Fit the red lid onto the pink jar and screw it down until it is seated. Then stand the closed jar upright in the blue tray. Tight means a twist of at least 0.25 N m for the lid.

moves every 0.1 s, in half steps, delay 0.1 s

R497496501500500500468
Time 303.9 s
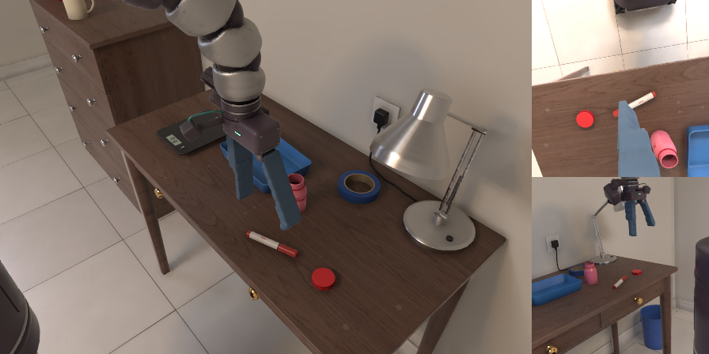C541 R493641396501600501438500578116e447527381

R497500507502500496500
R499506519503502493500
R498514540509504484500
R499524565514506476500
R497528579519508471500
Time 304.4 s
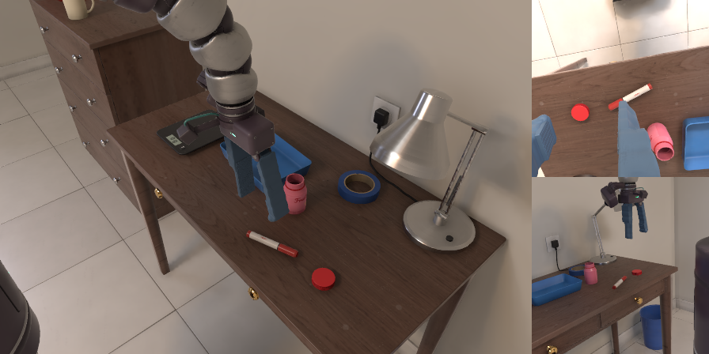C541 R493644402509600505439502579084e445527382

R499528586520508467500
R499530586523508466500
R500530589525508467500
R500534587525508467500
R504536584525508467500
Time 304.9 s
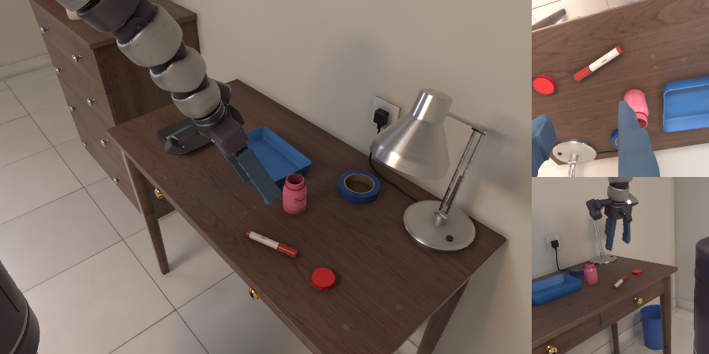C541 R494653426537591520446504584084e436532393

R510540580527508466500
R515546573527506468500
R524548562522506472500
R527556548514504482500e524590536
R527546535509500489500e526570522
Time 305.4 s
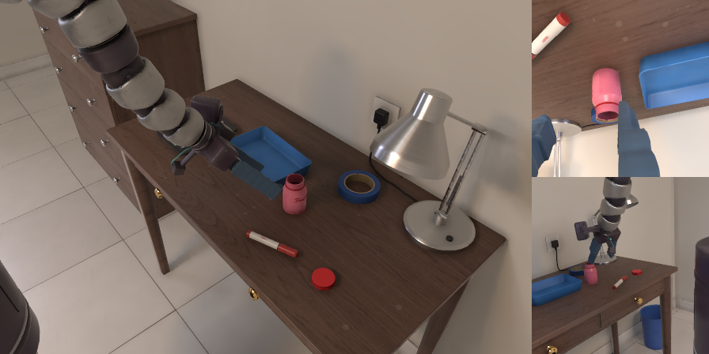C541 R499667445560573532452501588084e433551410

R519534517
R512512507
R506502502
hold
hold
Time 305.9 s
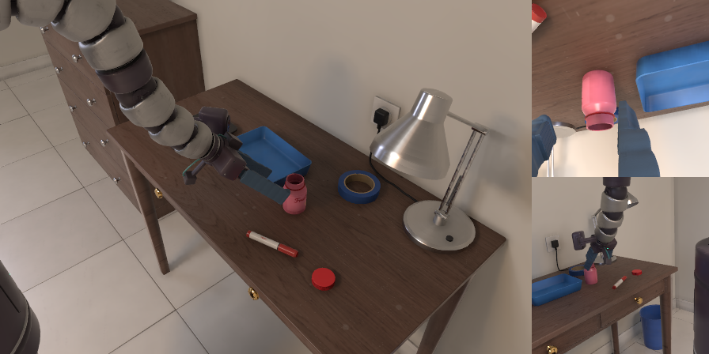C541 R503673449562570534452500588084e437562413

hold
hold
R496496498
R496494498
hold
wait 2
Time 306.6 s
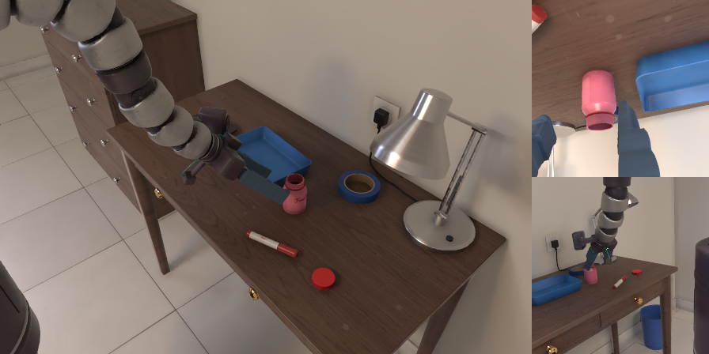C541 R503673449562570534452500588084e437562413

R504502502
R513510505
R523524512
R532534516
R540536519
R538540518
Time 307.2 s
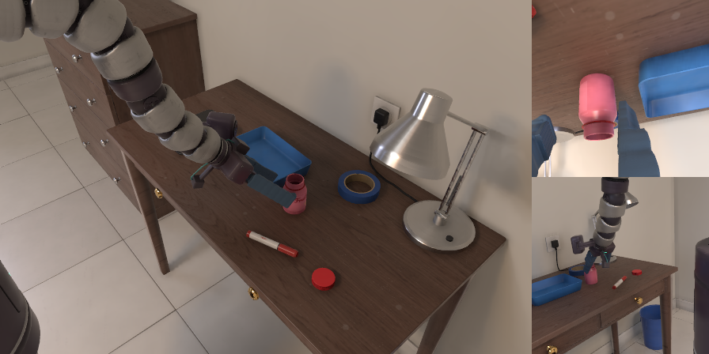C541 R508678451562571534452500588084e440568415

R537538515
R531528513
R522520509
R515508506
hold
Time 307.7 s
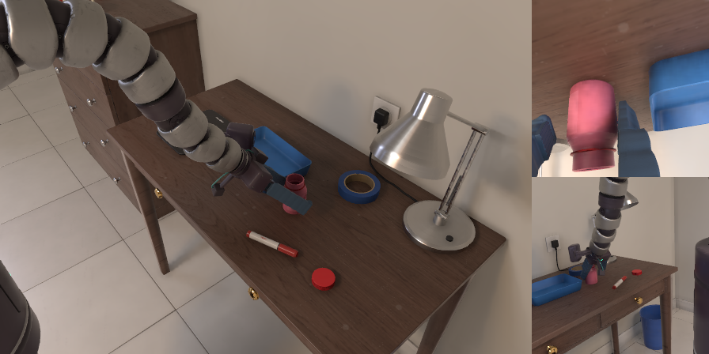C541 R518689455562571534452500588084e447580416

hold
hold
hold
R498498499500502500460
R498498499500502500460
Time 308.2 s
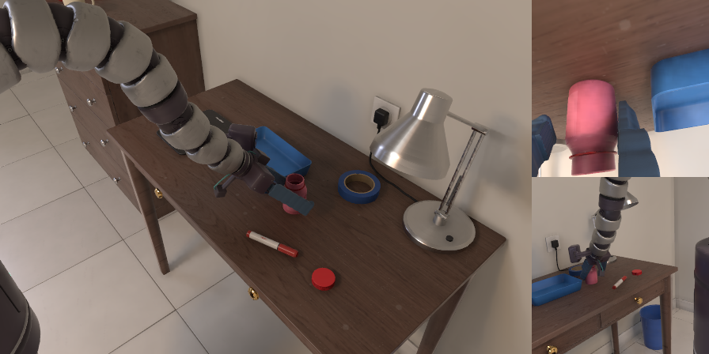C541 R519689455562570534452500588084e447581416

R497496501500500500460
R498496499500500500460
R500496500500500500490
R498496499500500500490
R498494499500500500490
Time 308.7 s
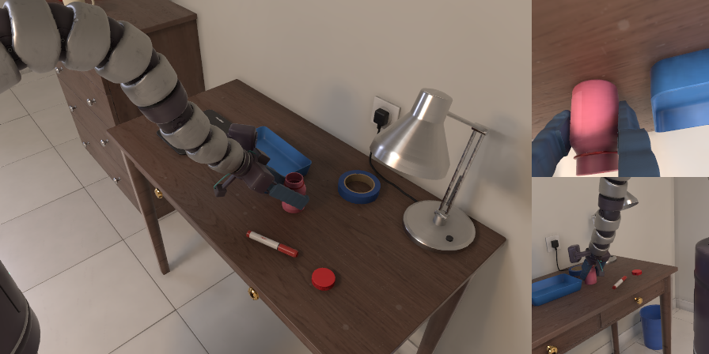C541 R519689456562571534453500588057e447581416

R498486499
R495474496500502500500
R479468483500508500500
R462468467500516500500
R451478458498520499500
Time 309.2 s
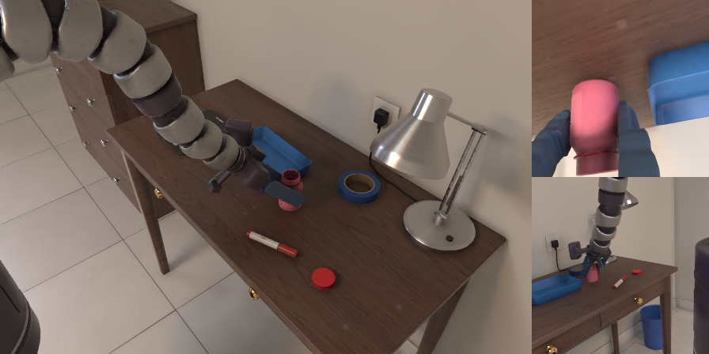C541 R515685453563570532456499590057e445576416

R448498452496522500500
R463514463498518499500
R476526475498512499500
R489526489
R496514498
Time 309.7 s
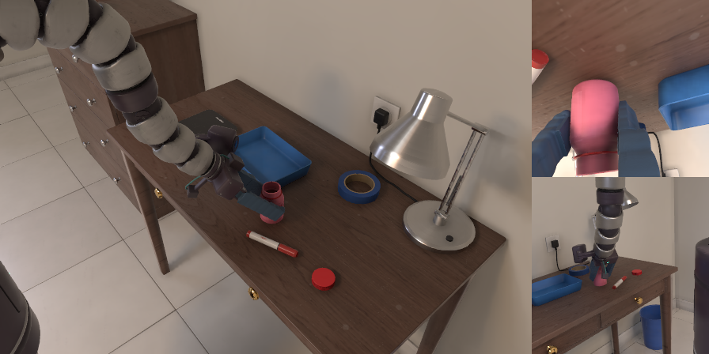C541 R505688444567571522469500595057e437575420

R498504499
hold
hold
hold
R498498499500500500517
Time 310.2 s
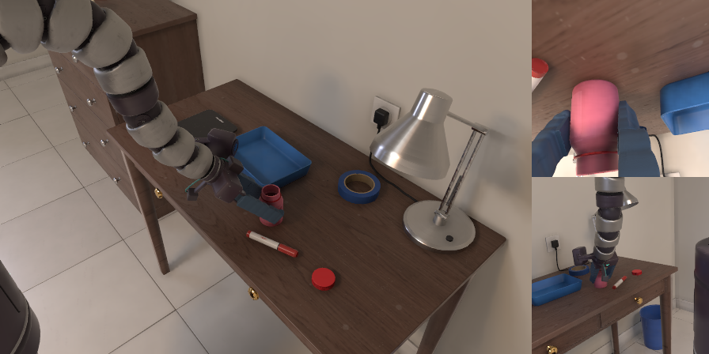C541 R505689444567571522469500595057e437577421

hold
R498496499
hold
R494490500
R486480498
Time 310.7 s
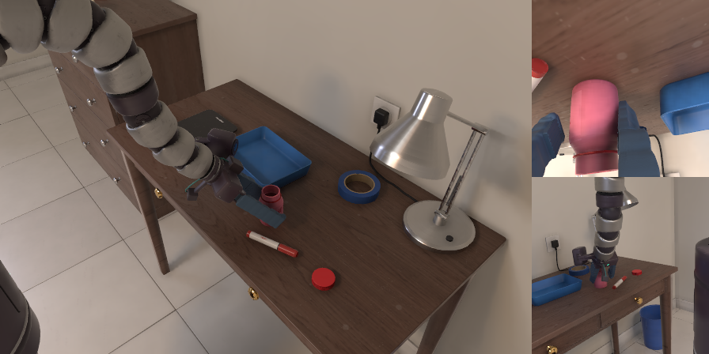C541 R505689444567571522469500595074e437577421

R473458497
R461434495
R454418485498502504500
R455414473495502511500e470400474
R475426457488496519500e488400460
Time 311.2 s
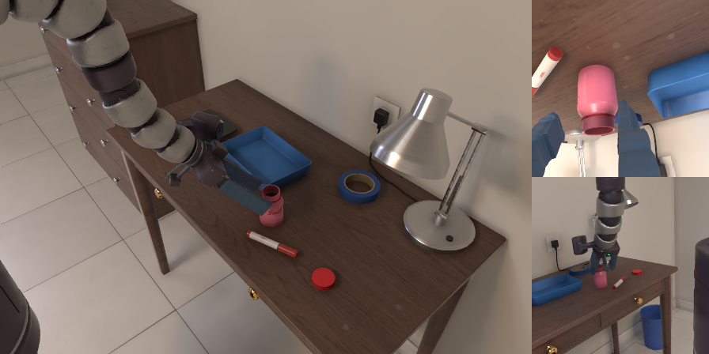C541 R494672442565573522469499595074e429558418

R503450441479488524500e513420453
R525474430471476527500e534444449
R533490431466462525500
R537498431465454522500
R537500433467450523500
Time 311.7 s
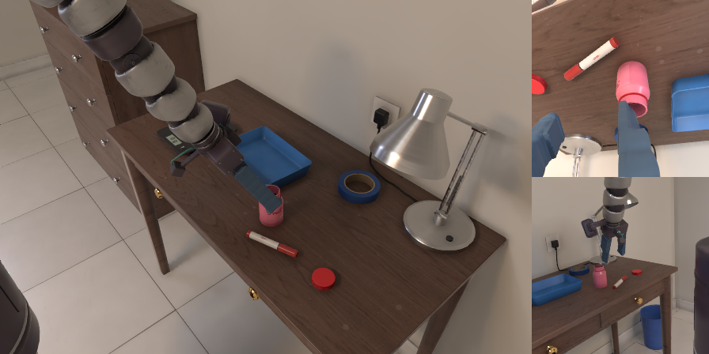C541 R499666427547587515448513584074e434546408

R537496437471450523500
R537494437474448521500
R535498437476448522500
R536500439479448524500
R535496441482450523500
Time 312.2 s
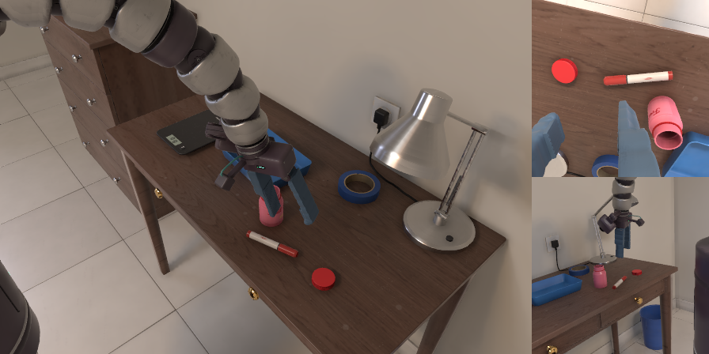C541 R510666408518598507410513541074e456548389

R531498446485454520500
R532498450487454516500
R537504448490448513500
R538510446494442508500
R535530452497440503500e535558467
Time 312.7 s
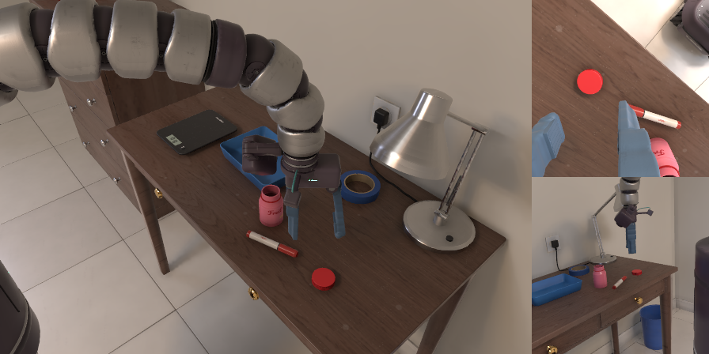C541 R519667393500600501400500499074e467558384

R529552462499444497500
R519566480502464496500
R505568498502486496500
R500550504
R498530506
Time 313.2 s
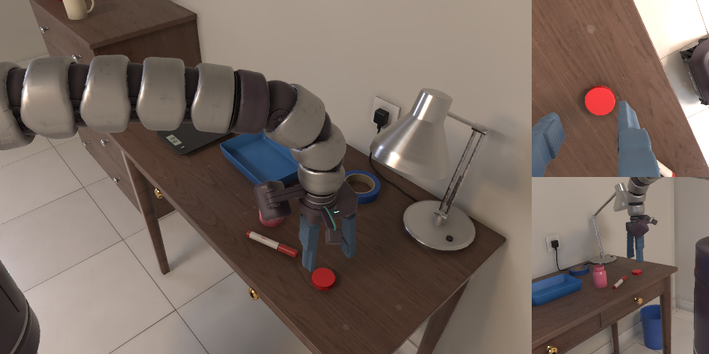C541 R525682385499600500406499466074e474575377

R496512505
hold
R497498503
hold
hold
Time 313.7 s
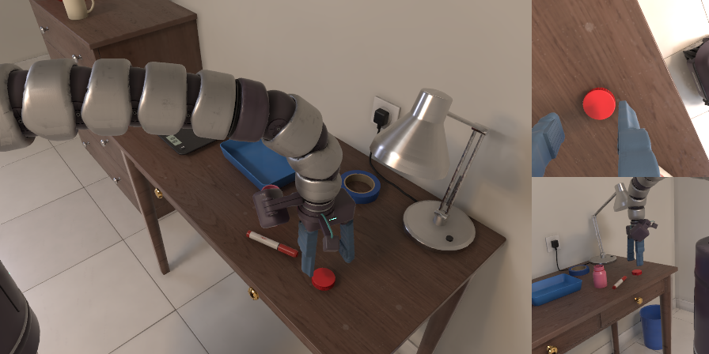C541 R524685385500600500406500466074e474577377

hold
R498496504
hold
R497496503
R497496501
hold
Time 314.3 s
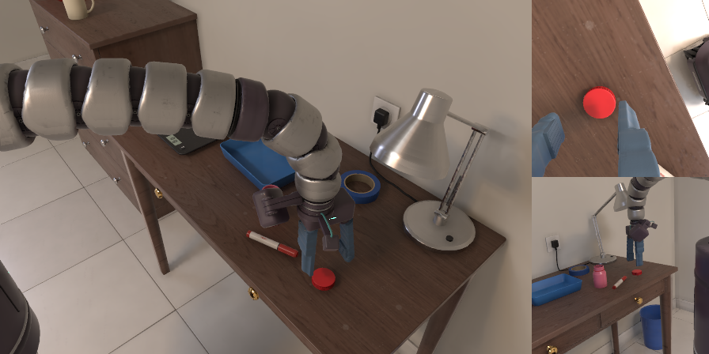C541 R524685386500600500406500466074e474577377

hold
R500502500
R500512500
R503526499
R505536498
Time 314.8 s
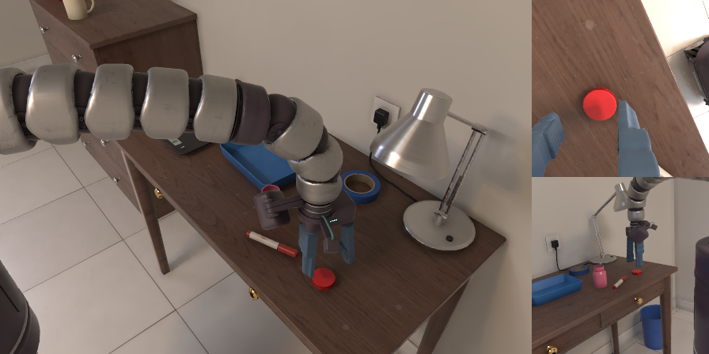C541 R525687386500600500406500466074e474579377

R504538500
R500534500
R496526500
R498512499
R498504499
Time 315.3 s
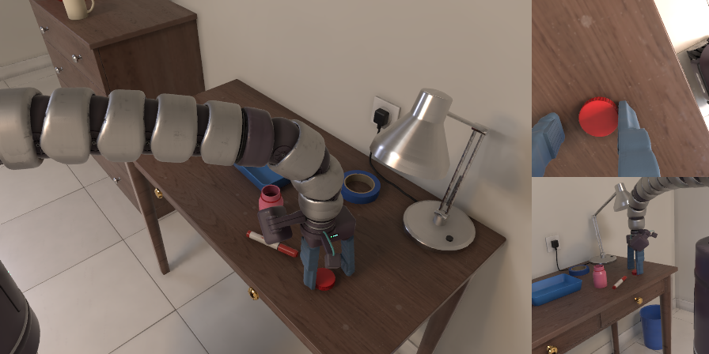C541 R526697385500600500406500466074e476589377

hold
hold
hold
R499496502
R499496502500500500460
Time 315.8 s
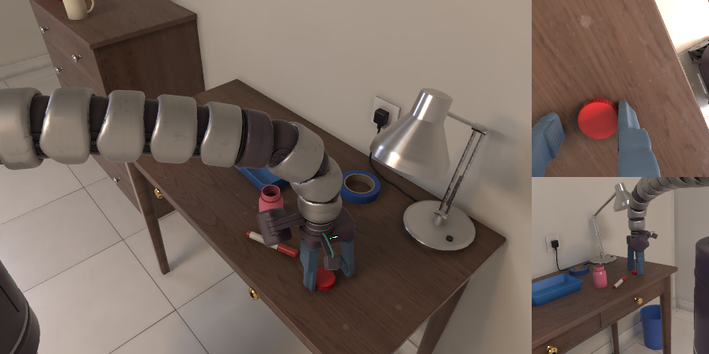C541 R526698385500600500406500466074e475590377

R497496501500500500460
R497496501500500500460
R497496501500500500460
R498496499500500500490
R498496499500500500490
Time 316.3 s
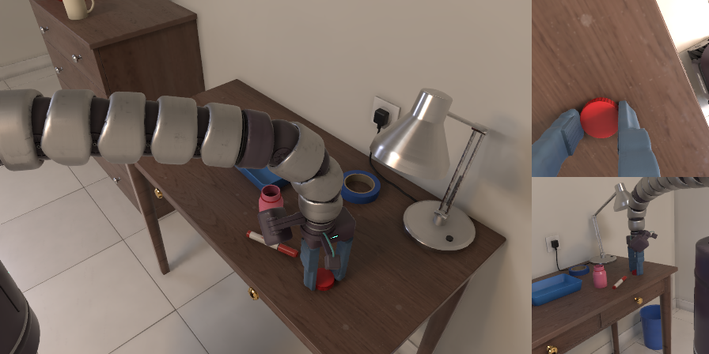C541 R526698385500600500406500466049e476590377

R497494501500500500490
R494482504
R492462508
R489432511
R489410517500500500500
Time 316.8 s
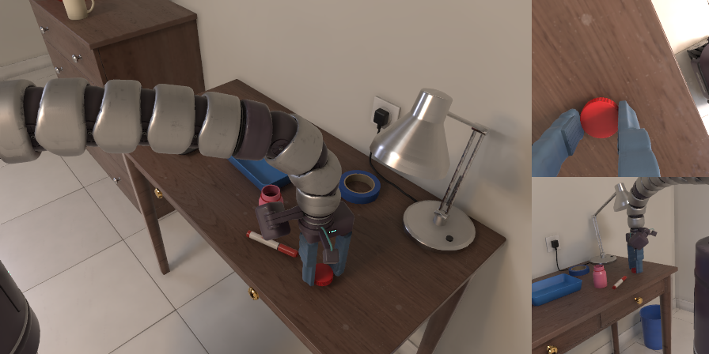C541 R525693386500600500406501466050e475586377

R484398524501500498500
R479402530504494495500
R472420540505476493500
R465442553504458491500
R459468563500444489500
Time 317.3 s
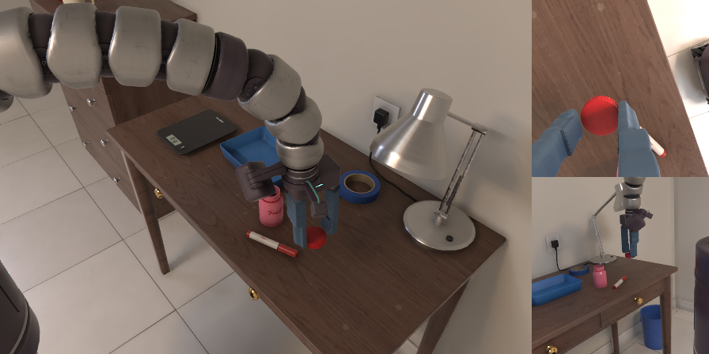C541 R520670395508600504411508455051e468560380

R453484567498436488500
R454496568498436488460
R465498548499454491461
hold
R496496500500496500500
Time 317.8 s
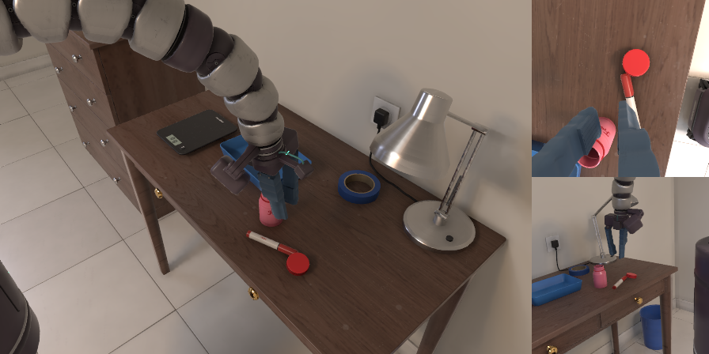C541 R510668411516598508445516418017e457550391

R498496499
hold
R498498495502504501540
R499502487505510504540
R502508475508520508540
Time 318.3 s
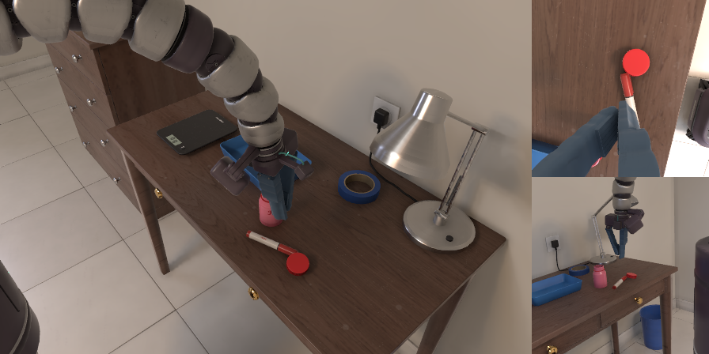C541 R510668410515598509444516419005e457550390

R505516463512534514540
R507522453516542520537
R506526448515544521500
R507524451515544521500
R503528456512544522500
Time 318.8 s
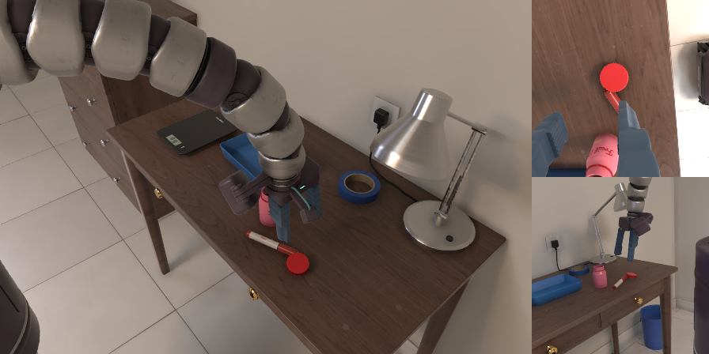C541 R512675397502598519415511449070e467559374

R504534465511542520500
R496542483509538519500
R496540498507528514500
R493530506
R498514506500504500500
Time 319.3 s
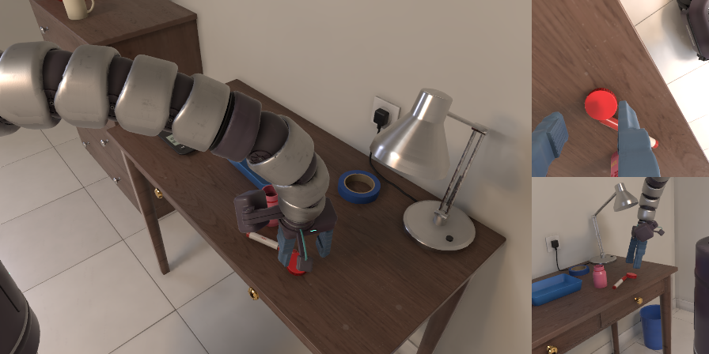C541 R512685392493596527403500475070e472571366

R498504504
hold
hold
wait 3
R496496498
hold
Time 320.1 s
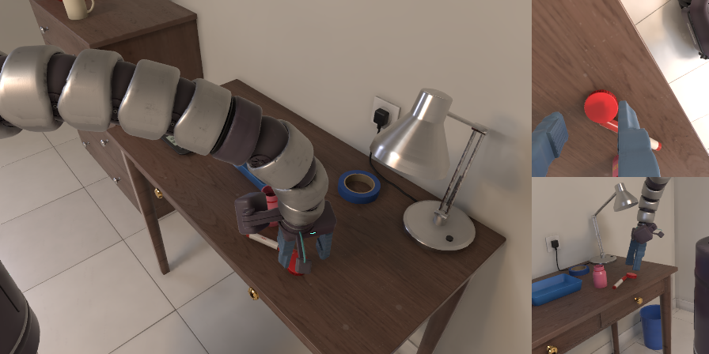C541 R512686393493596526403500476070e472573367

hold
hold
R498510506
R498524510
R499536513
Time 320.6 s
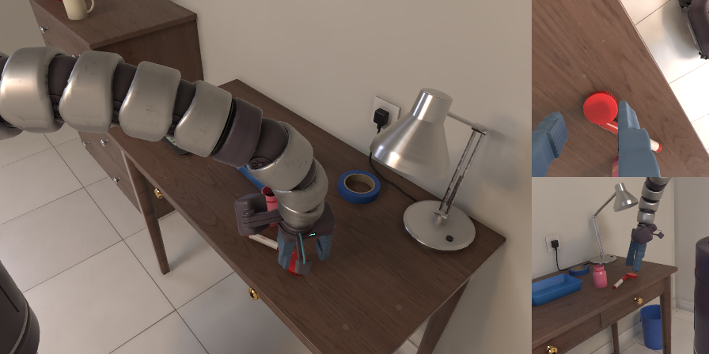C541 R512688393493596526403500476070e472574367

R497536512
R496526509499502497500
R496514505
R495504502
hold
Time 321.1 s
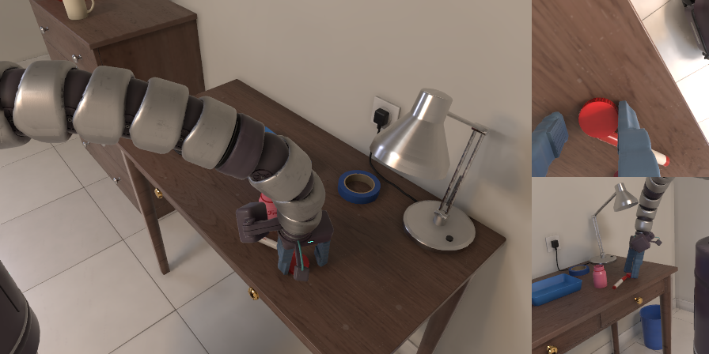C541 R512696396494596526403500477070e473581370

hold
R500496500
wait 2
R500498500500500500460
R502498501500500500460
R502498501500500500460
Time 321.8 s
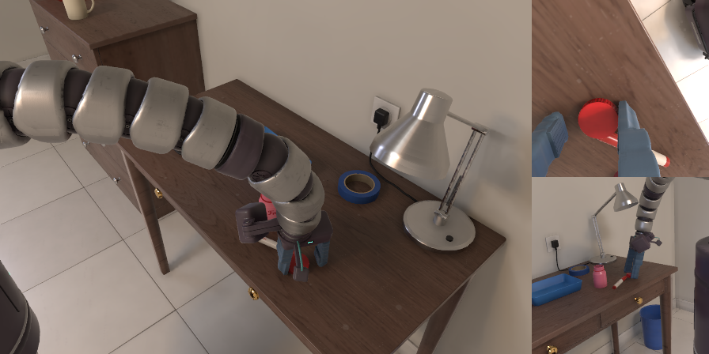C541 R513696396494596526403500477066e473582370

R497498501500500500460
R496498500500500500490
R496496500500500500490
R496490498500500500490
R497482497
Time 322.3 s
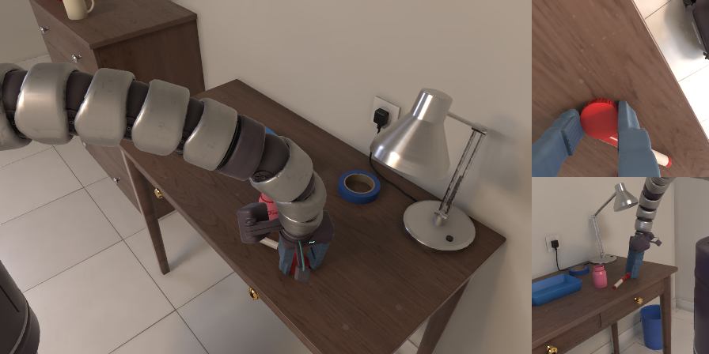C541 R513696396494596526403500477049e473582370

R498472499
R496460505
R495434511
R494412515499498497500
R490410520497492492500
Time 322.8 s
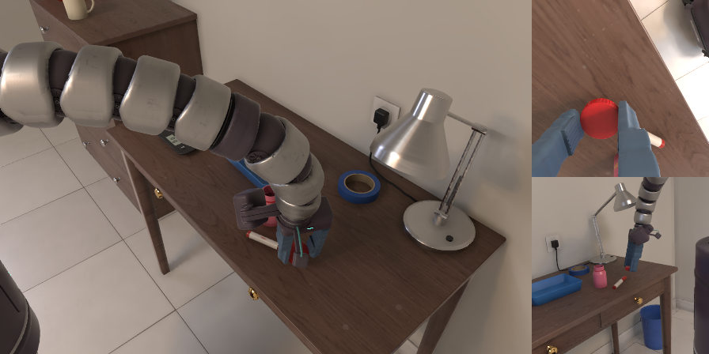C541 R512683397496597526403502477049e471569370

R487414527494482482500
R484434532492462477500
R482456538492446477500
R479476545490440476500
R480486548490440476500
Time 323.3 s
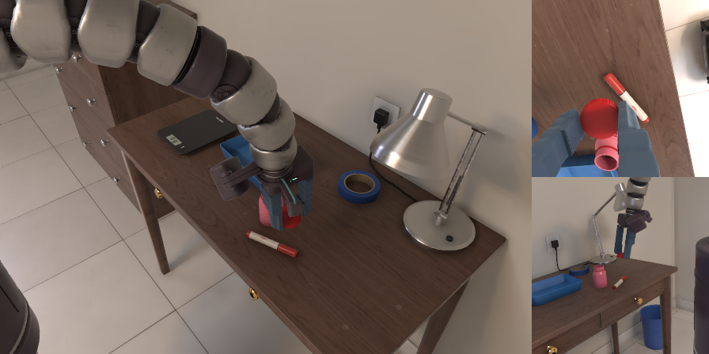C541 R508668406507598521417517447049e462552377

R473494549488438478500
R477496549488438476500
R475500550486438477500
R474500547483440478500
R477498545484448480500
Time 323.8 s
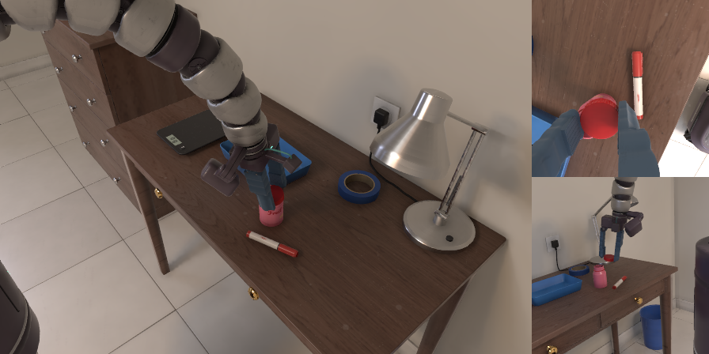C541 R502668419517597516465521409049e454547391

R480498537487456484500
R485500526490468487500
R493496517495480491500
R497494507
R497496501500498500500
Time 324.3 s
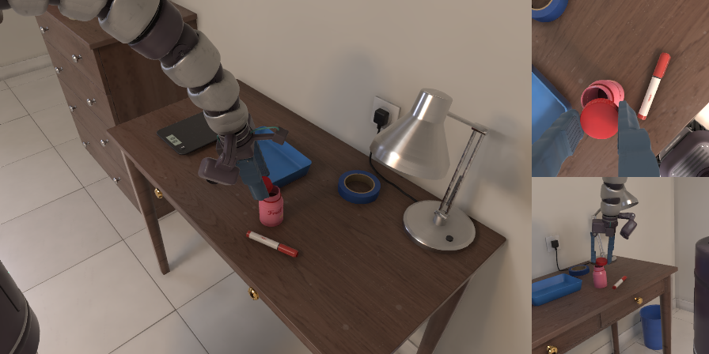C541 R499669427525596513498514401049e447547402

hold
hold
R503500503
R508504508500498500500
R513512510
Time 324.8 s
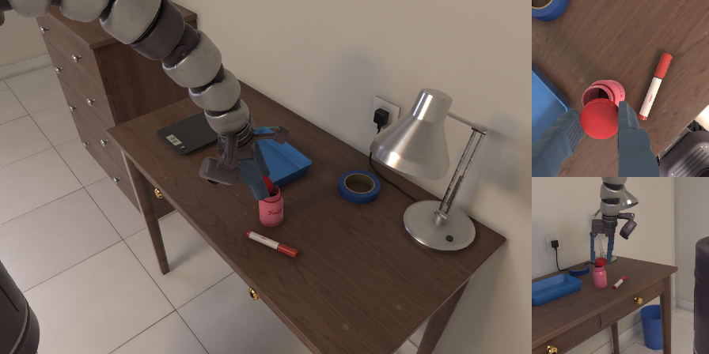C541 R500669428524596513498514401049e447547402

R514518508
R510518506
R508512506
R507504505
R507498505
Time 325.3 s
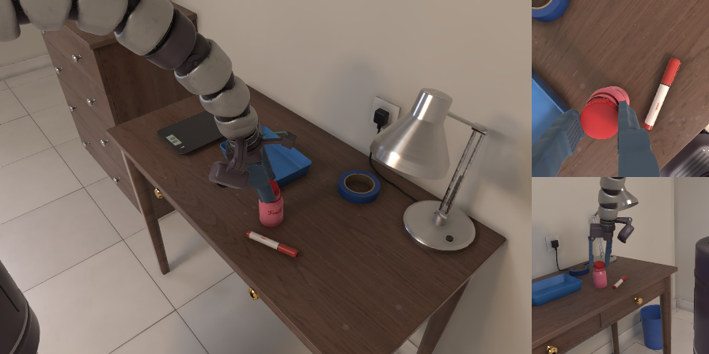C541 R503674430524596513499514401049e450553403

R507496505500500500500
R505498504497500503500
R502498501494500510500
R498498499491500516500
R500496500492500520500
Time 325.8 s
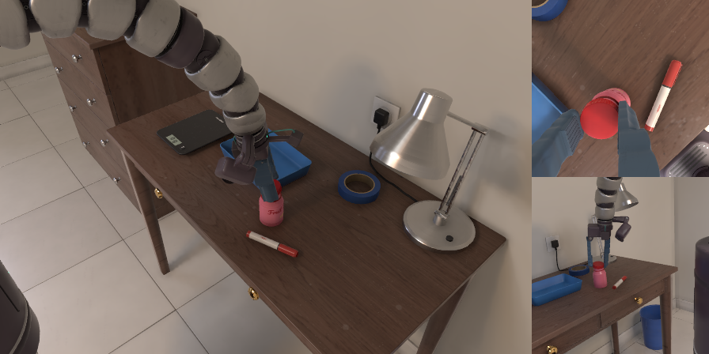C541 R505674431517598509498509400049e453555406

R497496501489500521500
R497496501490500518500
R496502500494500515500
R496500498496500509500
R494504498498500506500
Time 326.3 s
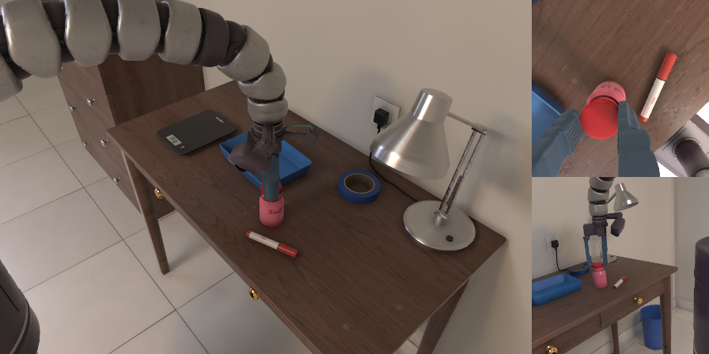C541 R505674431501600501497501400049e459562408

R494504498
R496504498
hold
hold
R497504501
R497508501500504500500
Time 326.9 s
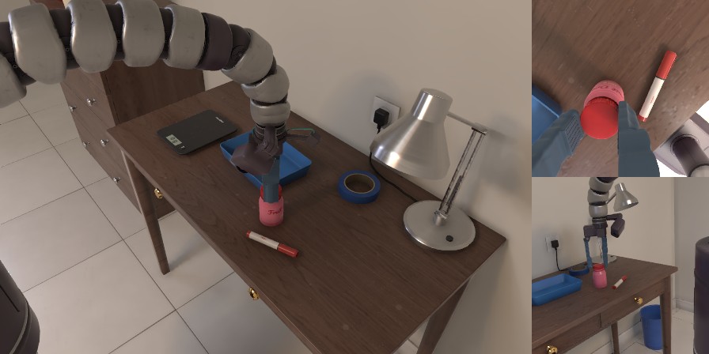C541 R505675430500600500497500400049e460565408

R493514501500520500500
R488516502498540499500
R483516504496564500500
R481516505497584503500
R479516509497592501500
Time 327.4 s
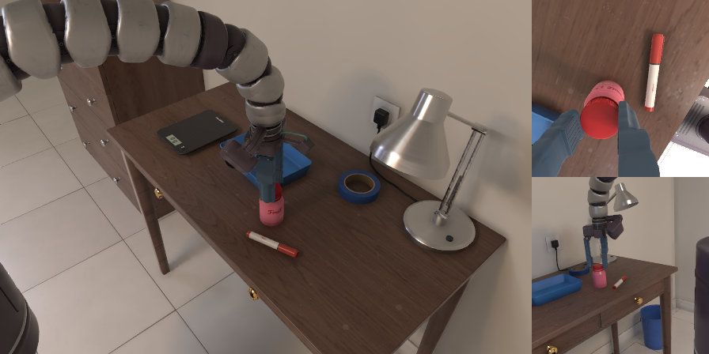C541 R502676431501600501453501412049e459563409

R480516511497594501500
R481516514497594503500
R483516515498592504500
R487516516498592504500
R489516517499592502500
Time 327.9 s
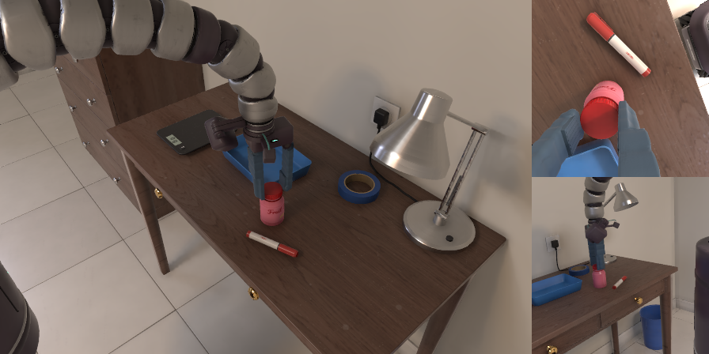C541 R499676435502600500405502470049e456563413

R492516518499594502500
R497516518501594503500
R501516518501594503500
R502516516501590503500
R502516512501572503500
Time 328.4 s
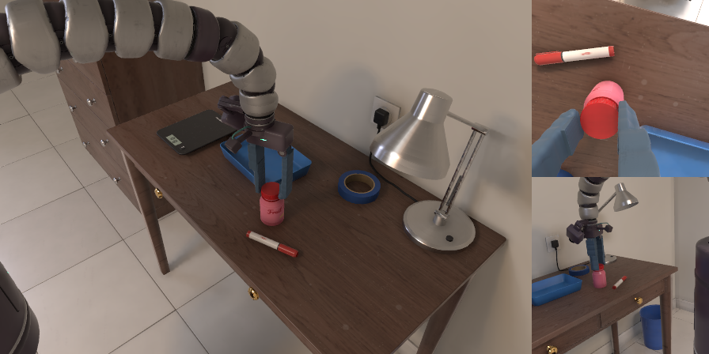C541 R500676441501600499421502561049e455567419

R501514507502552501500
R498506504502528501500
R496498500504508502500
R493492497501482503500
R490490492501458503500
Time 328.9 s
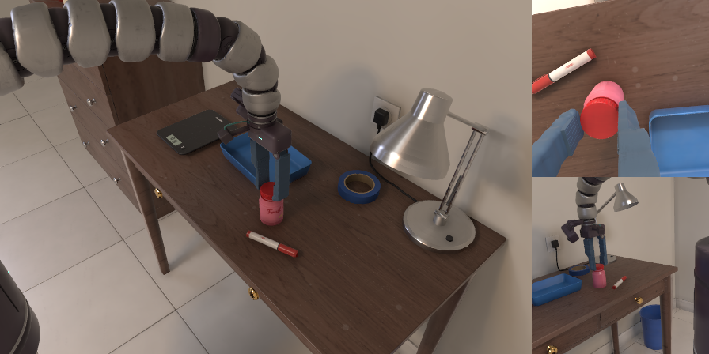C541 R501676442500600500436500577049e455568419

R488490486502432501500
R491492481502414501500
R491492479499406502500
R496496479499404502500
R500496478501404503500
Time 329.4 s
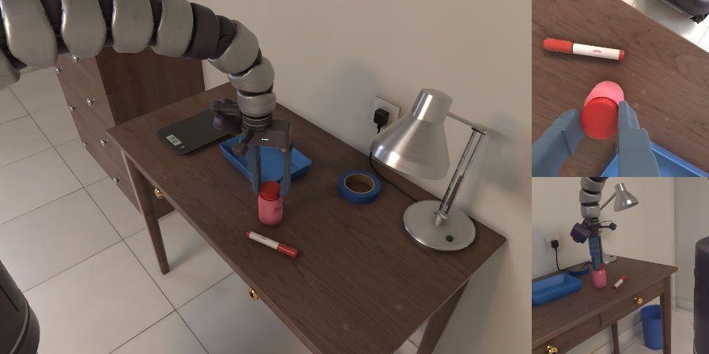C541 R498675438501600500401501514049e455563416

R503496477501404503500
R507498479500402500500
R508498482500402500500
R511496485499404502500
R514496486502404501500
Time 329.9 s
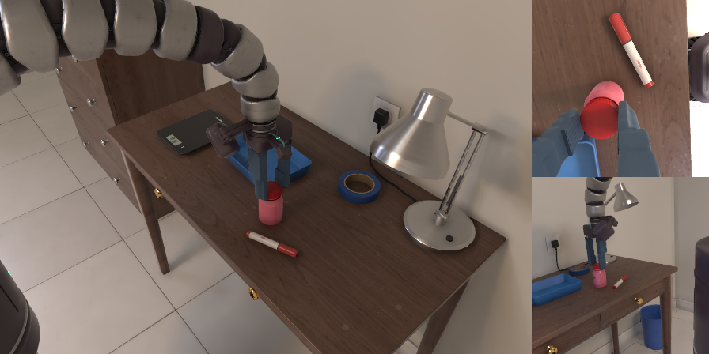C541 R500675432500600499429500430049e457562411

R519498491503404499500
R518498492503408499500
R514500497500424500500
R509502499500446500500
R506506502503470499500
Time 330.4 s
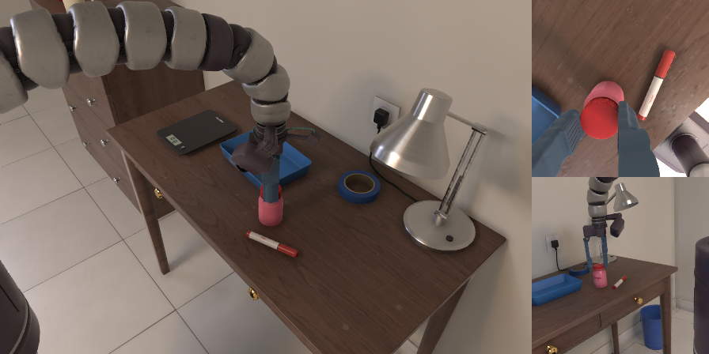C541 R505675430499600499502499400049e461566407

R500512500503494499500
R492514499500520500500
R489516500498544499500
R482516501496568500500
R478516502495588502500
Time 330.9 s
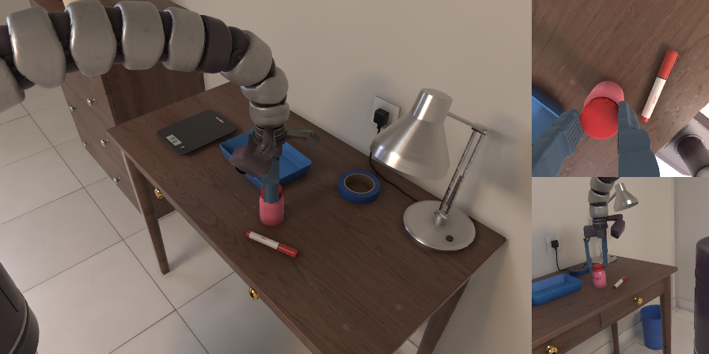C541 R505676431501600502488502401049e461566407

R476516505497596503500
R477516508497598503500
R478516510497598503500
R481516514498598504500
R483516515498598504500
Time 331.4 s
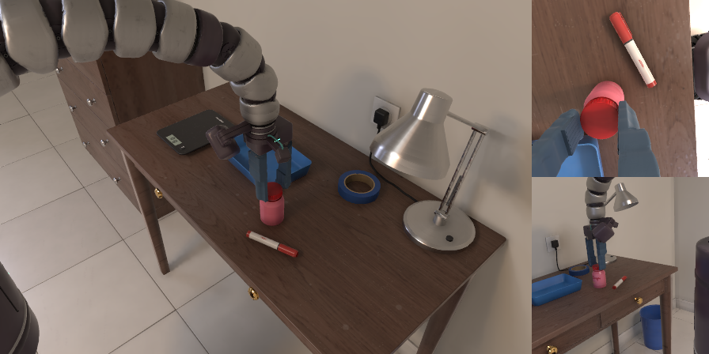C541 R500676434502600500416502446049e457563411

R487516516498600504500
R490516518499598502500
R495516517499598502500e494528524
R499516517501598503500e499534523
R501516518499594502500e496536520
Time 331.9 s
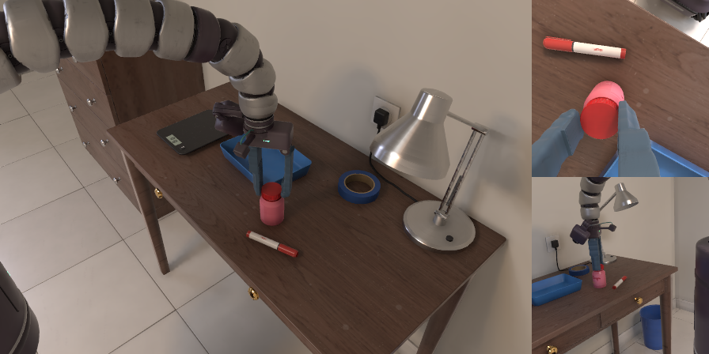C541 R499676439501600499406501533049e456565416

R502516512502578501500e498530514
R501516507502558501500
R497516501501532503500
hold
hold
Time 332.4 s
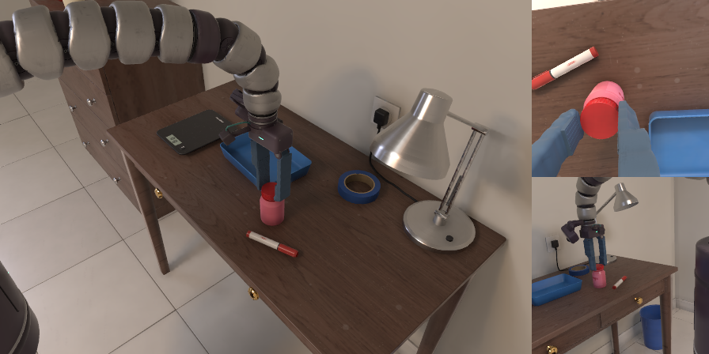C541 R501676442501600499434501575049e455569420

R494516498501504503500
R494518500501510503500
R496522500502516501500
R496522500504520502500
R496522500503520503500
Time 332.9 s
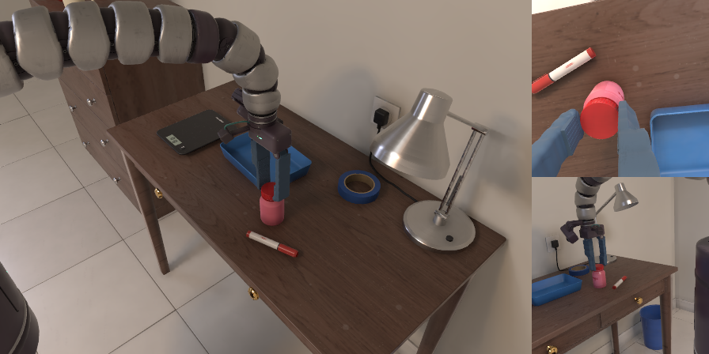C541 R501676442502600499440502580049e454570421

R496524498503520503500
R498524499503520503500
R496524498503520503500
R496526500502520501500
R496526500502520501500
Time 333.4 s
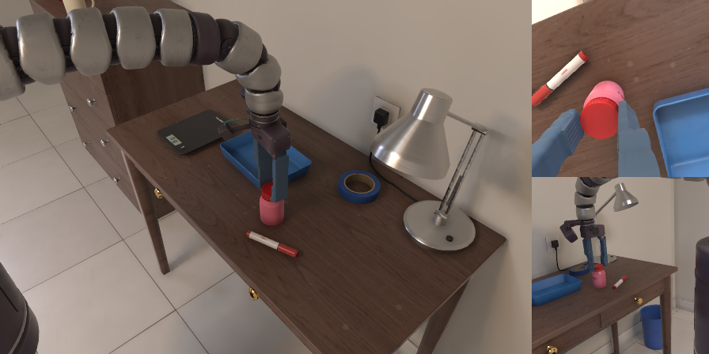C541 R502676443501600499454501589049e454572422

R498526499503520503500
R499528497503520503500
R498528499504520502500
R497528497504520502500
R497530497504520502500
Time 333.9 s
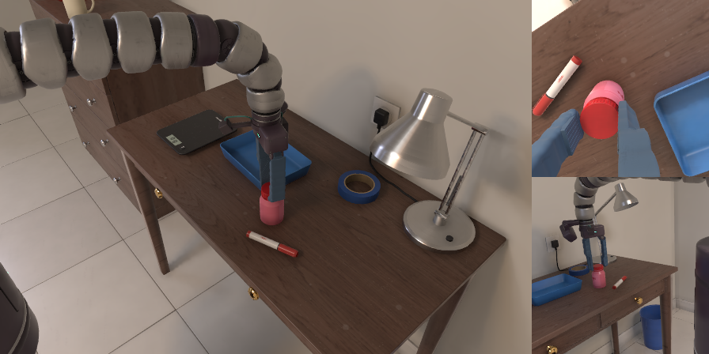C541 R503676443501600499469502595049e454574423

R497530497503518503500
R497530497503518503500
R500498500500500500500
hold
hold
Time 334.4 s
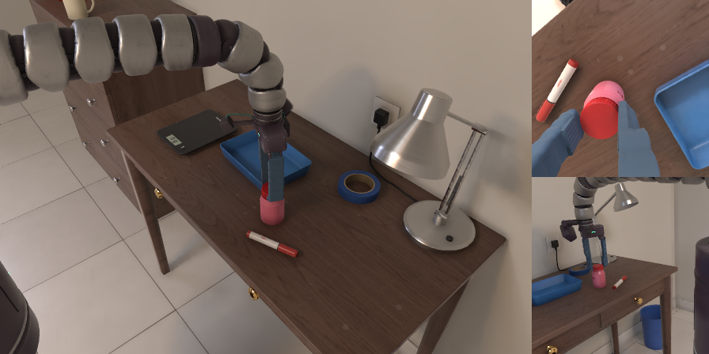C541 R504676444501600498476502597049e454575423

hold
hold
hold
R495484496500496500500
R493470495500486500500
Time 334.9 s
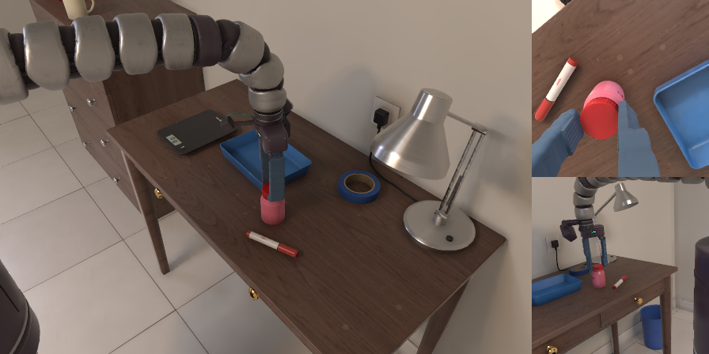C541 R504676444501600498476502597049e454575423

R485454494500454500500
R482446490500422500500
R481440488501404503500
R482442490501398503500
R485456505499396502500
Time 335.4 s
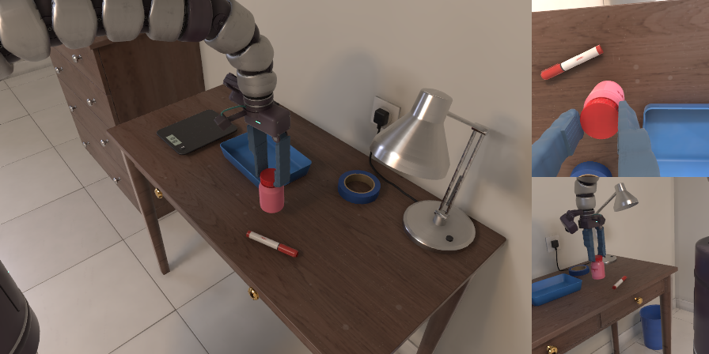C541 R500664442504600500424503565049e452558418

R486470518500396500500
R490488528501396498500
R494498530499396497500
R498502532500396496500
R501504533500396496500
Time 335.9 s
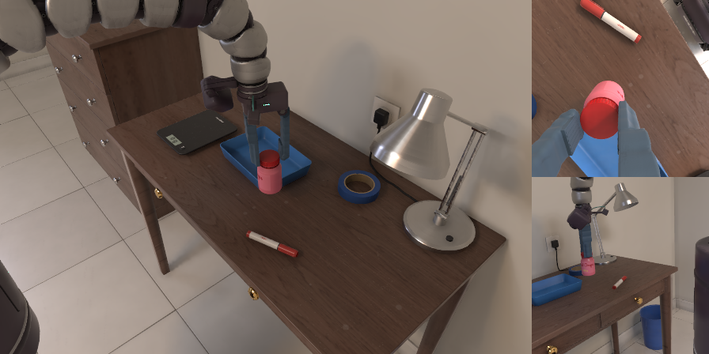C541 R498660448504600502404505472049e451553418

R505502535498396495500
R509502541498398495500
R514498545498398495500
R511504541499408497500e510548517
R509500536502434496500
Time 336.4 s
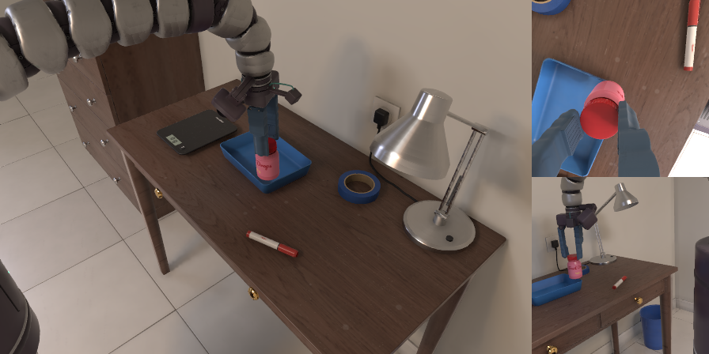C541 R501661460504600503477504403049e453563424

R504500526500462496500
R501496513502482496500
hold
hold
hold
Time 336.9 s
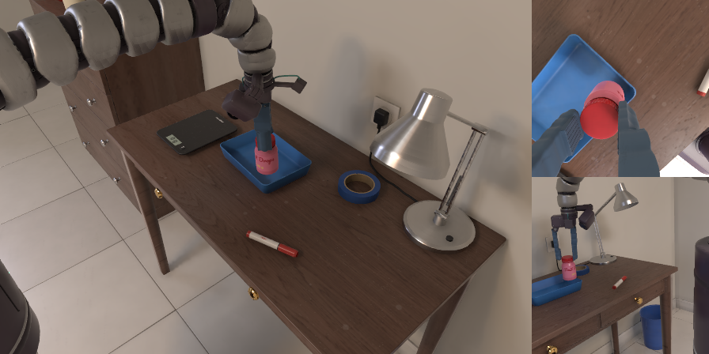C541 R502662463505600504495505400049e453566425

hold
R497496501500500500500
hold
R500500500
R506512502
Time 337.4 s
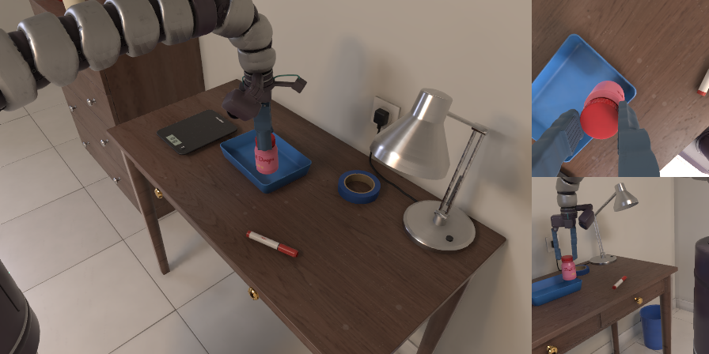C541 R502661463505600504495505400049e453566425

R507526503
R502542501497500501500
R503544499
R500540496499500502500
R499530491499500502500
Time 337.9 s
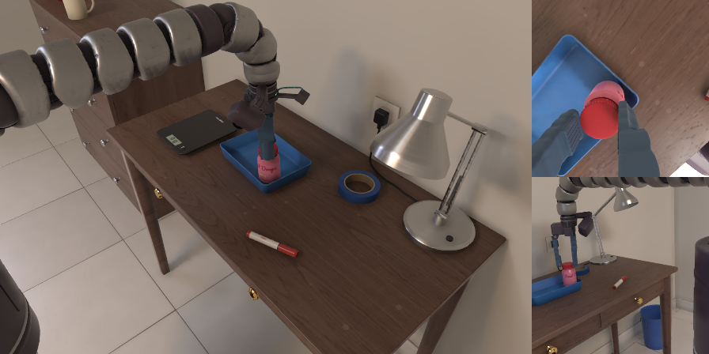C541 R503671464504600502495503400049e455577427

R499516487499500502500
R495512485497500503500
R496510488
R497514492497500503500
R498516490
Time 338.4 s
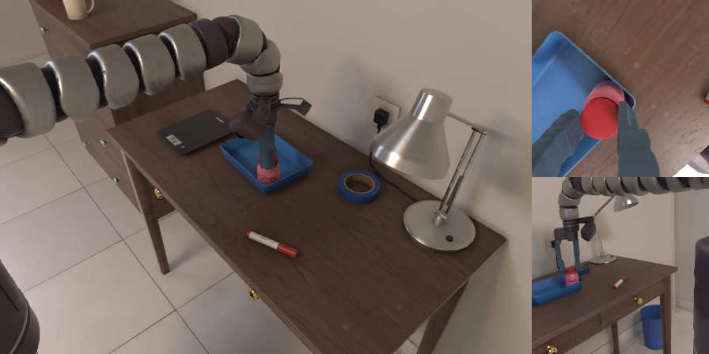C541 R503675461501600502495502400049e457584426

R496518490
R495518487
hold
R494518489495500502500
hold
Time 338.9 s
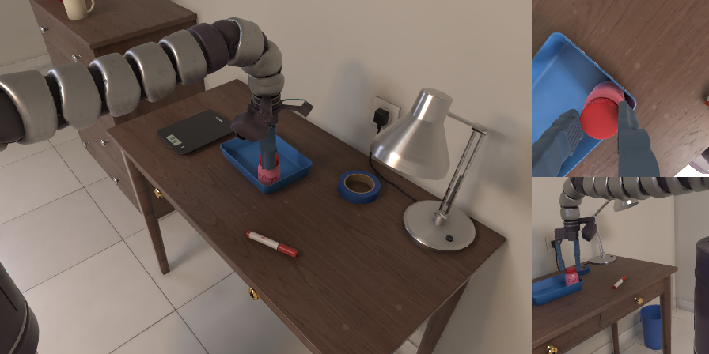C541 R504675461501600503495503400049e457587425

hold
hold
R493518486494502500500
R490520483494504500500
R490520478493508501500e489472521
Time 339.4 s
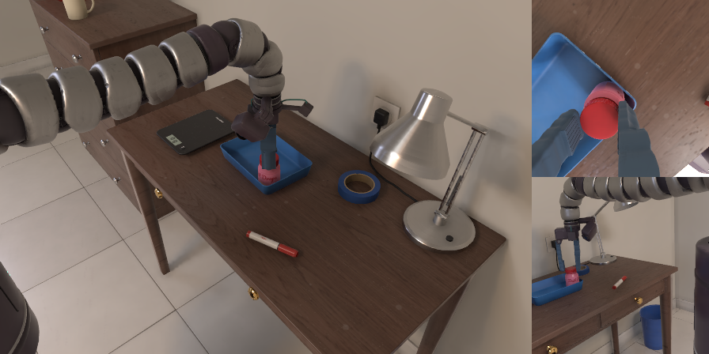C541 R504675461502600503495503400049e458588425

R487520475492510503500
R485520483490512502500
R487520484490514502500
R489520485492514503500
R487522484492514503500
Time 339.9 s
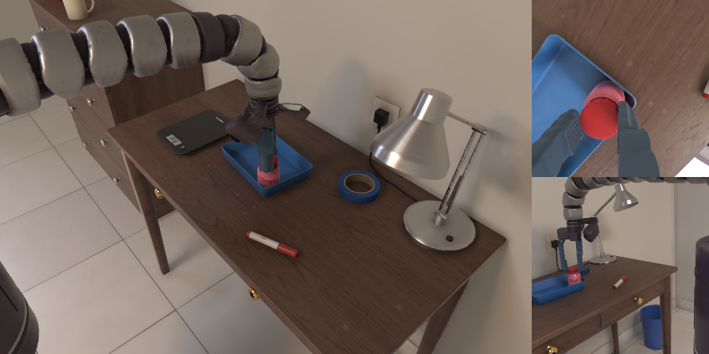C541 R503676459502600504485504401049e456576426

hold
hold
R491522490491502505500
hold
R492522488492502503500
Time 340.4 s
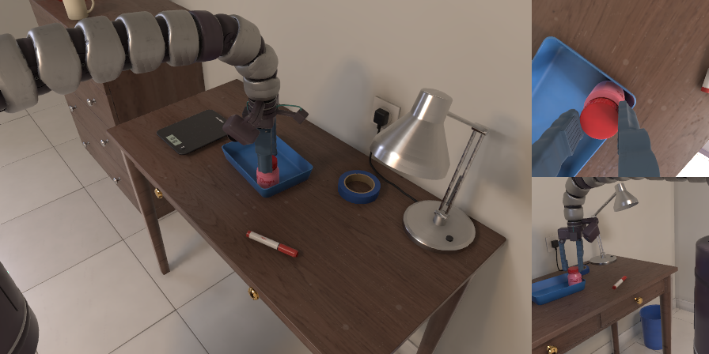C541 R502676458502600504480504402049e455575426

R492522488492508503500
R490524487491514505500
R489524489492516503500
R488526488492518503500
R488526488491520505500
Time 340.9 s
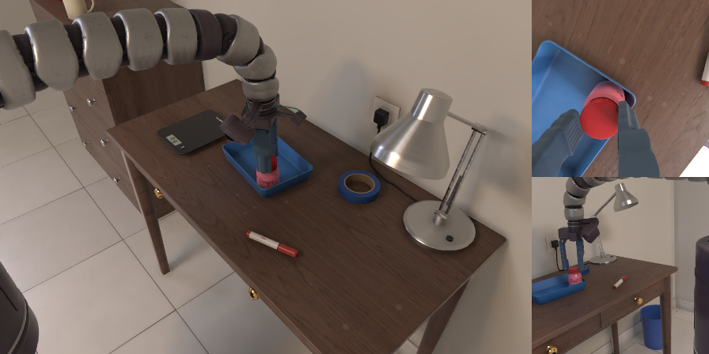C541 R501676458503600504470505405049e454573426

R488526486491518505500
R489528485491518505500
R489528485491520505500
R489528485491520507500
R487528484489518506500
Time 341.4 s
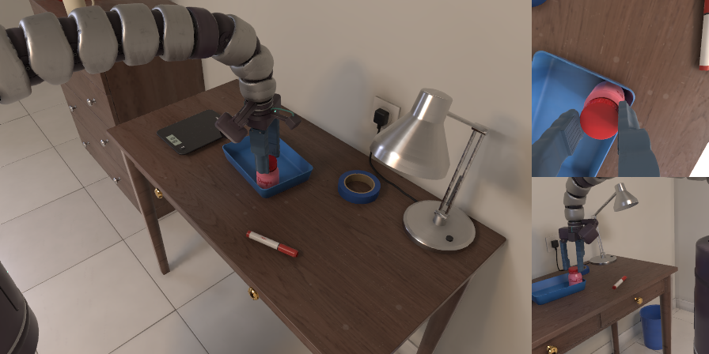C541 R500676458503600505456506410049e454572426

R488530488491518505500
R488530486491518505500
R488530486491518507500
R488530486491520507500
R487532484491520507500
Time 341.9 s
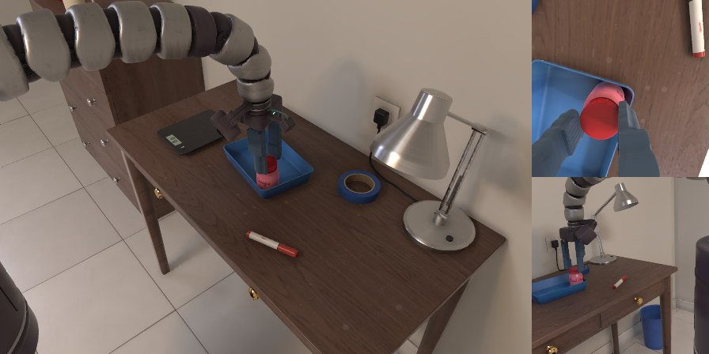C541 R499676458504600504443505418049e453571427

R487532484492520508500
R500498500500498500500
R504496502
hold
hold
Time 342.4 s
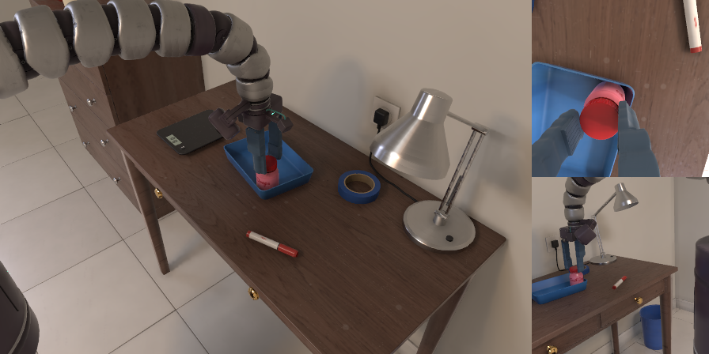C541 R499676458504600504440505420050e452570426

hold
hold
R497476501501500498500
R493456506503502497500
R487438521503504497500
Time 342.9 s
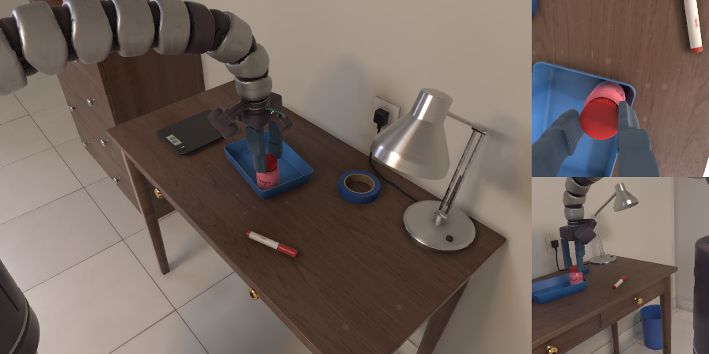C541 R499671458506600506440508421049e451565426

R483442534501506498500
R483458556500506500500
R479488565499506502500
R482518564500506500500
R484542550500504500500
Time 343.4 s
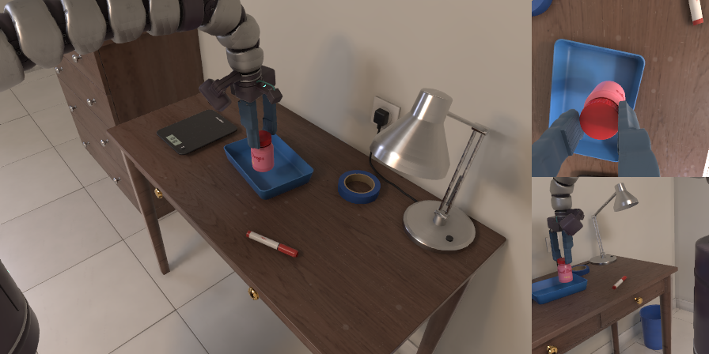C541 R495665472506600504435507424049e446567435

R491550527499502502500
R498546510501502503500
R501532503
R499520497500500500500
hold
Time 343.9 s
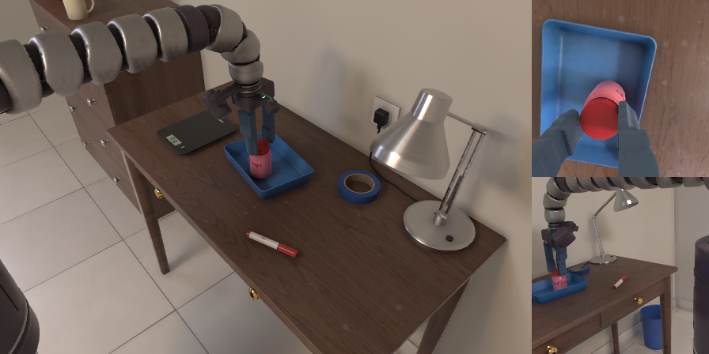C541 R494675476504600504434505425049e447580438

hold
R498498499
hold
hold
R499500497
hold
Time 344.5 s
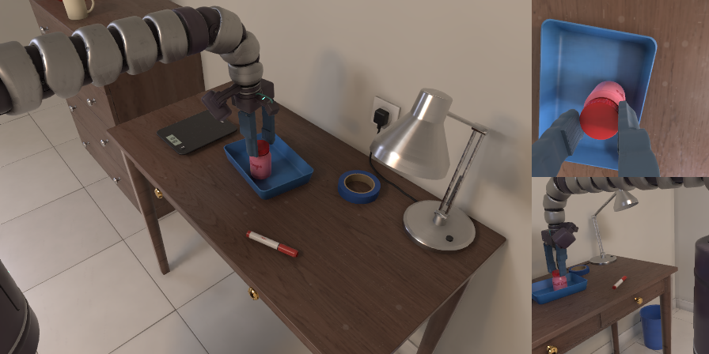C541 R494676476504600503434505425049e447581438

hold
R498496499
hold
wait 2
R499498497500500500520
hold
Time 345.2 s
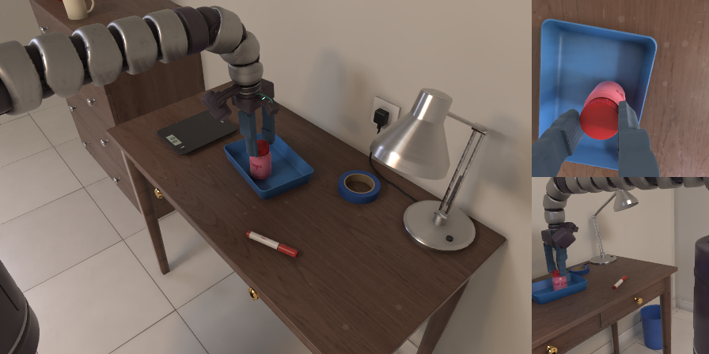C541 R494676476504600503434505425050e447581438

hold
R498496499
R498492499
R496482494
R497472492501500498500
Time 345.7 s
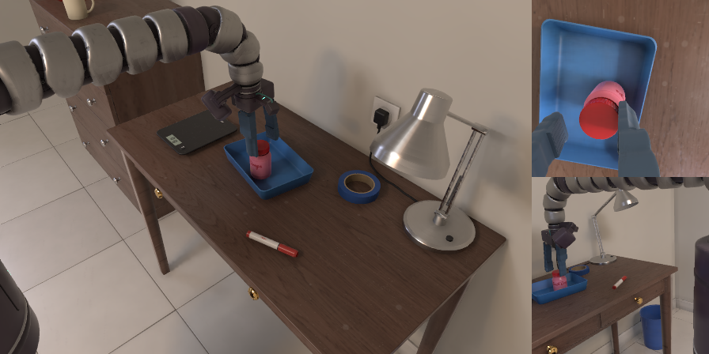C541 R494675476504600503434505425070e447580438

R499460493504500495500
R499454497508500490500
R499452497512500488500
R499460497512500486500
R498466495512500486500
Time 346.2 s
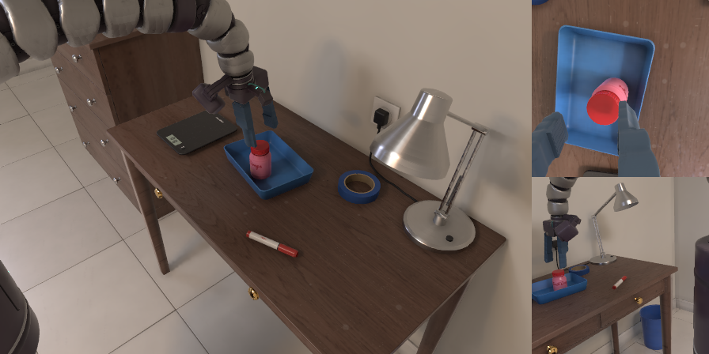C541 R493666475513599511435516426070e444562434

R497468492513500484500
R497464492516500483500
R490464492517500481500
R488462488517500479500
R485458489521500476500e469460455
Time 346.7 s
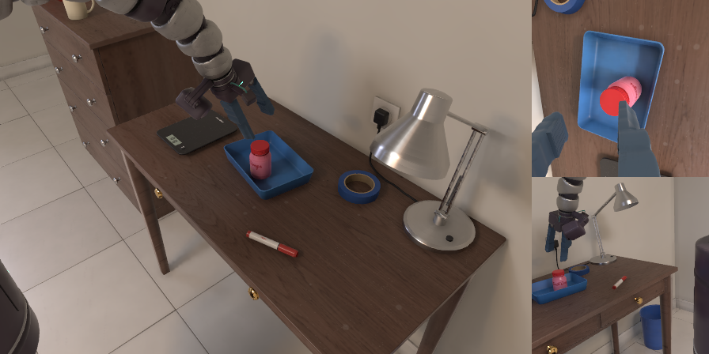C541 R492657474530592525440539430070e436546426

R483458489523500475500
R482460492523500477500
R491470485515500485500
R494482493508500492500
R497492497503500497500
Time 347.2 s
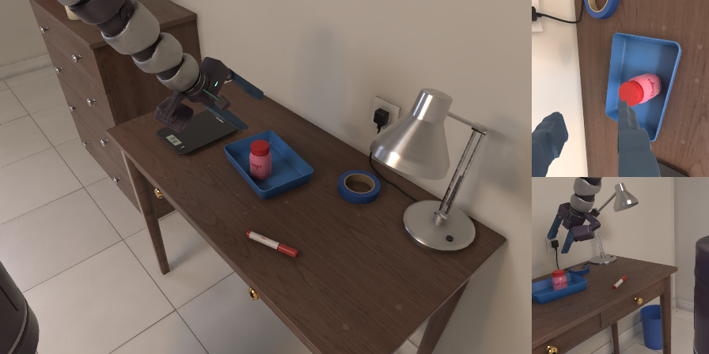C541 R488648471548577541451563440070e424538419

hold
hold
hold
hold
hold
R499496497
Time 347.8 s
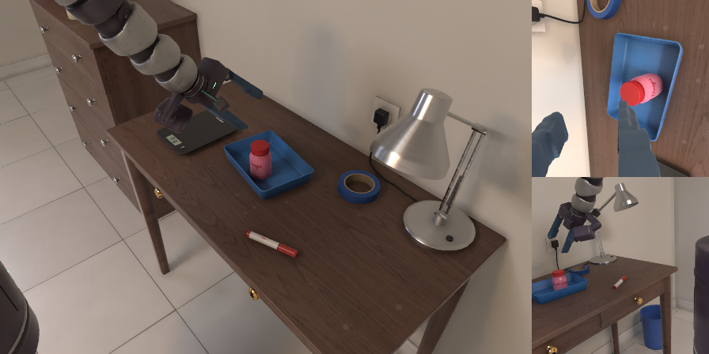C541 R488647471549577541451563440070e424538419

R499494497
hold
hold
hold
hold
hold
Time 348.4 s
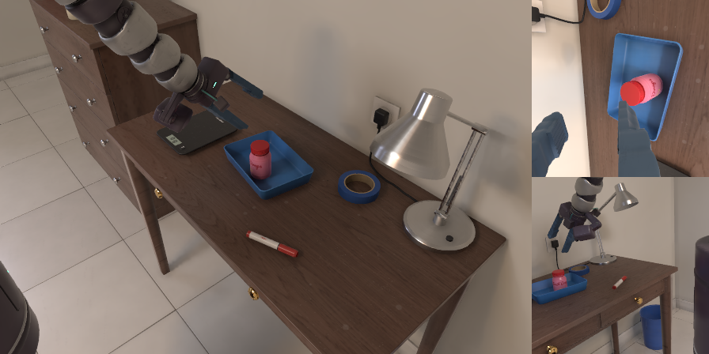C541 R488647471549577541451563440070e424537418

hold
hold
hold
hold
hold
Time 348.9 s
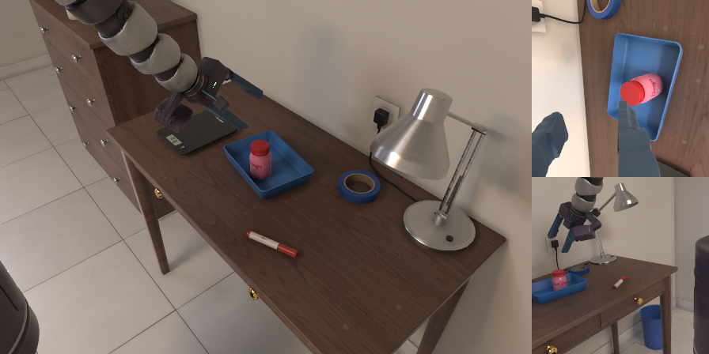C541 R488647471549577541451563440070e424537418

done
